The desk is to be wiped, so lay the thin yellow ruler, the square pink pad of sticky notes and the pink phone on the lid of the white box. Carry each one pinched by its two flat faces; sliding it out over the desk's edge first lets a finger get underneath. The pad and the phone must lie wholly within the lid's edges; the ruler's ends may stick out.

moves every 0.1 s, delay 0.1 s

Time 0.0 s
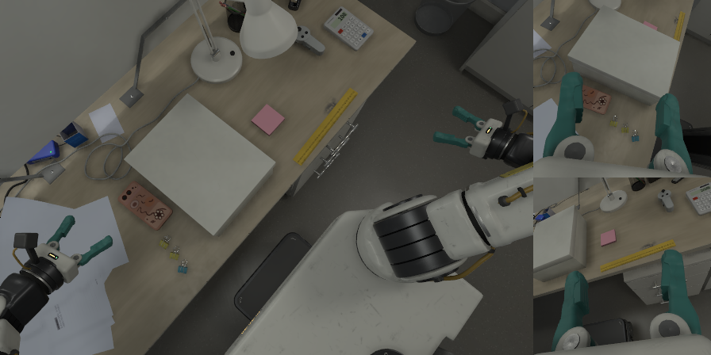C576 R598680326427540556565513575072e607589279 L415672265537555575590501456072e437602173

hold
R495507505499500498500
R488520514498499496500 L500499499
R482531522497499494500
R479537527497499493500
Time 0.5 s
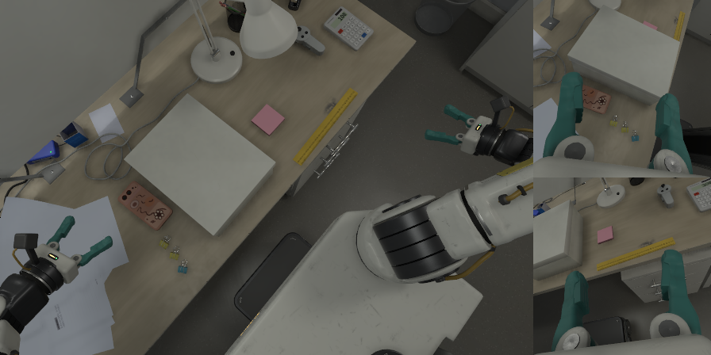C576 R594686330428543555564512576072e607591282 L415672265536555575590501456072e437602173

R478540529496498492500 L500500500
R477541530496498491500
R477541530496499491500
R477540529496499491500e496526523
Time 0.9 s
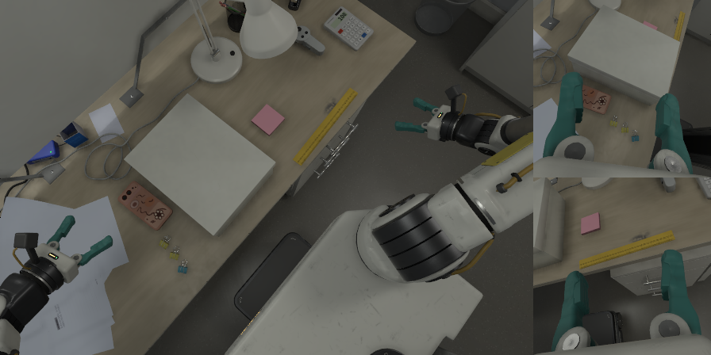C576 R584704343432553550563509577072e607600293 L415672265537555575590501456072e437602173

R476540528496499490500
R476540527496499490500
R474541526496499491500
R471540523496499491500
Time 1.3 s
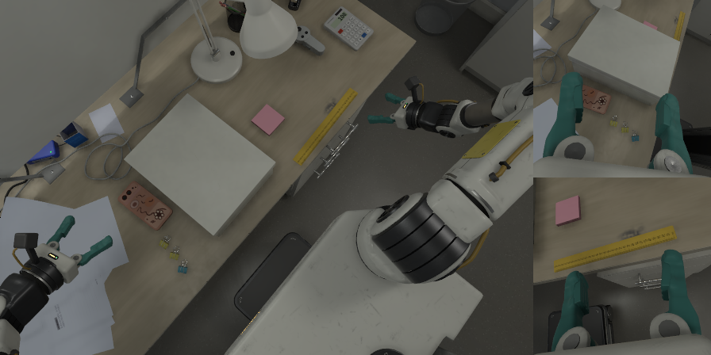C576 R574722355438564545562505578072e604613303 L415672265536555575590501456072e437602173

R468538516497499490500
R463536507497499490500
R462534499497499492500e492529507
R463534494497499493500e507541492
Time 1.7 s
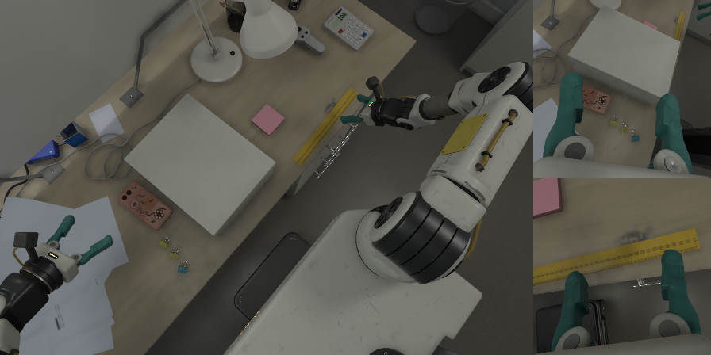C576 R559738361445574540560502580072e597625312 L415672265537555575590500456072e437602173

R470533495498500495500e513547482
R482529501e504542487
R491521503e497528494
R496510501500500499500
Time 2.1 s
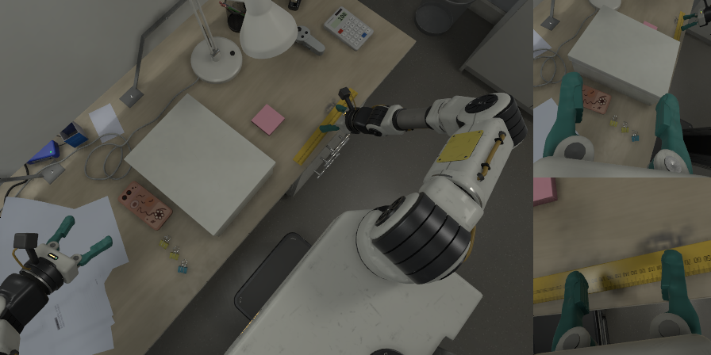C576 R547752359449577538560501580072e598643309 L415672265536555575590501456072e437601173

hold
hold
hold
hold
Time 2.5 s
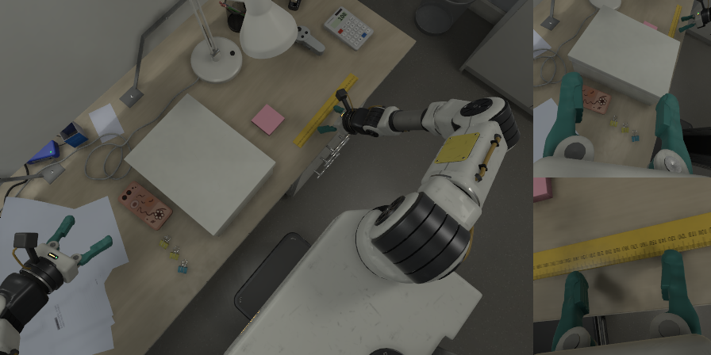C576 R547754360450578538560500580072e598646308 L415672265537555575590500456072e437602173

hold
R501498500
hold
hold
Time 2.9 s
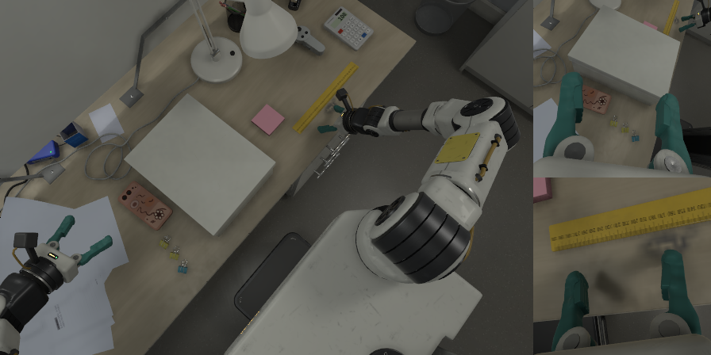C576 R547753360450578538560500580072e598646308 L415672265537555575590500456072e437602173

hold
R501499510501503500500
R502499522501505501500e491504506
R502499531501508501500e488506507
R503498536501512501500e488509506
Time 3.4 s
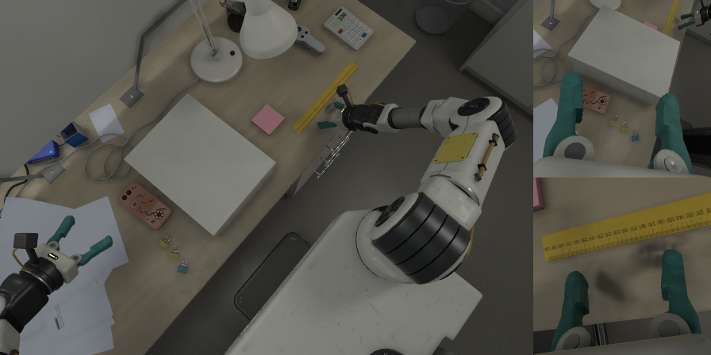C576 R547753365451577540563500578072e596646310 L415672265537555575590501456072e437602173

R504498536501515501500e490513502
R504498532501515501473e494517497
R504498526502513501500
R503498519502511500500
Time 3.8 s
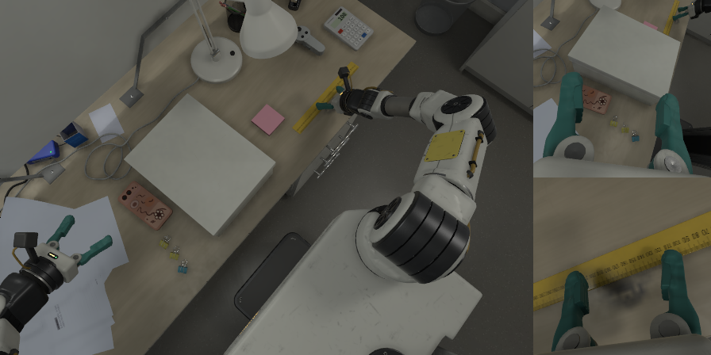C576 R548753381459576550578501563072e590653311 L415672265537555575590501456072e437602173

R502498510
hold
hold
hold
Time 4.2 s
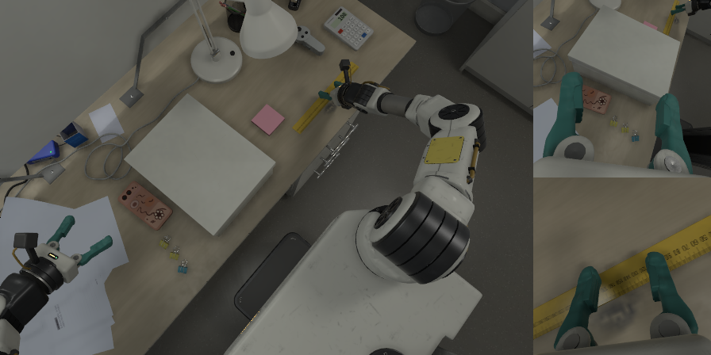C576 R549753385463576554582500557045e590655310 L415672265537555575590501456072e437602173

hold
hold
R500505499
R500510499
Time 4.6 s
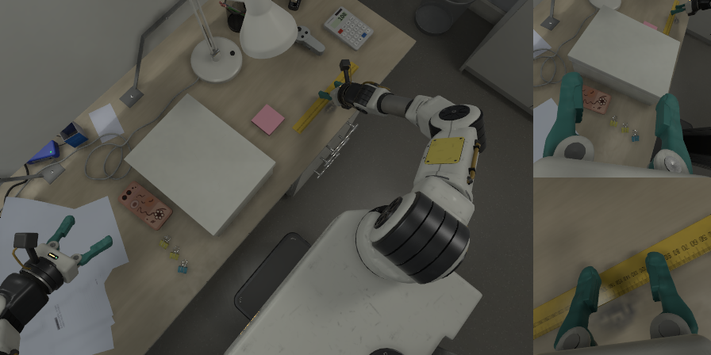C576 R549753385463575554582500557045e590655309 L415672265537555575590501456072e437602173

R500512499
R502510499
R509506493500496500500
R518505485499490499500
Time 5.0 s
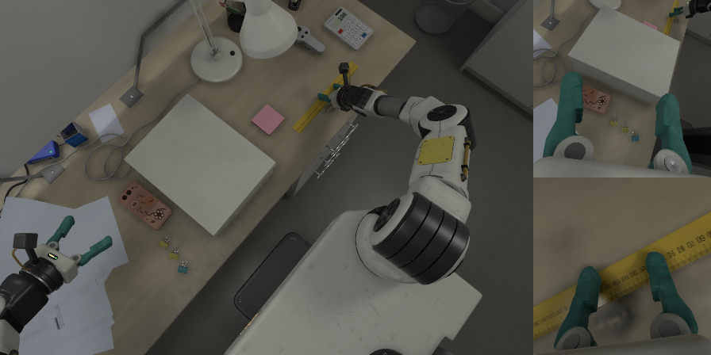C576 R549757385462575554582500557045e587657311 L415672265537555575590501456072e437602173

R527505480499485499500
R532505477499483498500
R531505477498484498500
R525505480498486498500
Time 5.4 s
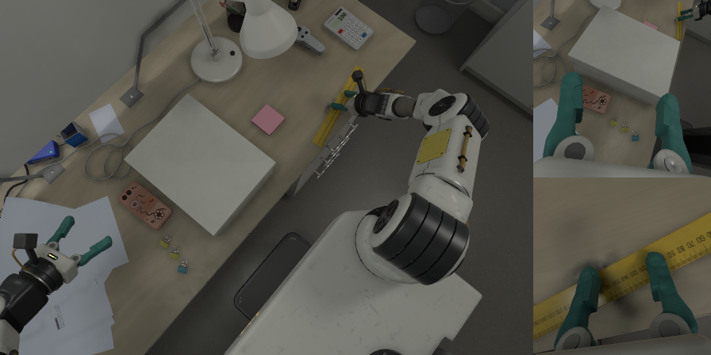C576 R560757377452575545568500573045e588651313 L415672265537555575590500456072e437602173

R514505488
R505505495499497499500
hold
R501505498
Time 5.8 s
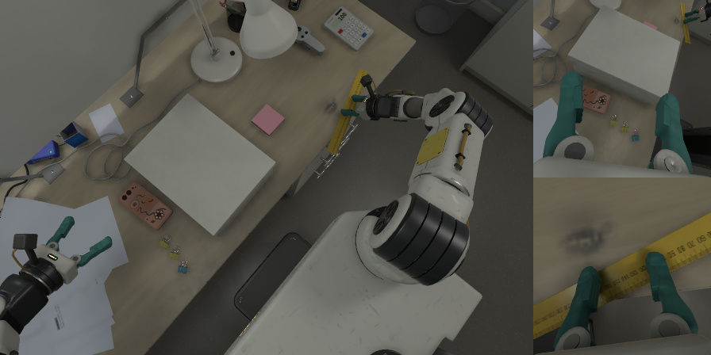C576 R565757373448576540560500580045e588650313 L415672265537555575590500456072e437602173

R501504497499500499500
R502496491498501502500
R503488483498503505500
R504489473497507510500
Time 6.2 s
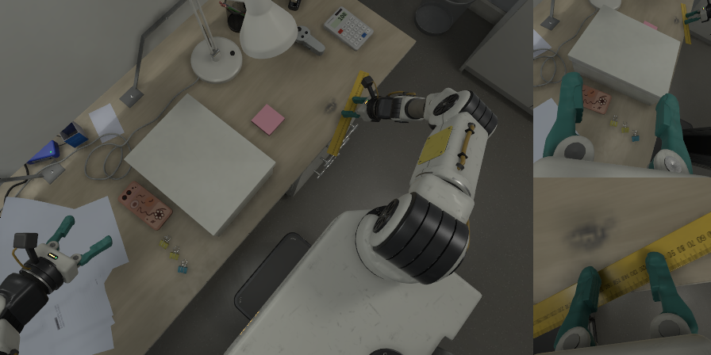C576 R565756371447575539561502579045e590649313 L415672265537555575590500456072e437602173

R504497463496509514500
R504503459496510517500 L500499498
R503504462496510517491e519513474
R502504467495510517500e515514476
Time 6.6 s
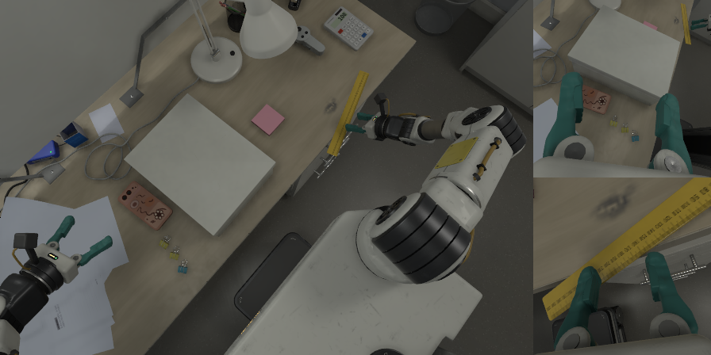C576 R567755356438566543569520569045e600648305 L415672265537555575590501456072e437602173

R501503472495509517500
R499502476496509516500
R498501480496510516500
R497501484496510517500
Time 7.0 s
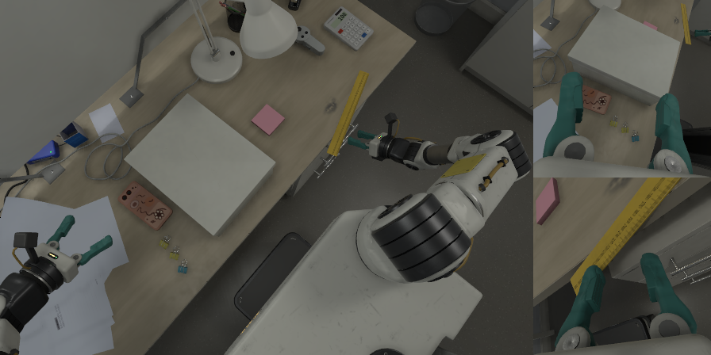C576 R567756345430553548571542557036e605653296 L415672265537555575590500456072e437602173

R497501487496510517500
R496501490495510516500
R495501492495510516500
R495501492496510516500
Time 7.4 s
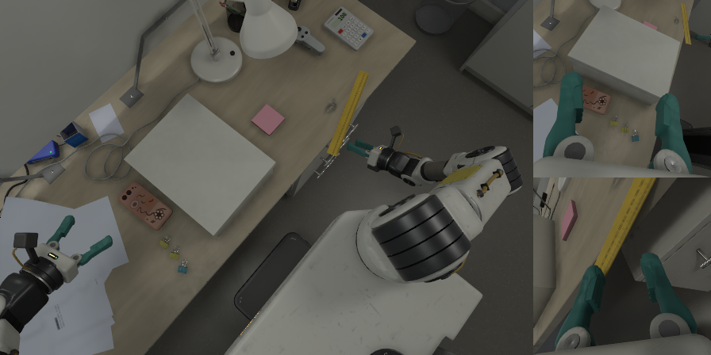C576 R566757340427540555566562542036e605660291 L415672265537555575590501456072e437602173

R495501492496510516500
R495500493496510516500
R495500493496510517500
R496500493496510517500
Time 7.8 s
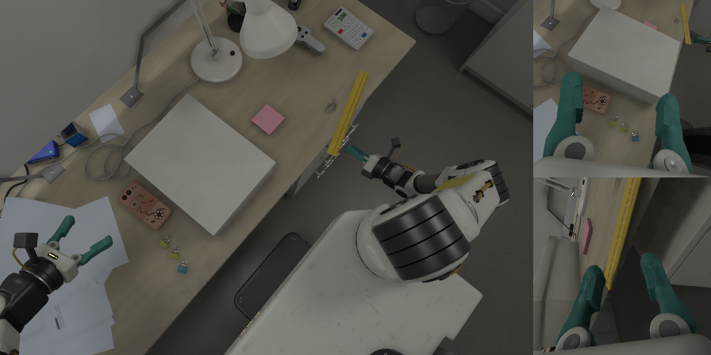C576 R564757337428526564554579529036e603666287 L415672265537555575590501456072e437602173

R496500493496510516500
R496500493496510516500
R496501493496510516500e490512496
R495501493496510516500e488511499
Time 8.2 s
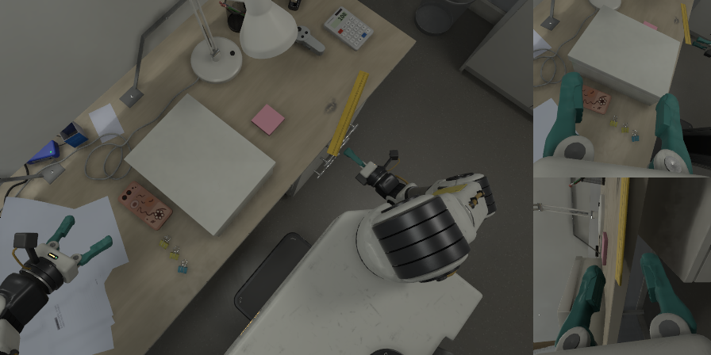C576 R562757334433514573536592516036e600672282 L415672265537555575590501456072e437602173

R495501493496510516500e489511495
R496501493496510516500e489510495
R497501493496510516500e490510496
R496501494496510515500e491509496
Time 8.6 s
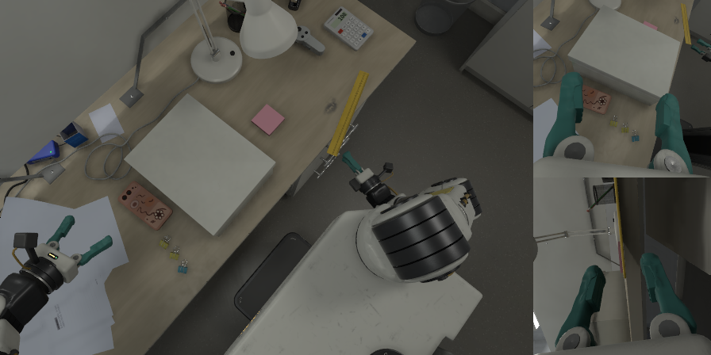C576 R561758331442504582515599505036e596677280 L415672265537555575590501456072e437602173

R497500495496509513500e492507497
R498500496498505508500e494504499
hold
hold
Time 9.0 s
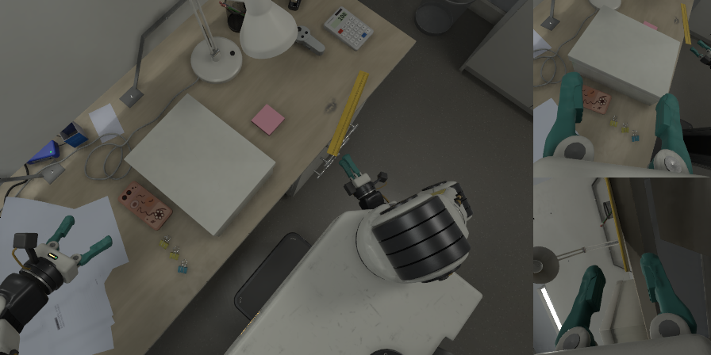C576 R559759329450500587500600500036e592680279 L415672265537555575590501456072e437602173

hold
R496500506
R491500511
R490500514
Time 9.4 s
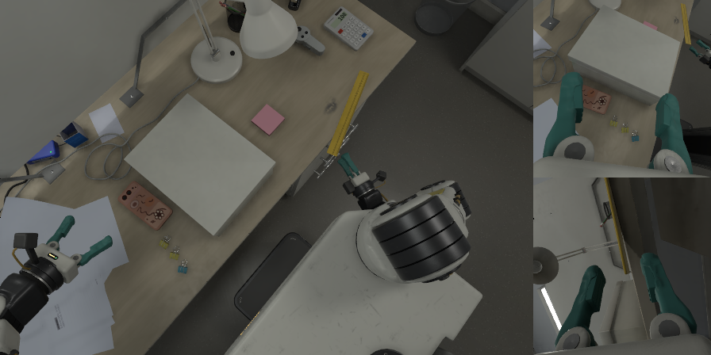C576 R558759331450500587500600500036e592680280 L415672265537555575590501456072e437602173

R491499515e493499512
R492499515e493499512
R493499514e494500508
R496500508
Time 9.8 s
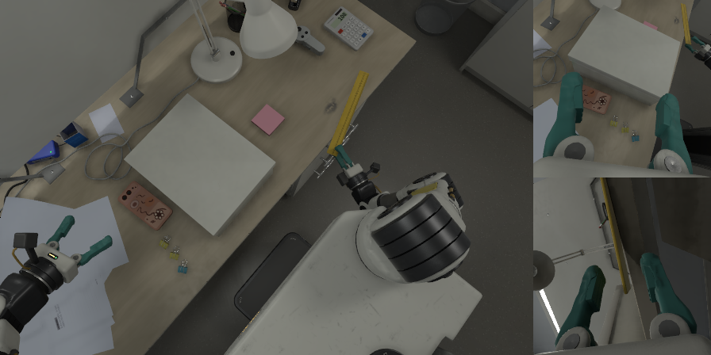C576 R554759338450500587500600500036e589681284 L415672265537555575590500456072e437602173

hold
hold
R501499499500500500464
hold
hold
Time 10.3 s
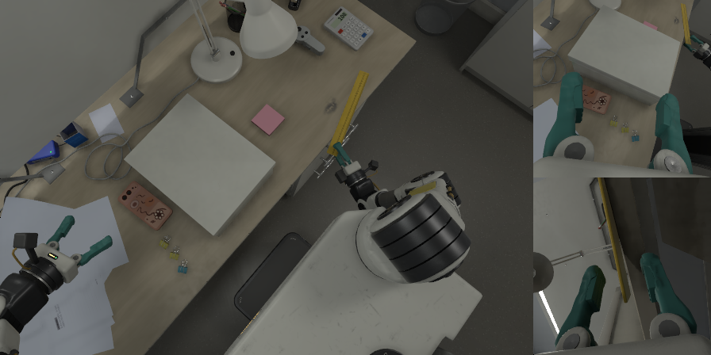C576 R553759339450500587500600500036e588681285 L415672265537555575590501456072e437602173

hold
hold
hold
hold
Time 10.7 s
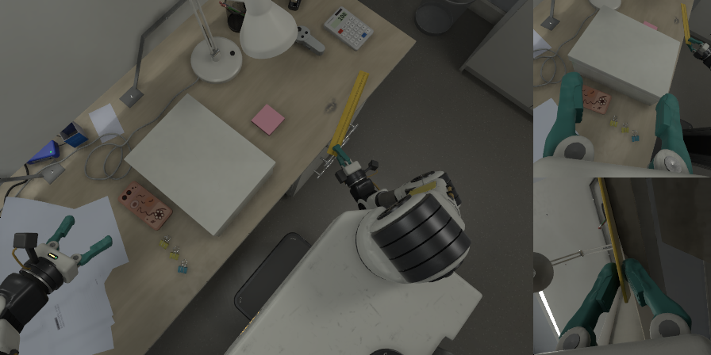C576 R553759339450500587500600500002e588681285 L415672265537555575590500456072e437602173

hold
R499486499500499500500
R496473497500497500500
R487466491500491500500
R478465486501485501500
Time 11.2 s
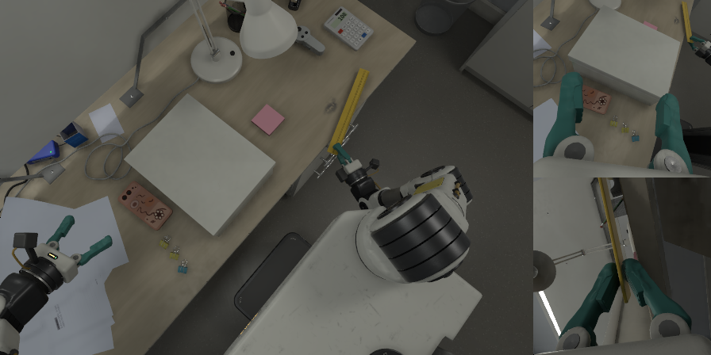C576 R552753339449501586501600499001e593676287 L415672265537555575590500456072e437602173

R473465484501482501500e514471518
R472467483501481501500
R472469482501480501500
R471471481501480500500
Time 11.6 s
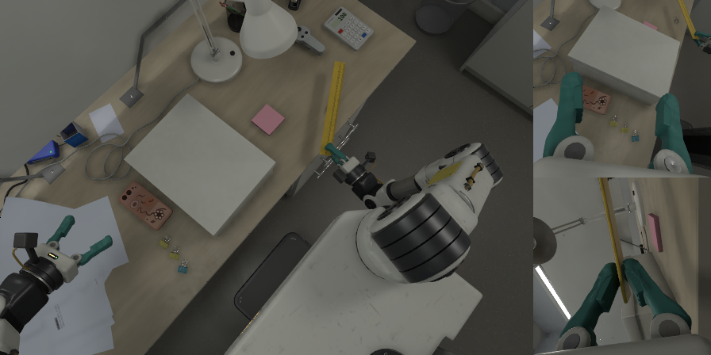C576 R542739332431501572500600499001e600663295 L415672265537555575590500456072e437602173

R471474481501480500500
R472478482500481501500
R472482481500480501500e490485518
R472485481500480501500
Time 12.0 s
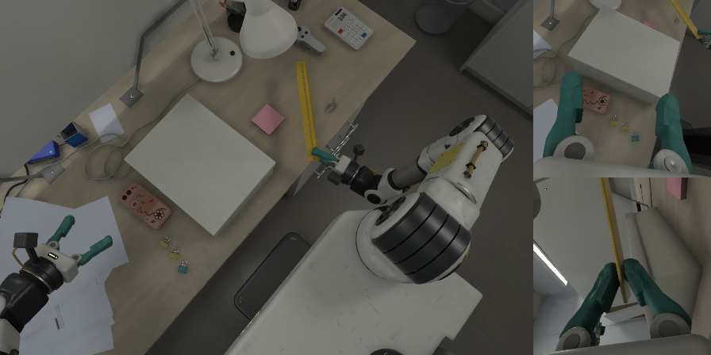C576 R530728325413501550501600500001e598653304 L415672265537555575590501456072e437602173

R472488481501480500500
R473491481501481500500
R473493481500481500500
R474494481500481500500
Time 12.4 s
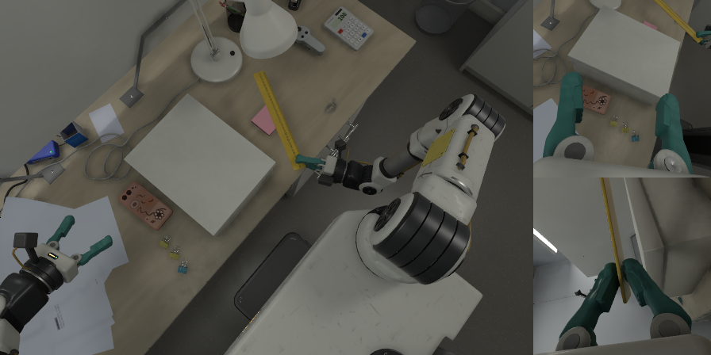C576 R518724317403500524500600500001e591648312 L415672265537555575590501456072e437602173

R474496481500481500500
R475498482500481501500
R478499484500484500500e478500510
R483499487500487500500e483500507
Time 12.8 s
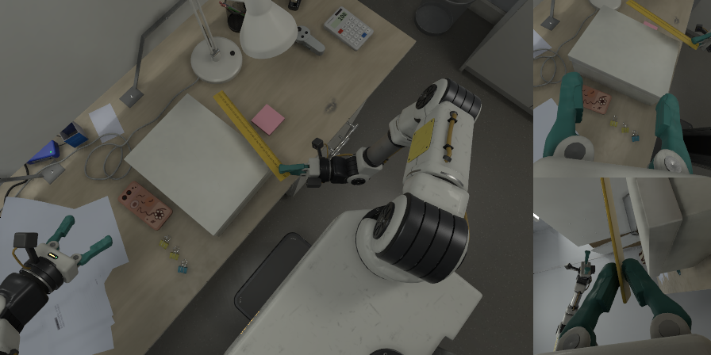C576 R507722309400500496500600500001e580647318 L415672265537555575590500456072e437602173

R491499492
hold
R500499499500500500500
hold
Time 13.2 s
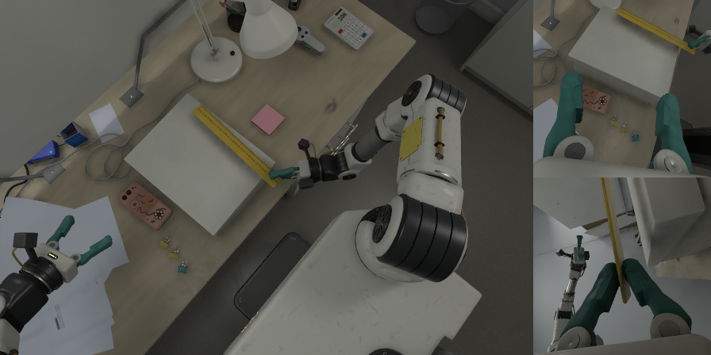C576 R502722305401500484500600500001e576647320 L415672265537555575590500456072e437602173

R501500500500499500500
R502506501501496500500
R503513502501494500500
R503517501500495500500
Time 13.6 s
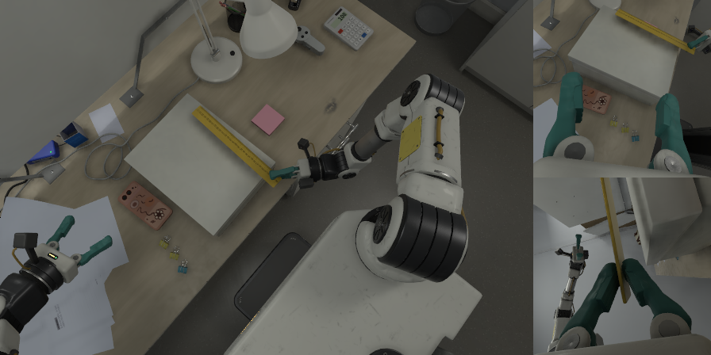C576 R502723306402500482500600500001e575647320 L415672265537555575590500456072e437602173

R502516500500498500520
R501509500
R500502499500500500500
R500500499
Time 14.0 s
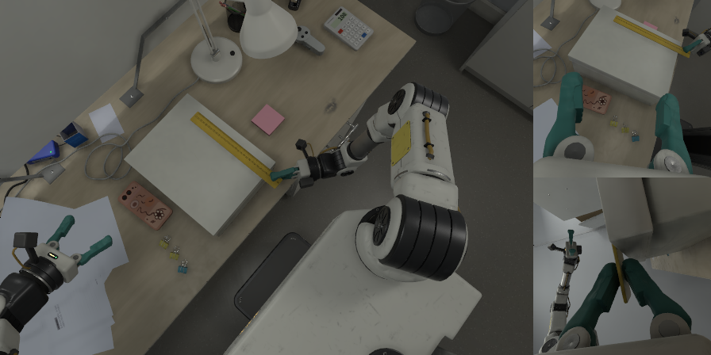C576 R503729306403500477500600500001e571653319 L415672265537555575590500456072e437602173

hold
hold
hold
hold
R513499502
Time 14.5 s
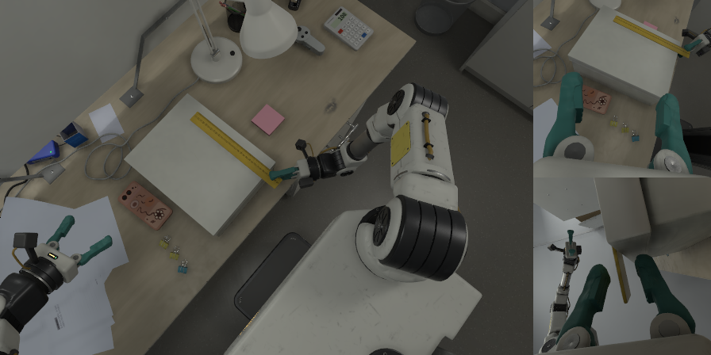C576 R503730306403500477500600500026e571653319 L415672265537555575590500456072e437602173

R525499505
R530500510503499499500
R527502516506499497500
R517505522510498495500
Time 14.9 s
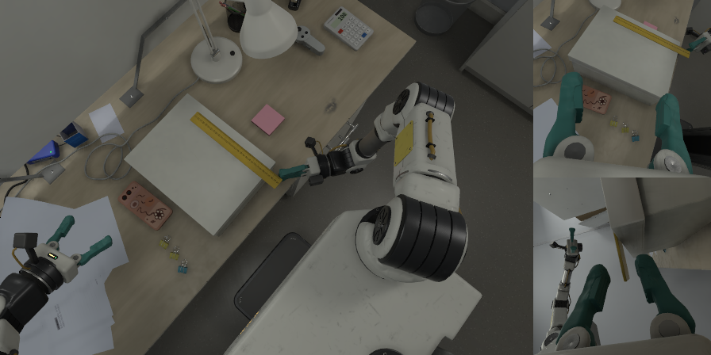C576 R511730309403501477501600502026e574651319 L415672265537555575590500456072e437602173

R507507527514497493519e497491504
R500507528516497492500e497490504
R498506527516497492500
R498506525517497491500
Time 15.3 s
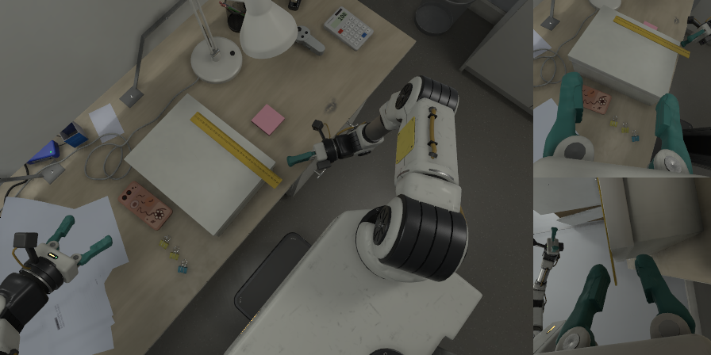C576 R515733320404514475509598520026e573648321 L415672265537555575590500456072e437602173

R497505523517497491500
R496504521516497491500
R495504520516497492500
R495504519517497492500
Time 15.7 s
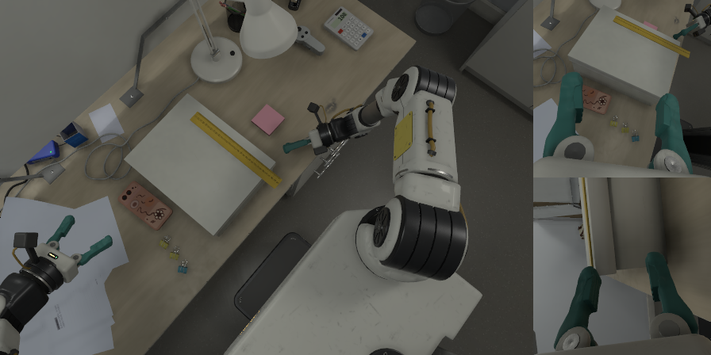C576 R513735330408532476519588544045e570643323 L415672265537555575590501456072e437601173

R494503519517497491500
R494503518516497491500
R494503518516497491500
R494503517516497492500
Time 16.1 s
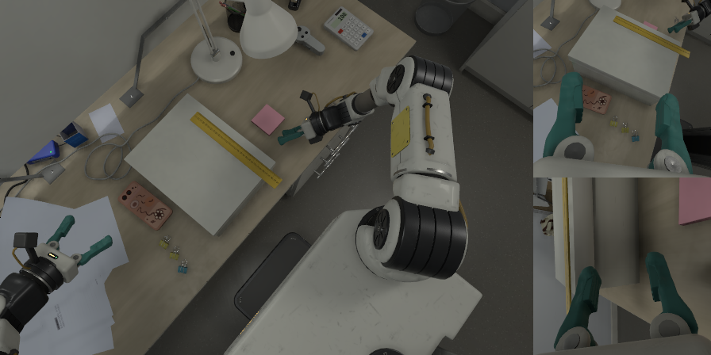C576 R510737338414548481526572565045e566638325 L415672265537555575590501456072e437601173

R493502517517497492500
R493502517517497491500
R494502518516497491500e498493501
R494502518516497492500
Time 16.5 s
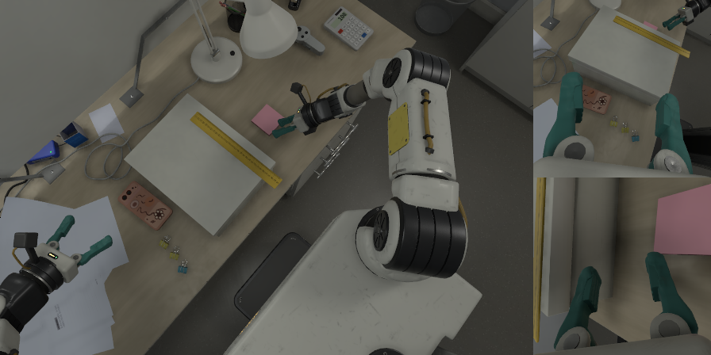C576 R507739346422561491529550581045e563634325 L415672265537555575590501456072e437601173

R494502518517497492500
R493502518517497491500
R493503518516497491500
R491509518516497492500
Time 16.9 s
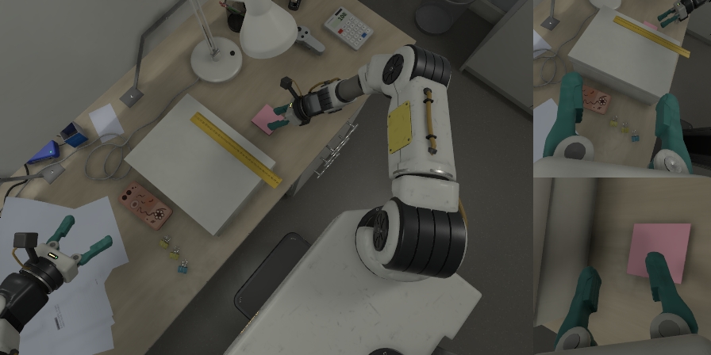C576 R504740354430571503529525592045e562633326 L415672265537555575590501456072e437602173

R489516518516498492500
R488522514511499495500
R489524508506499497500
R494516503
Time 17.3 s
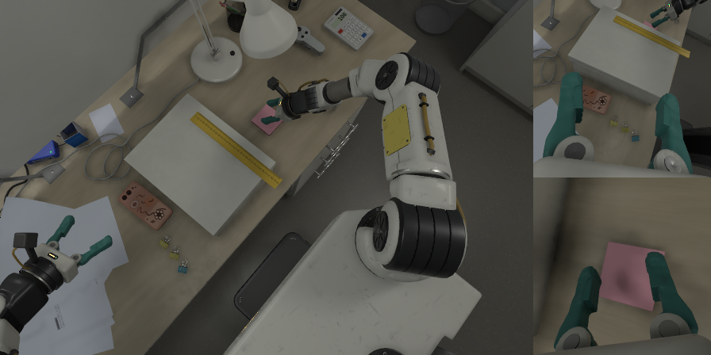C576 R499747362437576516527503596045e560640325 L415672265537555575590501456072e437602173

hold
hold
hold
R500505499
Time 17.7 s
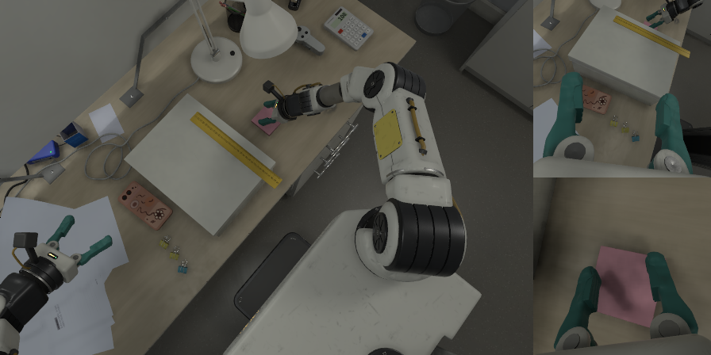C576 R497751363438576517527500596045e558644324 L415672265537555575590500456072e437601173

R500510499
R500511499
R502508499
R513504494
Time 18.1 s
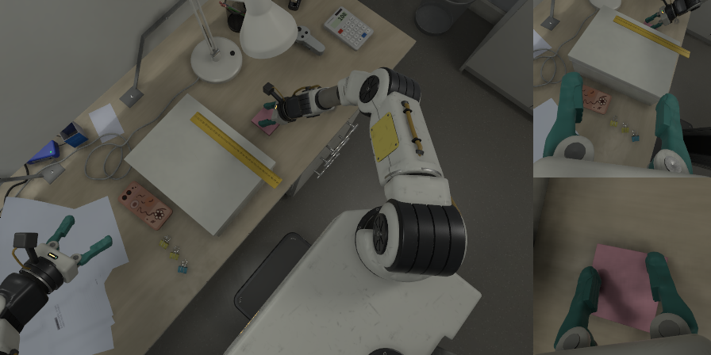C576 R497755363437576517527501596045e556647323 L415672265537555575590500456072e437602173

R525503489500501499500
R533503486
R537503484499501498500
R539504482
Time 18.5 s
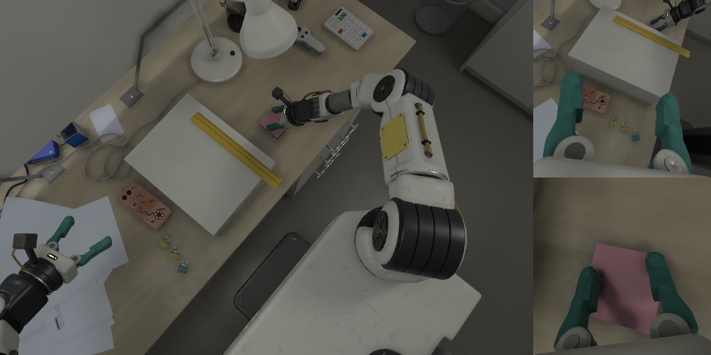C576 R505755359438576518528500596045e564647323 L415672265537555575590500456072e437602173

R540504482499501498500
R539503482e532498489
R539504483499500498500e531499487
R539504483499500498500e530500485
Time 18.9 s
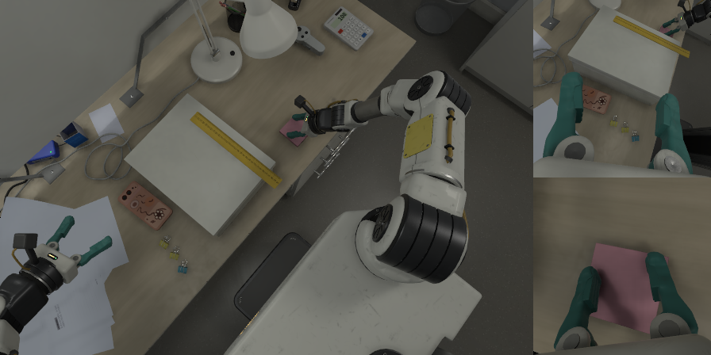C576 R521755353439577519529500596045e579645320 L415672265537555575590500456072e437602173

R539504483499501498500e526498486
R535504484e521497488
R530504486499500498500e515497491
R519504491
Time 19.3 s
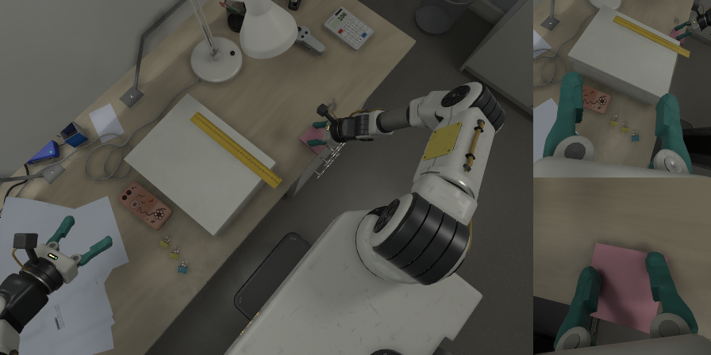C576 R537755347440578519530500595045e591644314 L415672265537555575590500456072e437602173

hold
hold
hold
R504493497498502502500
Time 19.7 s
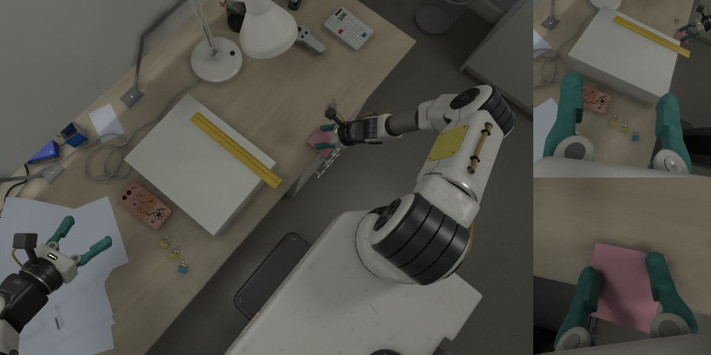C576 R541755345441579519530500595045e593643312 L415672265537555575590500456072e437602173

R506484495497504505500
R506484493495507509500
R507490490493509512500
R508495490492510514500
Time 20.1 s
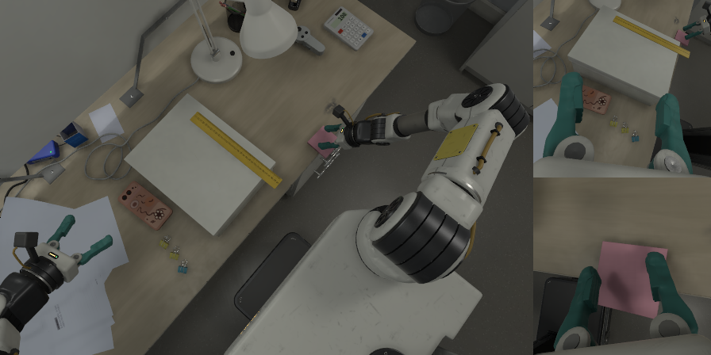C576 R543750343435574519537509592045e597639311 L415672265537555575590501456072e437602173

R508496490492511514500
R508497490492511514500
R508497490492511514500
R508497490493511514500
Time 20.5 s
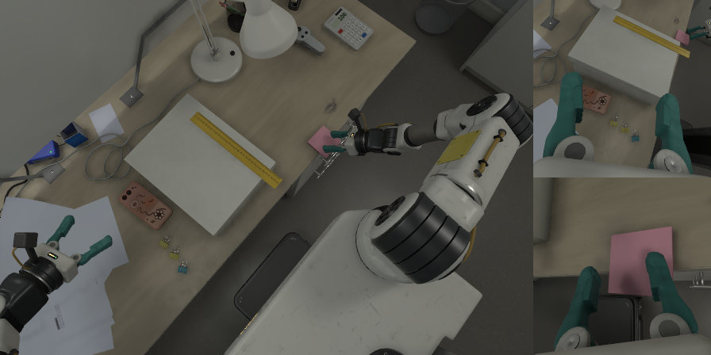C576 R547749339425562522548529583045e600642308 L415672265537555575590500456072e437602173

R509497490493511514500
R508496490493510515500
R508496491493510515491
R508498491492511514500
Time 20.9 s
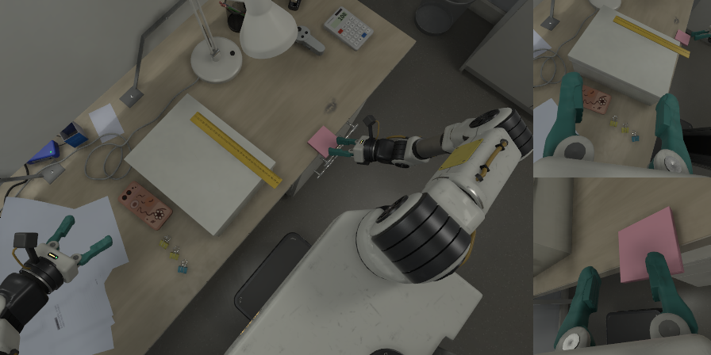C576 R550747335417548528552548571045e603646303 L415672265537555575590500456072e437602173

R508499492492511514500
R506499493493511514500
R504500494493510514500e503517485
R503502495493510514500
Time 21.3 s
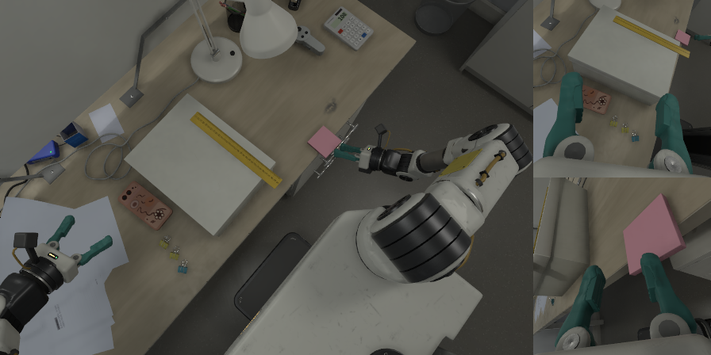C576 R553747332414535537550566556036e604651298 L415672265537555575590500456072e437602173

R502504497492511514500
R501506498492511514500
R500506499492511514500
R500506499493511513500
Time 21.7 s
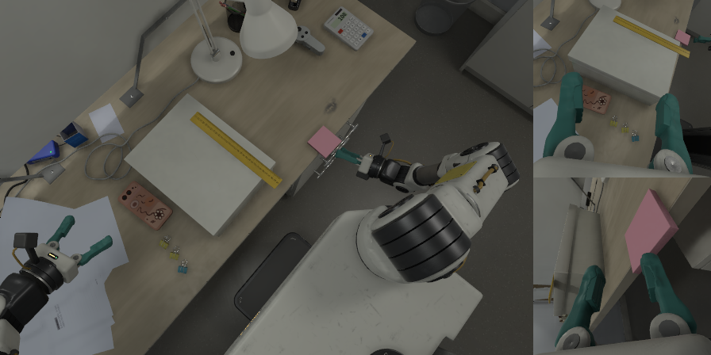C576 R554749331414522547542582539036e604660293 L415672265537555575590501456072e437602173

R500507500493511513500
R500507500493511514500
R500507500492511514500
R499507499492511514500
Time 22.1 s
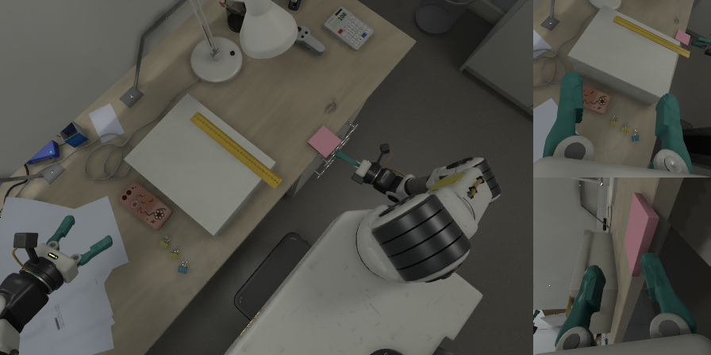C576 R554752332420511558529593523036e600668288 L415672265537555575590501456072e437602173

R500507499492511513500
R500507500492511513500
R500507500493511513500
R500506500493510513500
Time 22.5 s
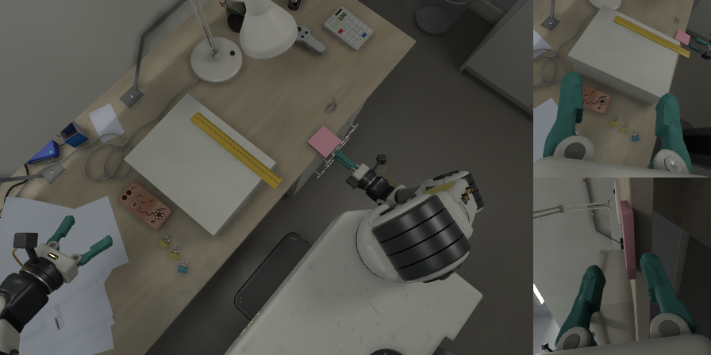C576 R554756332428503570512599508036e596675283 L415672265537555575590501456072e437602173

R500505500494508511500
R500503499497505506500
R501501499
hold
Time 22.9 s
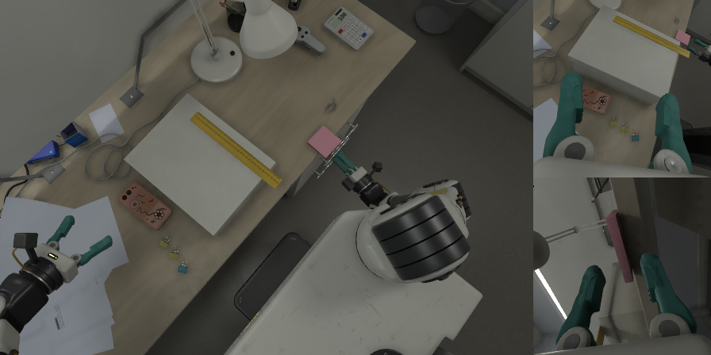C576 R554758331435500576500600500036e592680280 L415672265537555575590500456072e437602173

hold
R495499508
R489500515
R487500517
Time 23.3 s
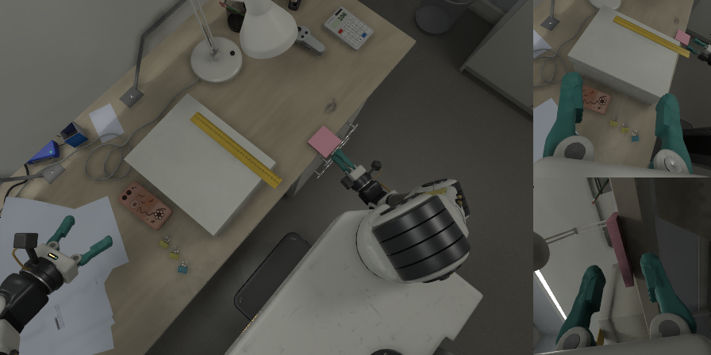C576 R552758334435500576500600501036e592680281 L415672265537555575590501456072e437602173

R488500515
R493499510
R498499503
hold
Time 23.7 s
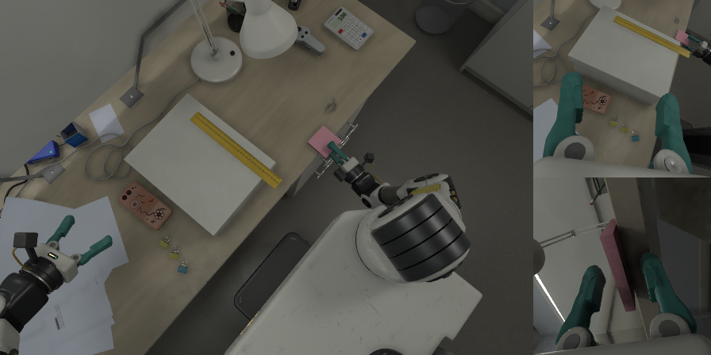C576 R548758339435500576500600501036e588681283 L415672265537555575590500456072e437602173

R501500499500500500464
hold
hold
hold
hold
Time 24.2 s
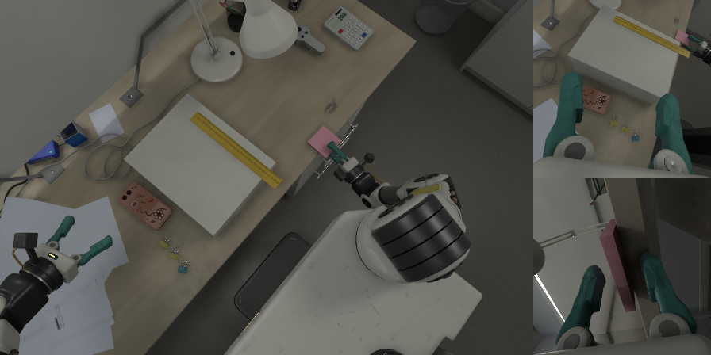C576 R548758339435500576500600500036e588681284 L415672265537555575590500456072e437602173

hold
hold
hold
hold
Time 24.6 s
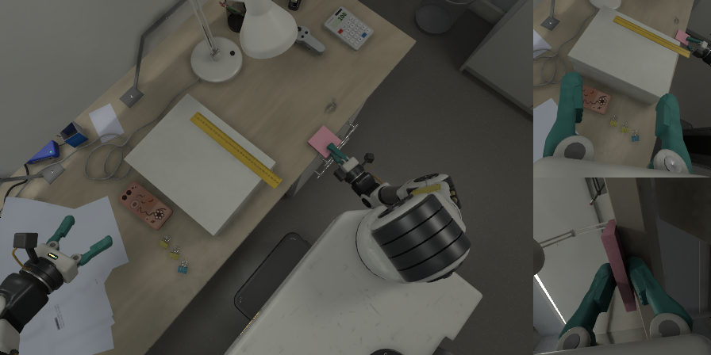C576 R548758339435500576500600500008e588681283 L415672265537555575590500456072e437602173

hold
R499486498
R497473496
R493466488500499500500
R487463480500498501500
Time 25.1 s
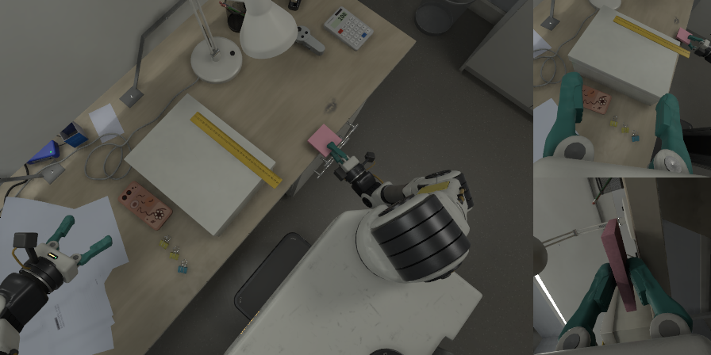C576 R547753339436501577501600500008e594676285 L415672265537555575590500456072e437602173

R482462476501497501500e522472507
R481463474501496501500e516474510
R480464473e513477507
R479464473501497501500e508479510
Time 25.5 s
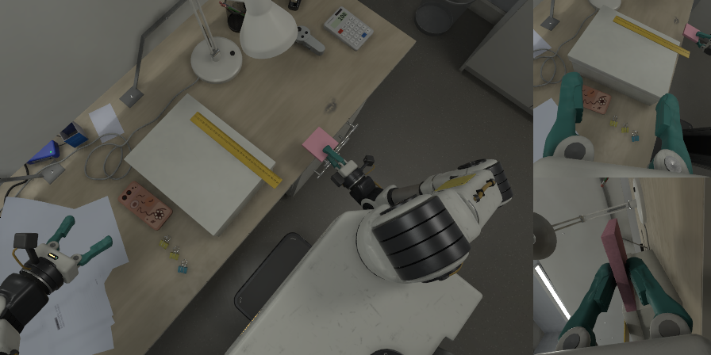C576 R541737329433501575501600499008e605664287 L415672265537555575590500456072e437602173

R477466473501496501500e505483510
R474469472501496500500
R470473472501497500500
R467477472501496501500
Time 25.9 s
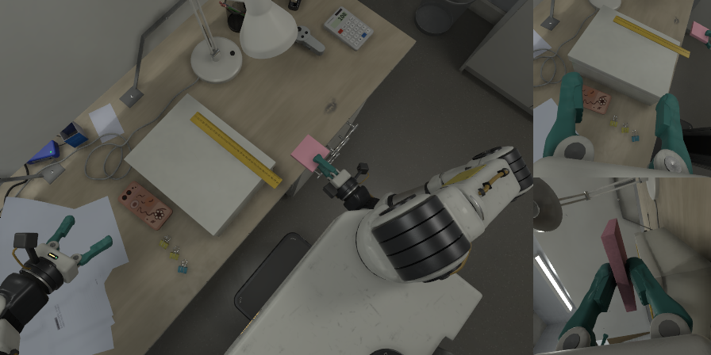C576 R531724317430501572501600499008e608656290 L415672265537555575590500456072e437602173

R463484473500496501500
R460490474500496501500e490519496
R459497475500496500500e487524494
R458502477500496500500e482527495
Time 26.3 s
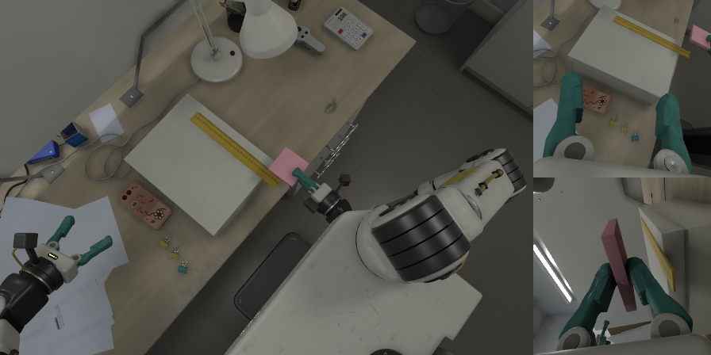C576 R516717306427500568500600500008e606661289 L415672265537555575590500456072e437602173

R457506478500496500500e478530495
R458509480500496500500e476530493
R463509483500497500500
R470508486500497500500
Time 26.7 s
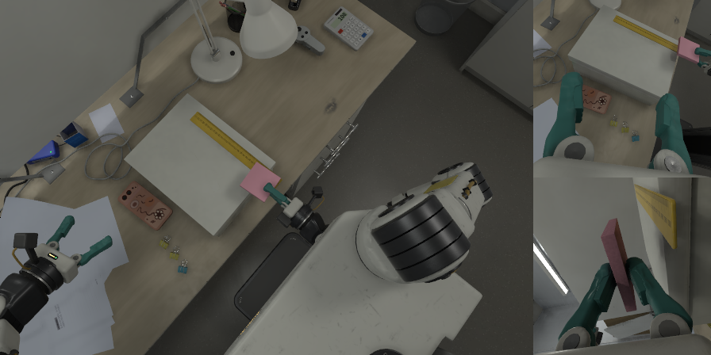C576 R498719297424500565500600500008e597673286 L415672265537555575590500456072e437602173

R484505491
R495501496
hold
hold
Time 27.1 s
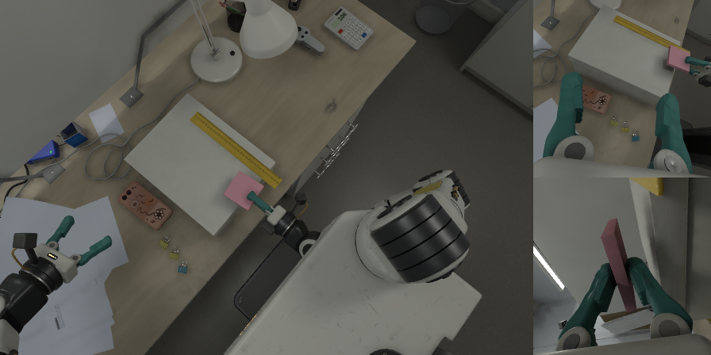C576 R489721292422500563500600500008e591679285 L415672265537555575590500456072e437602173

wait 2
R501500500
Re496498509
Re492497516
R501502500e491498514
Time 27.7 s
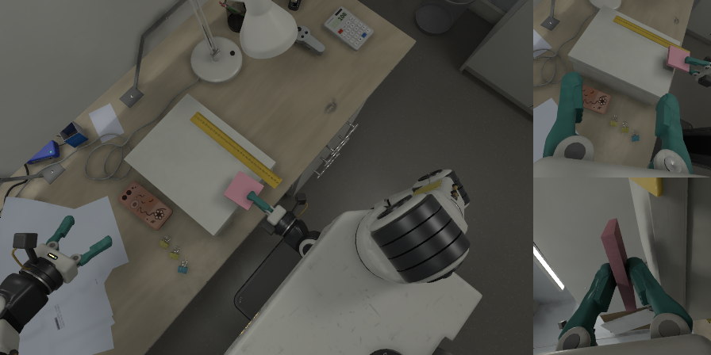C576 R489721293422500563500600500008e590679286 L415672265537555575590500456072e437602173

R500509499
R499514497
R500516497
R500514498500500499517
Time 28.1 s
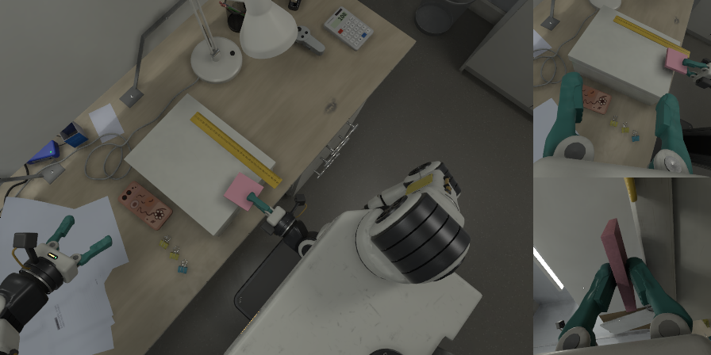C576 R489725292422499563499600500008e586679289 L415672265537555575590500456072e437602173

R500508498
R501502499
hold
hold
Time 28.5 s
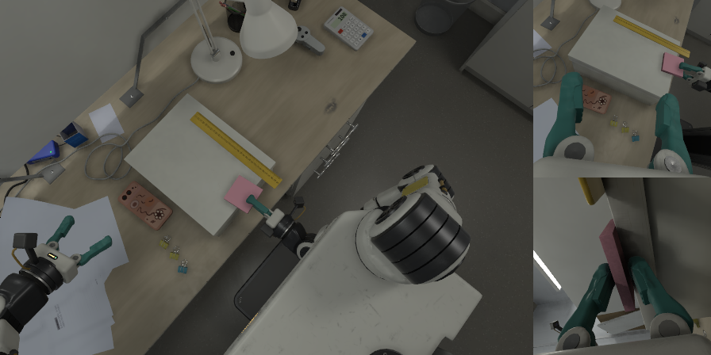C576 R489729292422500563500600500023e585681288 L415672265537555575590500456072e437602173

hold
R504499497
R512499491
R517497488498500499500
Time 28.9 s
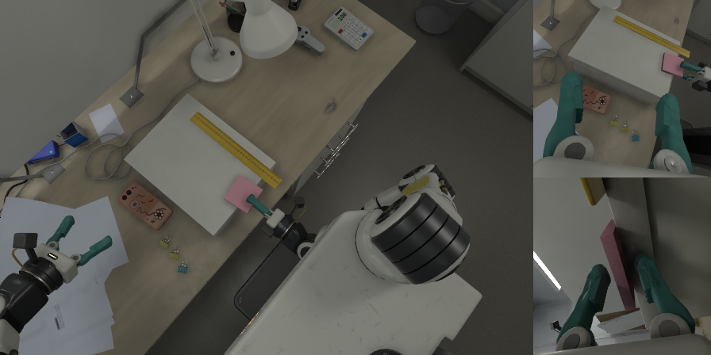C576 R489729291422500563500600500026e585681288 L415672265537555575590500456072e437602173

R514492491495500495500
R510488498492500490500
R506486503490500487500
R499487506491500489500e516486502
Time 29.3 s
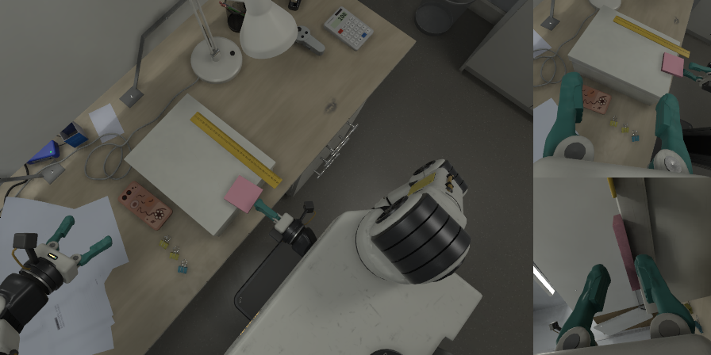C576 R495726288422511562509599493026e590676290 L415672265537555575590500456072e437602173

R490492508495500494500
R484496511
R481499513
R481499513
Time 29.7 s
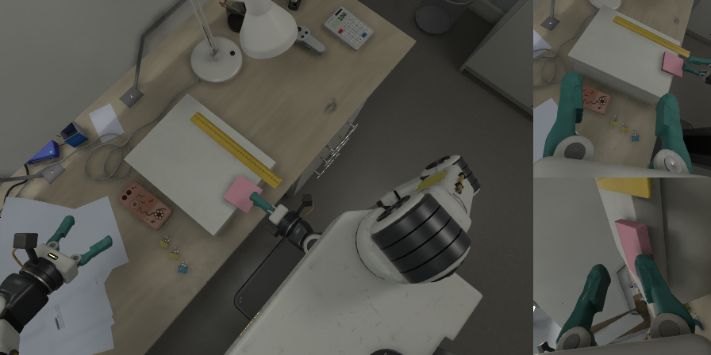C576 R491723292424524561519597485026e593674291 L415672265537555575590501456072e437602173

R482499512
R486500510
R492500505e497504497
hold
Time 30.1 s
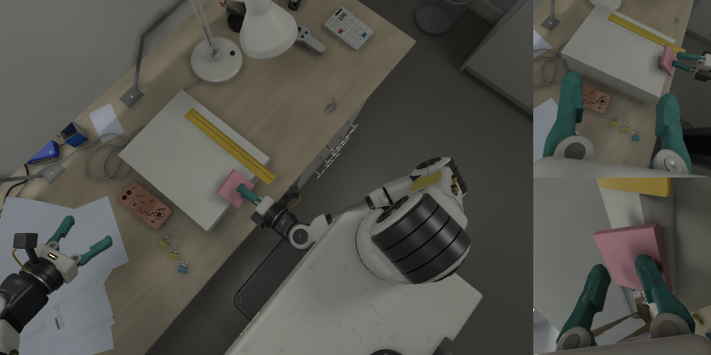C576 R483723297424524561519597485025e589677291 L415672265537555575590501456072e437602173

hold
hold
hold
R501499500
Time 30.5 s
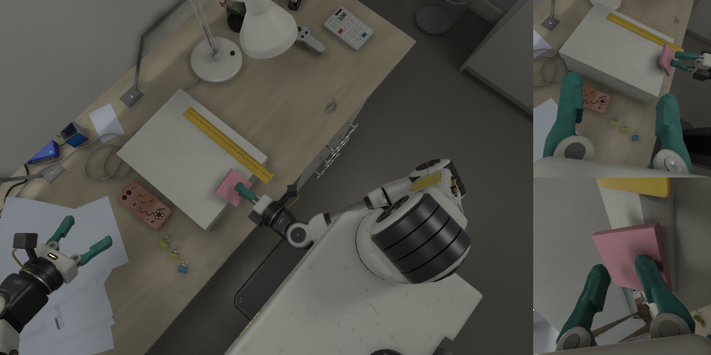C576 R483723297424524561519597485025e589677290 L415672265537555575590500456072e437602173

R501498500
R500497500
R500496500
R501496500
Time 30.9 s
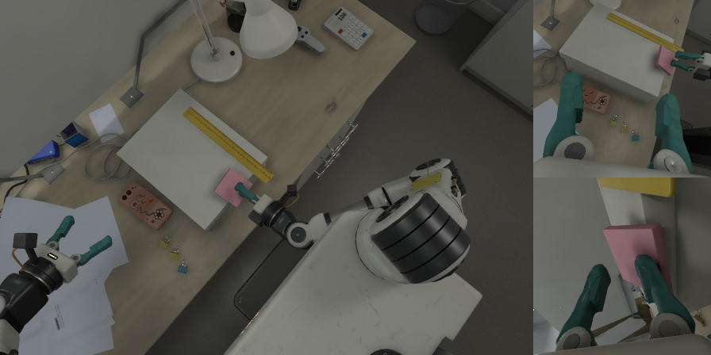C576 R483722297424524561519597485025e589677290 L415672265537555575590500456072e437602173

R502496499
R504496497
R507495493
R509496490
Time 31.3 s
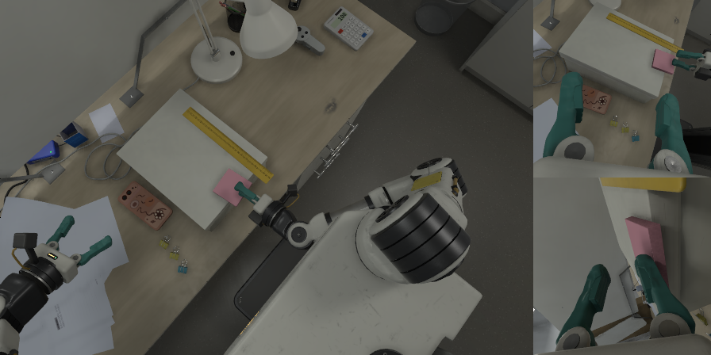C576 R483721297424524561519597485026e590676291 L415672265537555575590500456072e437602173

R510498489
R507500492
hold
hold
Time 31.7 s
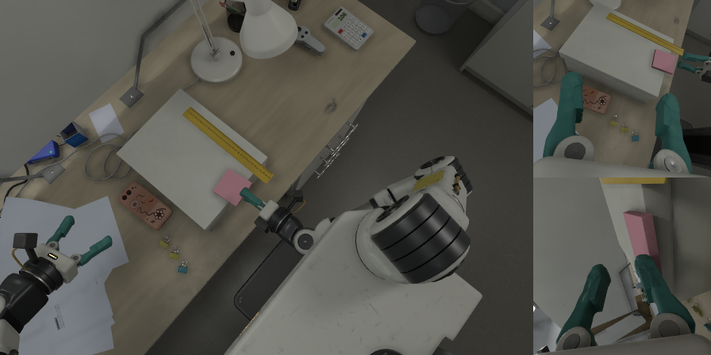C576 R486720293424524561519597485026e591675291 L415672265537555575590500456072e437602173

R501499500
R501500500
R501507500
R501512500
R497510502e497505496
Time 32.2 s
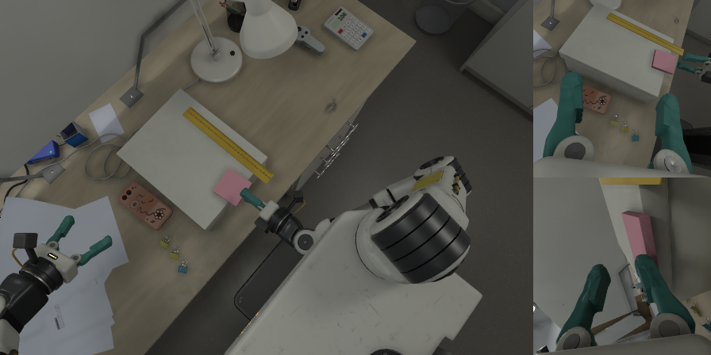C576 R486721293424524561519597485026e590675291 L415672265537555575590500456072e437602173

R493504505
R491499507
R490497508
R490497507
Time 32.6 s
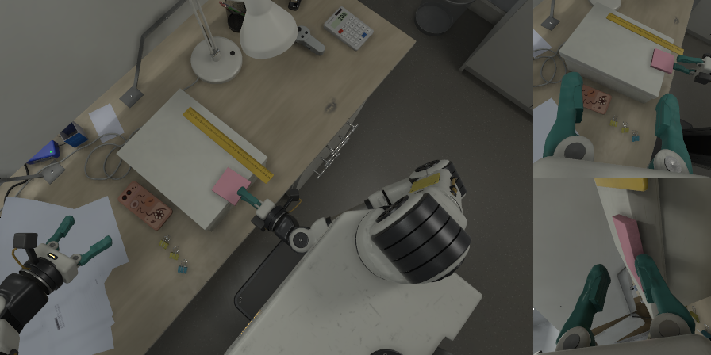C576 R484724295424524561519597485026e589677290 L415672265537555575590500456072e437602173

R490497507
R490497507
R491498507
R495498505
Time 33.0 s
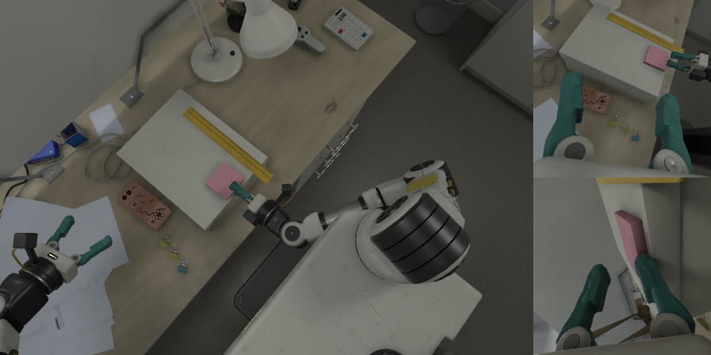C576 R479723298424524561519597485026e586679290 L415672265537555575590500456072e437602173

hold
hold
hold
hold
R510491496e510495499 L500512504499494500500
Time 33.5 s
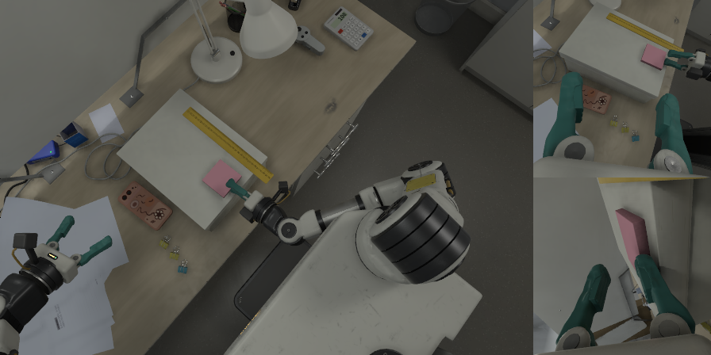C576 R477723299424524561519597485025e585679290 L415672265537555575590500456072e437602173

R519483495500499499500 L499525510497488500500
R522480511502497496500e520473518 L499532513496484499500
R522480532504496494500e513459537 L499535513496482500500
R522482543505495492500e506446547 L498537514496481500500
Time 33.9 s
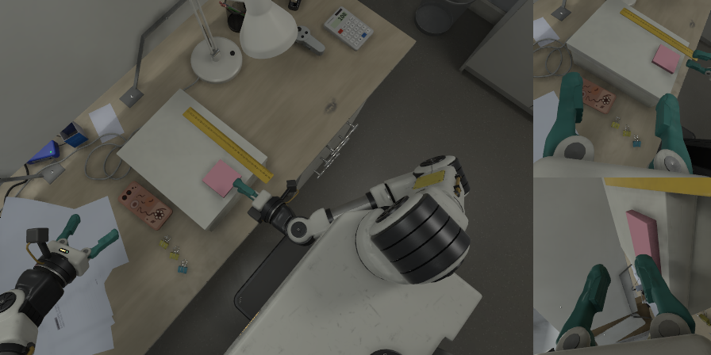C576 R483717300424526559522597487026e591673293 L414681269526557578595498469072e435605175

R520485541505495492500e500442544 L498535513495482500500
R512490525503497495500e497462526 L499521507497488500500
R505495509e498486509 L501507501e499509497
R505498503501499499540e499492504 L501504499499497500465e499509496
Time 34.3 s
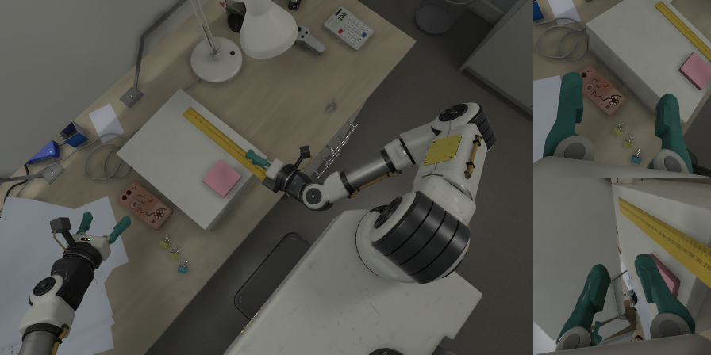C576 R490711316423530556533594494026e592652310 L413694274508561579600497492072e432613177

R518498515503497496540e499471512 L500516505498492500500
R532500528505495493540 L498530511497485500500
R540503532505494492540 L498536514496482500500
R543505528505494491540e514466495 L498537513495481500500
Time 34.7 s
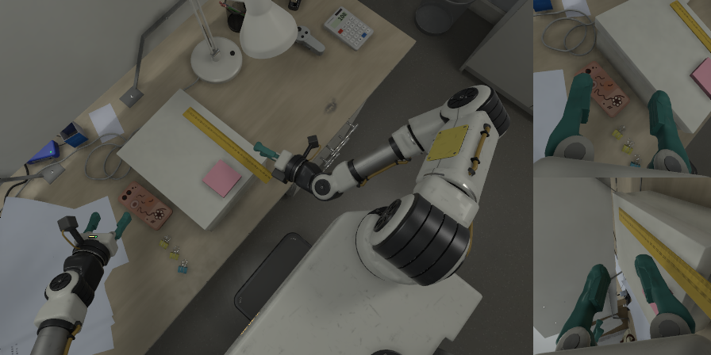C576 R497711322422532554538592500026e593641313 L412701276499563578600496504043e431619178

R539506520504495492530e513474493 L498536511495481500500
R532505514503497494500 L498537511495481500500
R518503508502498497500 L498537511496481500500
L498537512496481500500
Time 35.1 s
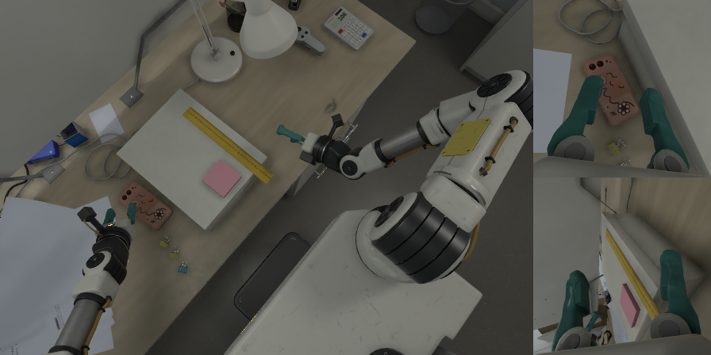C576 R513713333422538550548587508072e598629311 L411717282480568570595496531037e430632186

R500500500 L498538512495481499500
L498539511495482499500
L497541511496484500500
L496541511497487501500
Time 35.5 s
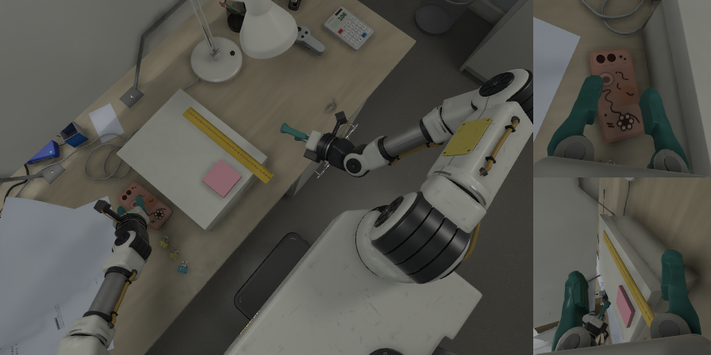C576 R514714334422538550548587509072e598629311 L409734288464573558584498555037e432646197

L495537510498492500500
L495529507499496500500
L498516503
L500505499
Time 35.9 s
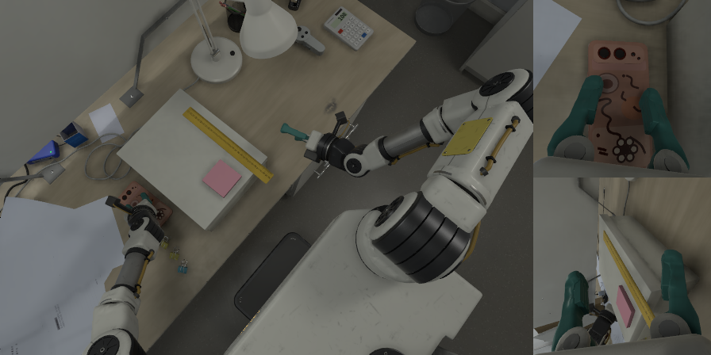C576 R515714334422538550548587509072e598629311 L407750293457574551576499565037e440659209

hold
hold
hold
hold
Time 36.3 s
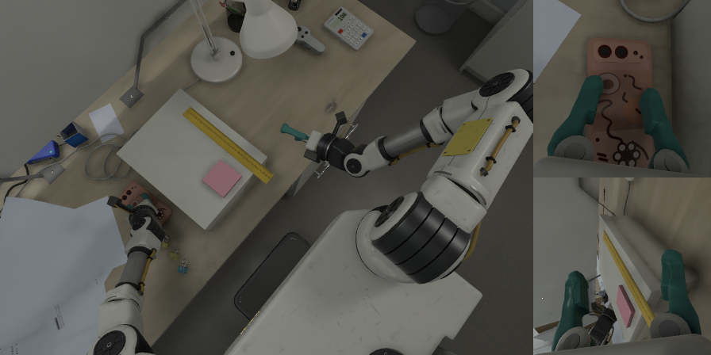C576 R515714333422538550548587509072e598629311 L407751293456574551576500566037e441660209

Le499497506
hold
L500499500e499492510
L500503500e502495510
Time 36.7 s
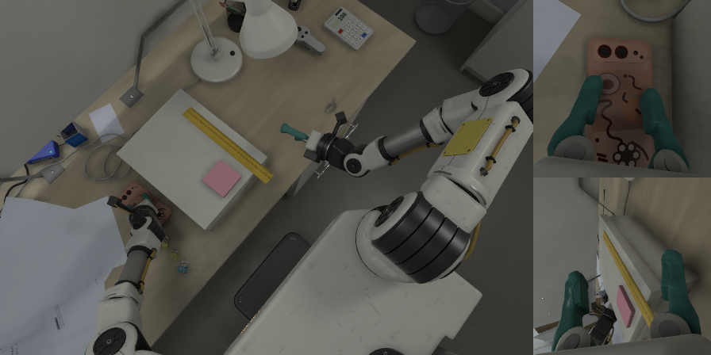C576 R514714334422538550548587509072e598629311 L407751293456574551575500566037e440659210

L500507499
L501510498
L501510498
L499506496500503500500
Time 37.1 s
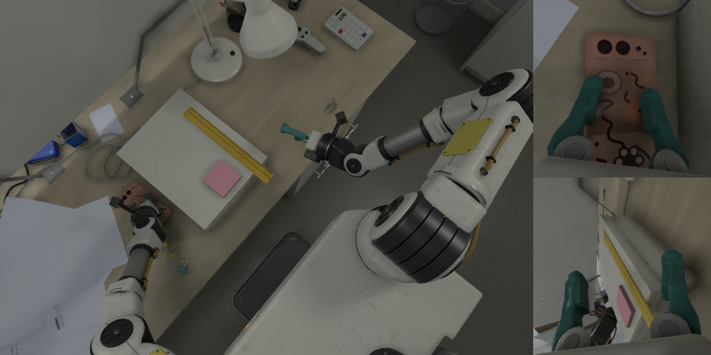C576 R515714334422538550548587509072e598629311 L407755293456574551576500565037e442659213

L497504492499508500500
L494504490499513500500
L492504488499517500500
L491504486499518499500
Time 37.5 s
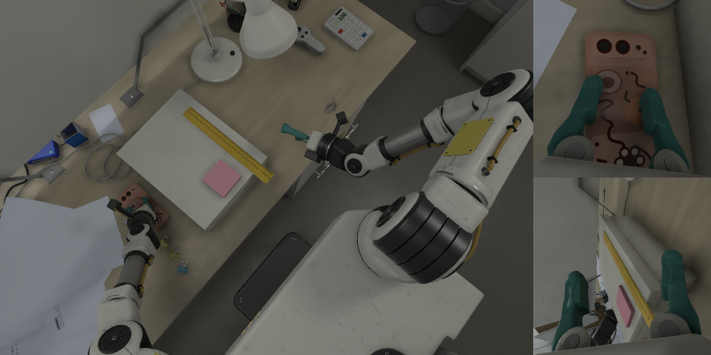C576 R515714334422538550548587509072e598629311 L405755291463574556584500555037e441659211

L492504485499519499500
L492504485500519500500
L493504486500519500500
L493504487499516500500
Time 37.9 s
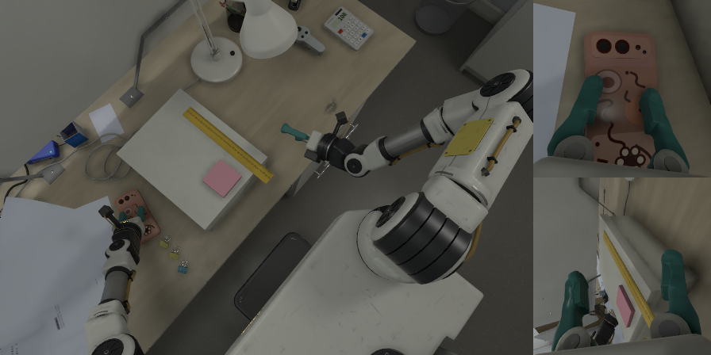C576 R515714333422538550548587509072e598629311 L402755285480574564595500530037e439659206

L494504488499513500500
L497504492499509500500
hold
L500504498
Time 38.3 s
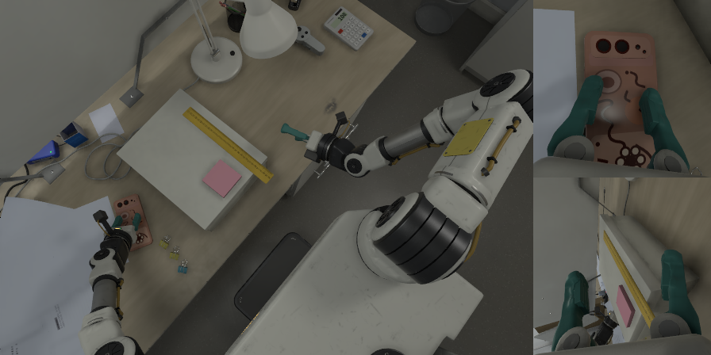C576 R515714333422538550548587509072e598629311 L400755282491575566599500514037e440660205

L500504498500500500500
hold
hold
L506504486499500500500
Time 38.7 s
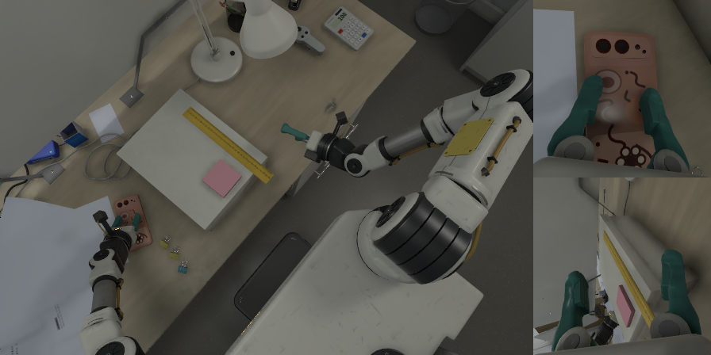C576 R515714333422538550548587509072e598629311 L400755282491574566599500514037e440661205

L511504473498500500500
L515504465
L516504462498500499500
L517504460497501499500
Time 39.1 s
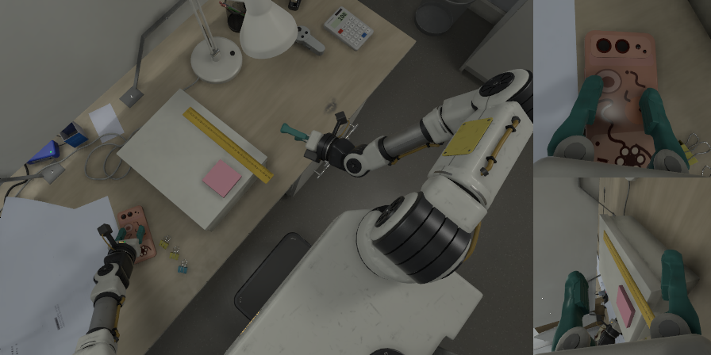C576 R515714333422538550548587509072e598629311 L405755271490575565599501514037e436657194

L518505460497501499500
L517505460
L517505460498500499500
L517505460497500499500
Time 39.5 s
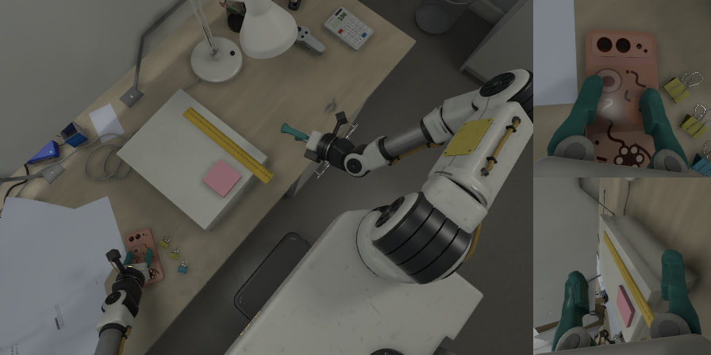C576 R515714334422538550548587509072e598629311 L412755254490576564599501514037e436654179

L517505461
L517505461497501499500
L517505460
L517505460
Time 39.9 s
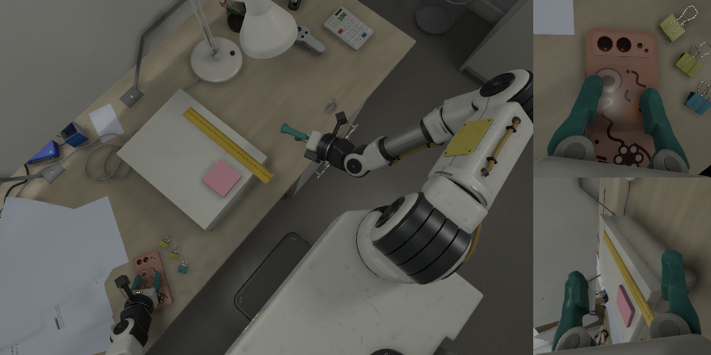C576 R515714333422538550548587509072e598629311 L419755238491578562599500514037e439651165

L517505460498500499500
L515505464497500499500
L513505469
L508505480
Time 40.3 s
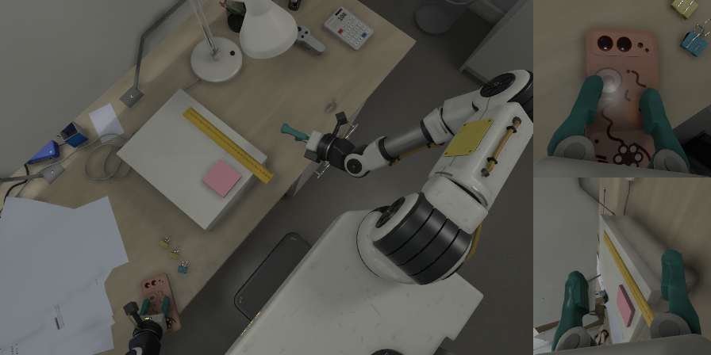C576 R515714333422538550548587509072e598629311 L426755223491579560599500514037e446649152

hold
L501505498
hold
L502503498499500500500
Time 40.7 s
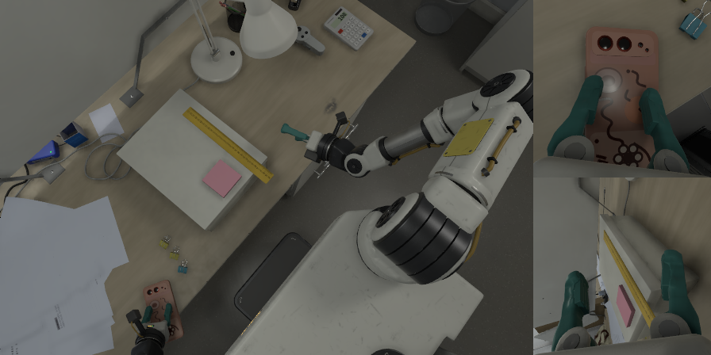C576 R515714333422538550548587509072e598629311 L428755220491579560599500514037e448648149

L506495493499500502500
L513486486499501504500
L524488476499501508500
L534497467499501512500
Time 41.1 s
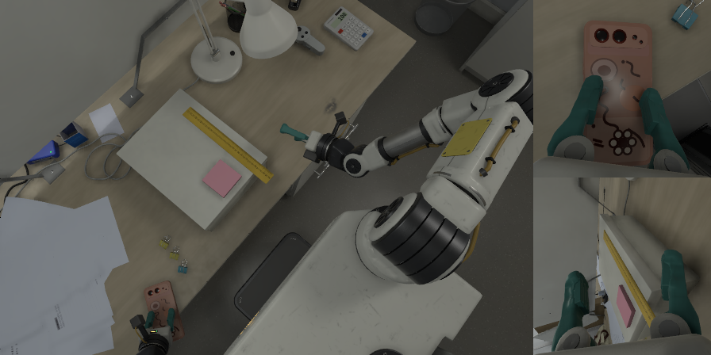C576 R514714333422538550548587509072e598629311 L431751216488580559599505513037e450646145

L535502467500501516500
L530503472500502518500
L520503481500502518500
L510503489500501516500
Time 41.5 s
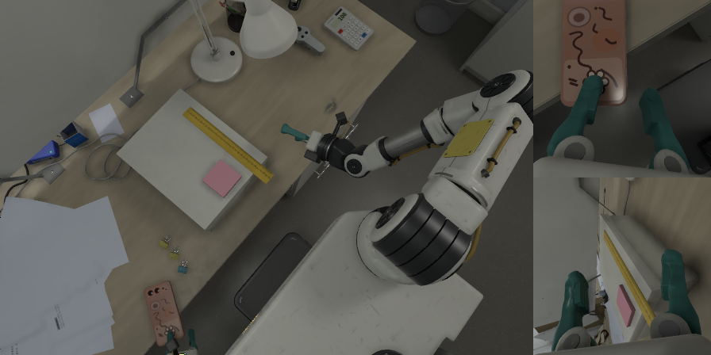C576 R515714333422538550548587509072e598629311 L445752203471576558595528511037e475650130

L504504492498501514500e537512499
L502503495498501512500e511505501
L500501498500501511500e505504501
L500501498501501512500e502504501
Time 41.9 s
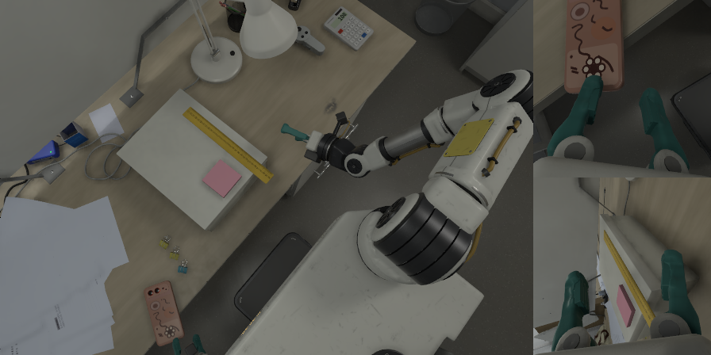C576 R515714333422538550548587509072e598629311 L447754200457570558588546509037e492655129

L500502498500501514500e493504503
L500503498499502517500e484505505
L499503497499502519500e481507507
L500503498500502520500e482511509
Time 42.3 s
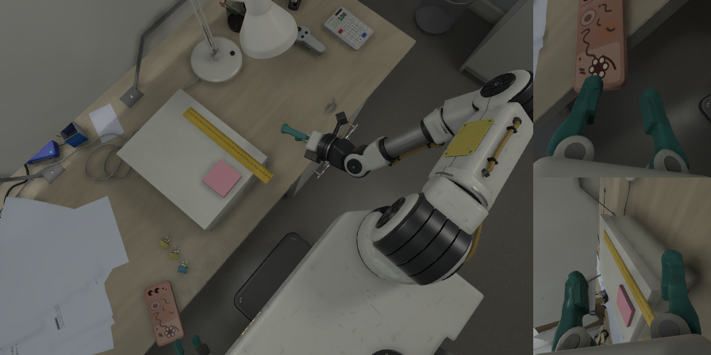C576 R515714333422538550548587509072e598629311 L447755199444559558576565507037e490657130

L500503498499501520500e484514511
L500503497499501520500e485516513
L499502497499501520500e486517515
L499502497499501520500e488518517
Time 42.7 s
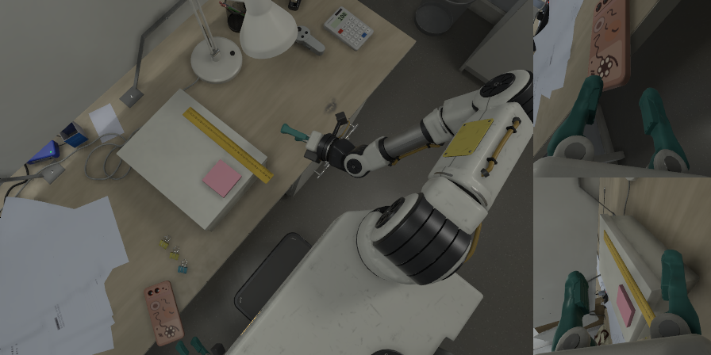C576 R515714333422538550548587509072e598629311 L447756198431541559554584504037e482662134

L500503497499501520500
L500503497499501519500
L500502497499501519500
L501502497499501519500e501521520
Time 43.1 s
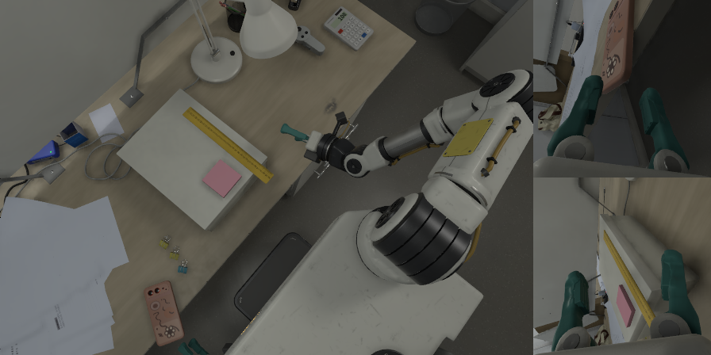C576 R515714333422538550548587509072e598629311 L447757197423521560527596502037e481671141

L501503498499501518500
L499503498500501517500
L500501499500501511500
L500500500
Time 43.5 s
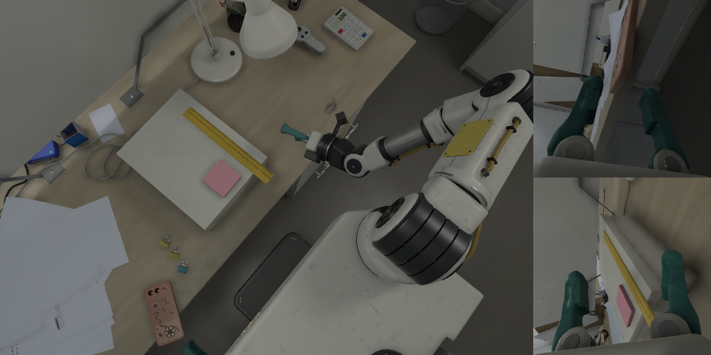C576 R515714333422538550548587509072e598629311 L447758196421501562501600501037e482679149

hold
hold
L494500504
L487500509
L485500512
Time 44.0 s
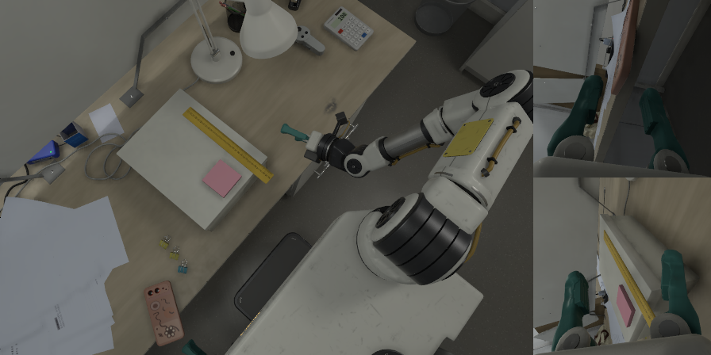C576 R515714333422538550548587509072e598629311 L446758196422500562500600500037e482680151

L485499512
L485499512
L485500511
L486500511e489501507
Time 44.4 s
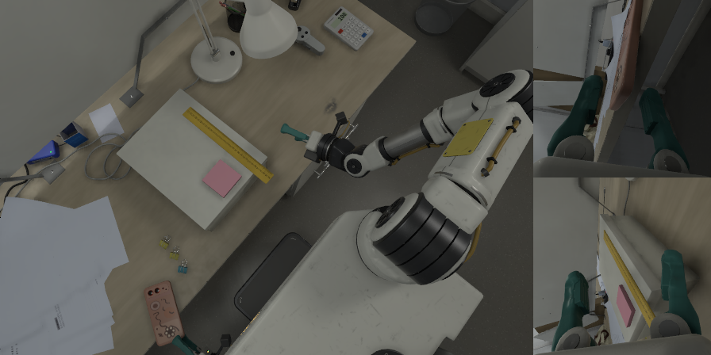C576 R515714333422538550548587509072e598629311 L440758202422500562500600500037e479681153

L487499510e489501507
L492500506e494501504
L497500502
hold
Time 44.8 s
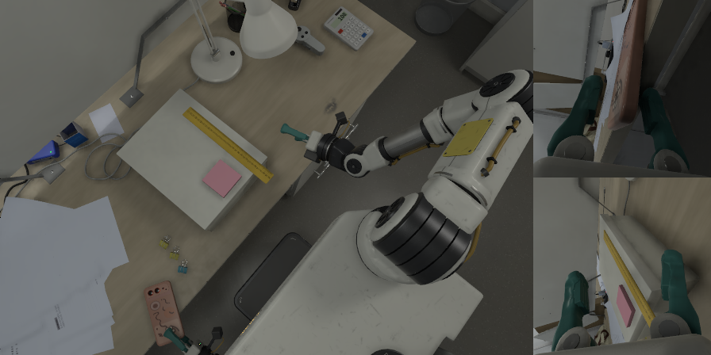C576 R515714333422538550548587509072e598629311 L434758206422500562500600500037e475681155

L500499500500500500463
hold
hold
hold
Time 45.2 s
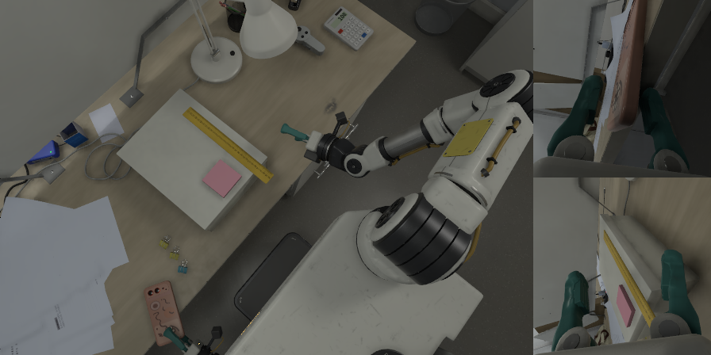C576 R515714333422538550548587509072e598629311 L434758206421500562500600500037e475681155

hold
hold
hold
hold
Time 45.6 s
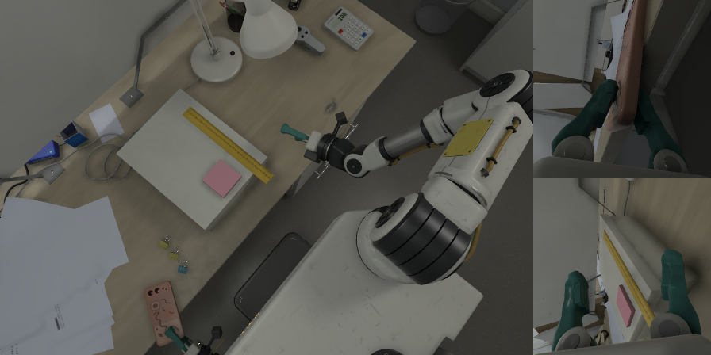C576 R515714333422538550548587509072e598629311 L434758206422500562500600500009e475681155

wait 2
L500486502
L500473506500501500500
L499465516500503501500
L497463527501505501500
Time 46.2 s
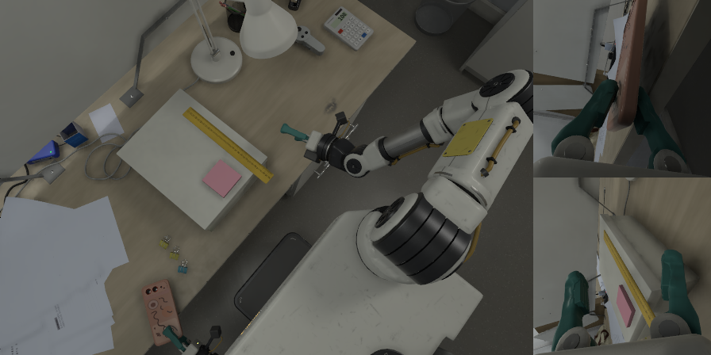C576 R515714333422538550548587509072e598629311 L434751208422501562501600499009e473677151

L496463535501506501500e487483490
L497463538501507501500e488485493
L497464538501507501500e487487497
L497465538501508501500e486488500
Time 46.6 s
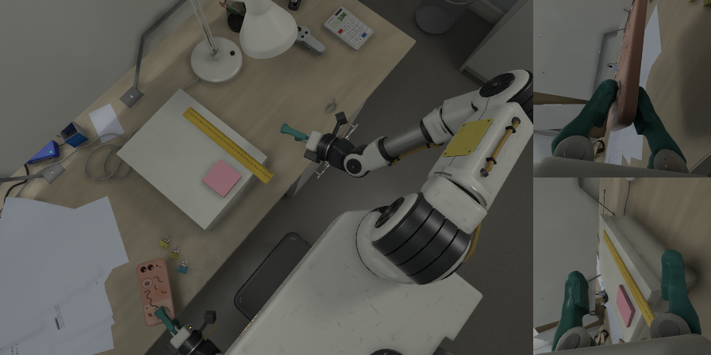C576 R515714333422538550548587509072e598629311 L433735223428501569501600499009e467669146

L497467540501509501500e485490503
L497470542501511500500e484492507
L497474545501513500500
L497479547501515500500
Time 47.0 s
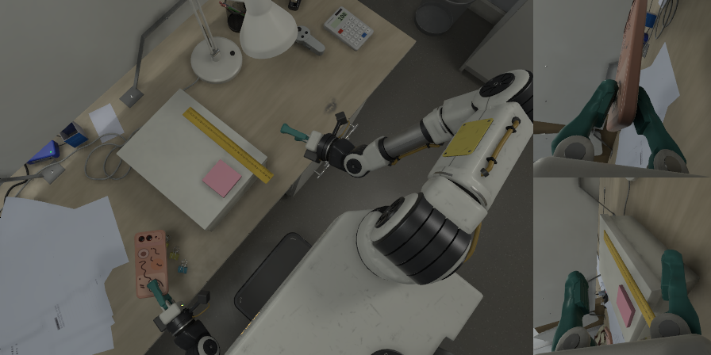C576 R515714333422538550548587509072e598629311 L431722241438501579500600499009e461664146

L497485548501517500500
L497490548501519500500
L498495546501519500500e474496533
L498499544500519500500e476495537
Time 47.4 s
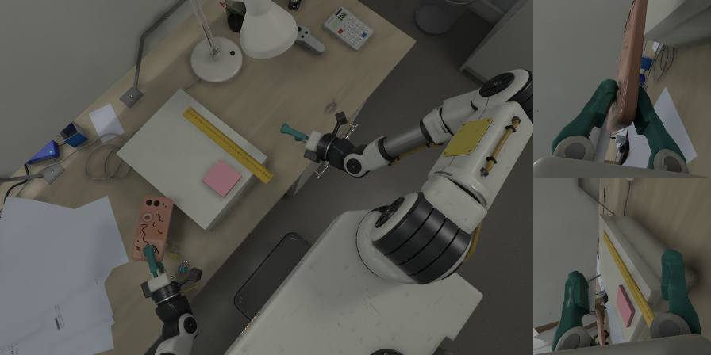C576 R514714333422538550548587509072e598629311 L429717261460500592500600500009e450662156

L498502541500520500500e477493542
L498504539500520500500
L498506538500519500500
L499508536500518500500
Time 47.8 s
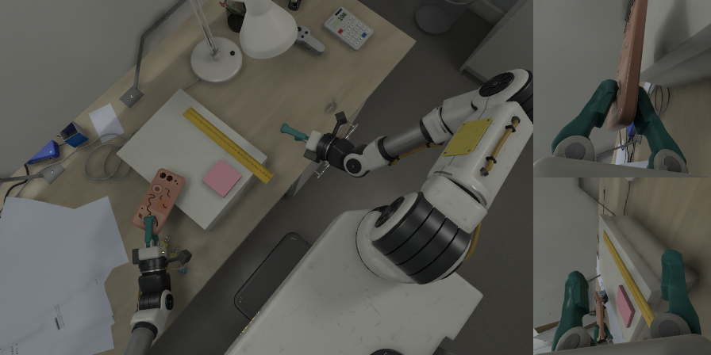C576 R514714333422538550548587509072e598629311 L428718279489500599500600500009e440659174

L499507531500516500500
L499505526500514500500
L500502515500508500500
hold
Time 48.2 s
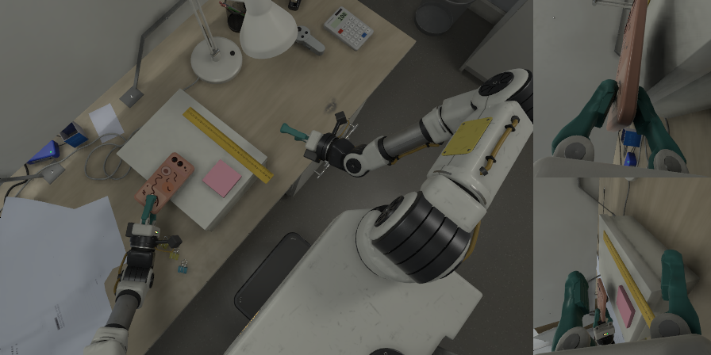C576 R514714334422538550548587509072e598629311 L428721292512500599500600500009e437658195

hold
hold
hold
L500499500501500499500
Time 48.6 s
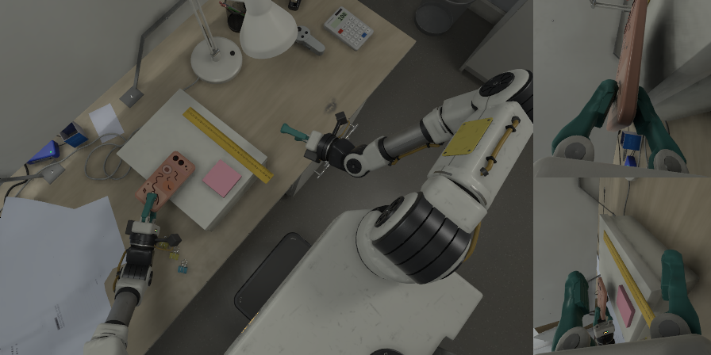C576 R515714333422538550548587509072e598629311 L428721292512501599500600499009e437658197

L500502499
L500509499
L500514499
L501517499
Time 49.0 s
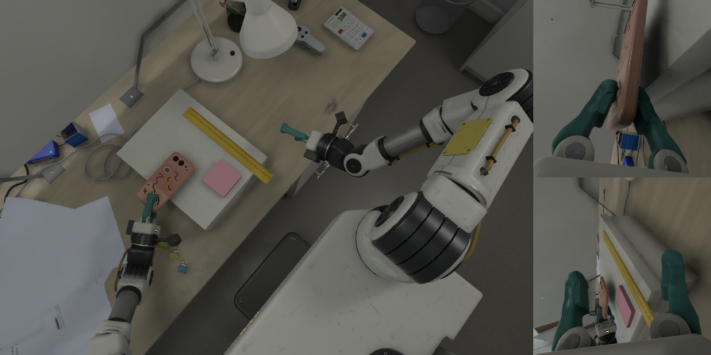C576 R514714333422538550548587509072e598629311 L427724292512500599500600500009e438659198

L501513498500500500516
hold
hold
L500499499
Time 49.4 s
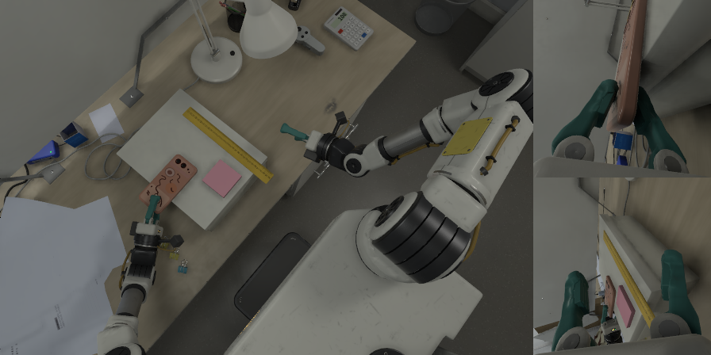C576 R514714334422538550548587509072e598629311 L428729292513500599500600500010e441664201

hold
hold
L500499494
L498499483e496498485
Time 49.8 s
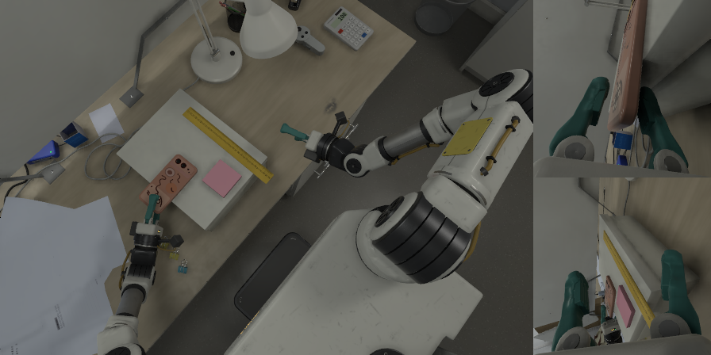C576 R514714334422538550548587509072e598629311 L428729292513500599501600500025e441664201

L496499474
L496499471
L494497477497500501500
L489494489492500502500
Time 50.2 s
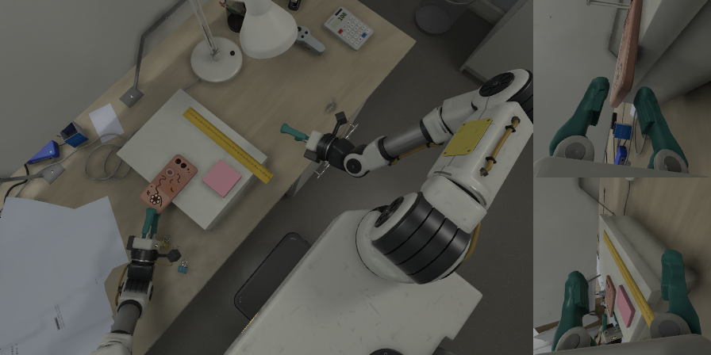C576 R514714333422538550548587509072e598629311 L426729282512501599500600499025e439662194

L484491501488500502500
L482489510485500502500
L488490515486500502500
L500493516492500501500
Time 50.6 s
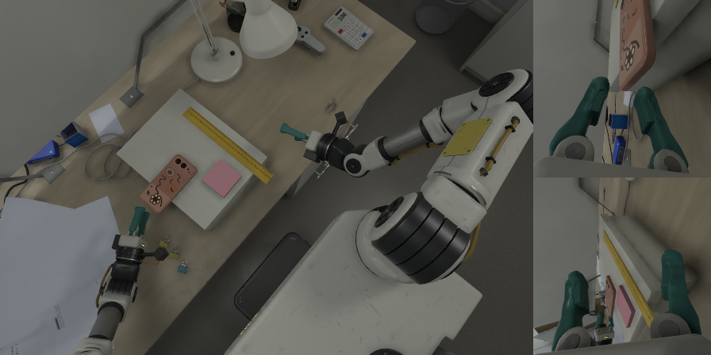C576 R514714334422538550548587509072e598629311 L419725283512519597498598481025e434652193

L509496516497500500500e500498506
L513498515e502503503
L513498514
L513497514
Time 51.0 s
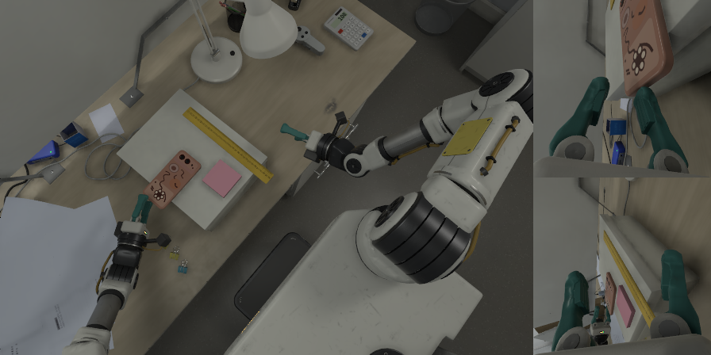C576 R514714333422538550548587509072e598629311 L423724291512524596498597476025e433649196

L512497513
L511497512
L511497512
L511497512
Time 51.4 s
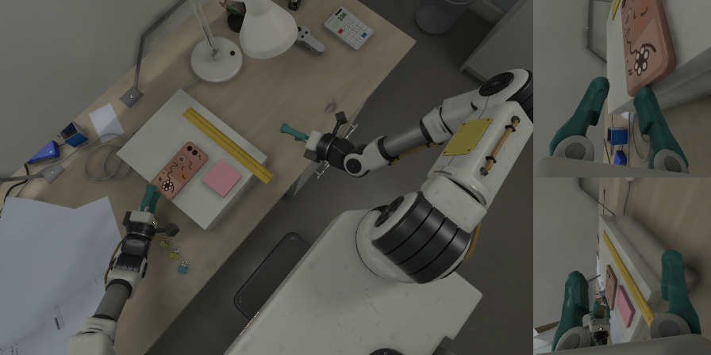C576 R514714334422538550548587509072e598629311 L427723297512524596497597476025e434649198

L509498509
hold
hold
hold
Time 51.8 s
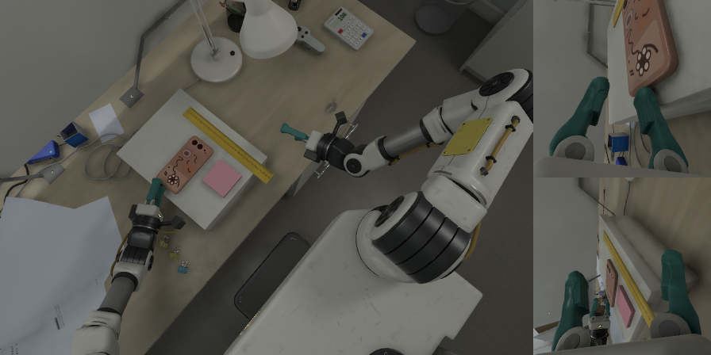C576 R515714334422538550548587509072e598629311 L430723300512524596498597476025e434650200

hold
hold
L500498498
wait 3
L493491490499500499500e496493490
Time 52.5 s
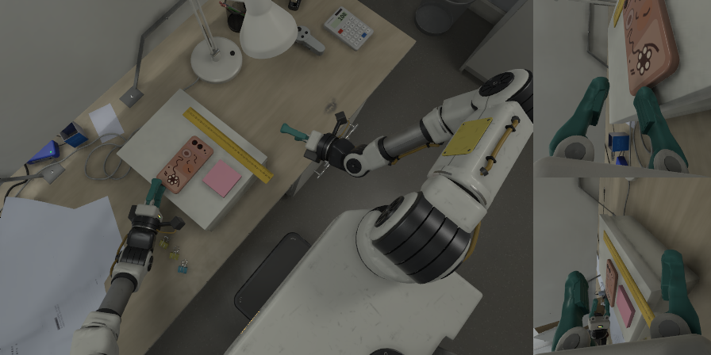C576 R514714333422538550548587509072e598629311 L430722300512524596497597476025e434650200

L485484481498498497500e492483482
L481483476496495493500e491478481
L481487476494492488540e493478483
L481490478493491485540e495479486
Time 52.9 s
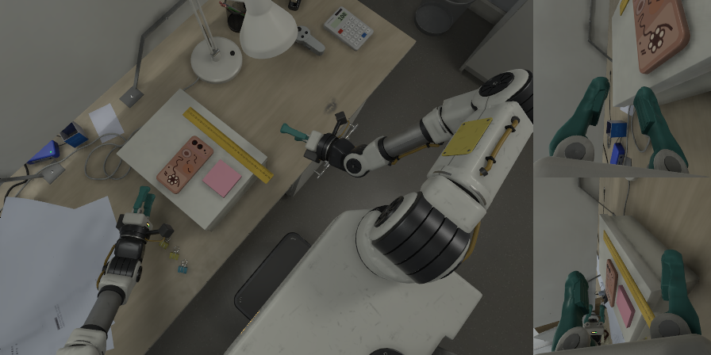C576 R514714333422538550548587509072e598629311 L424717292509528596506596472025e432644194

L483491481493491485540
L485493483493491487540
L488494486494493490540
L493496491497496494528
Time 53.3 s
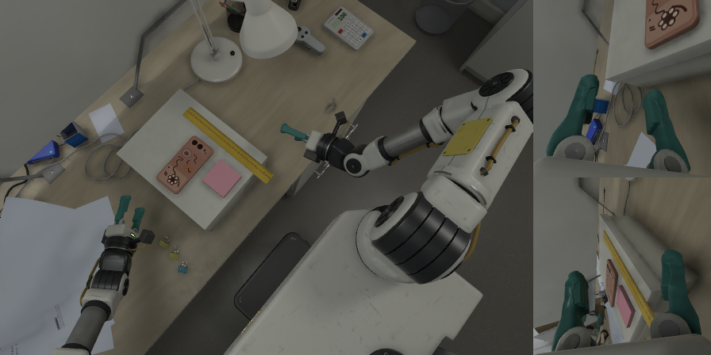C576 R514714333422538550548587509072e598629311 L417714285502536593530589465057e430636188

hold
hold
hold
hold
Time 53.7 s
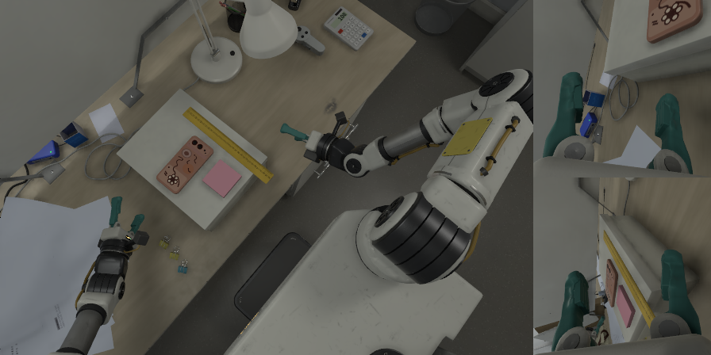C576 R514714333422538550548587509072e598629311 L416713283502537593534587464072e430633188

hold
hold
hold
hold
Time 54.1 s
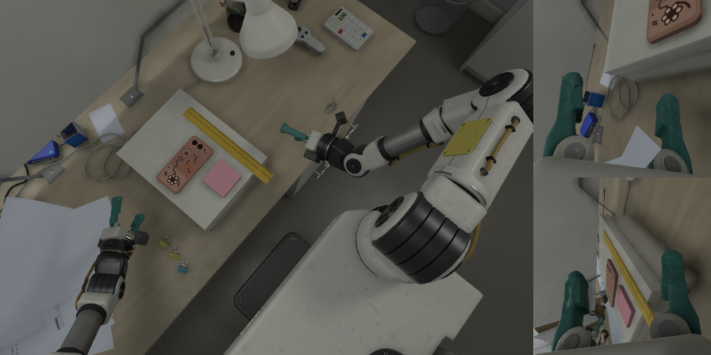C576 R514714333422538550548587509072e598629311 L416713283502537593534587464072e430633188

hold
hold
hold
hold
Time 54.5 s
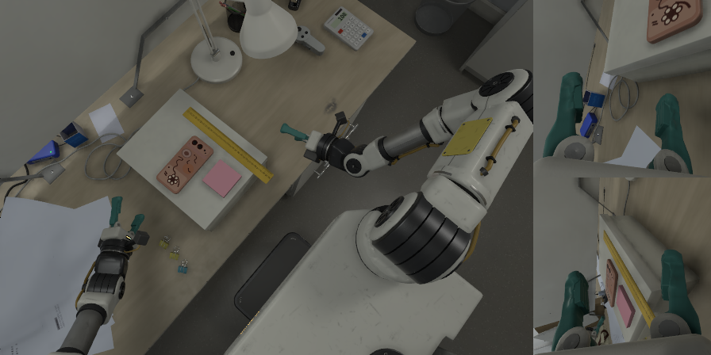C576 R514714333422538550548587509072e598629311 L416713283502537593534587464072e430633188

done
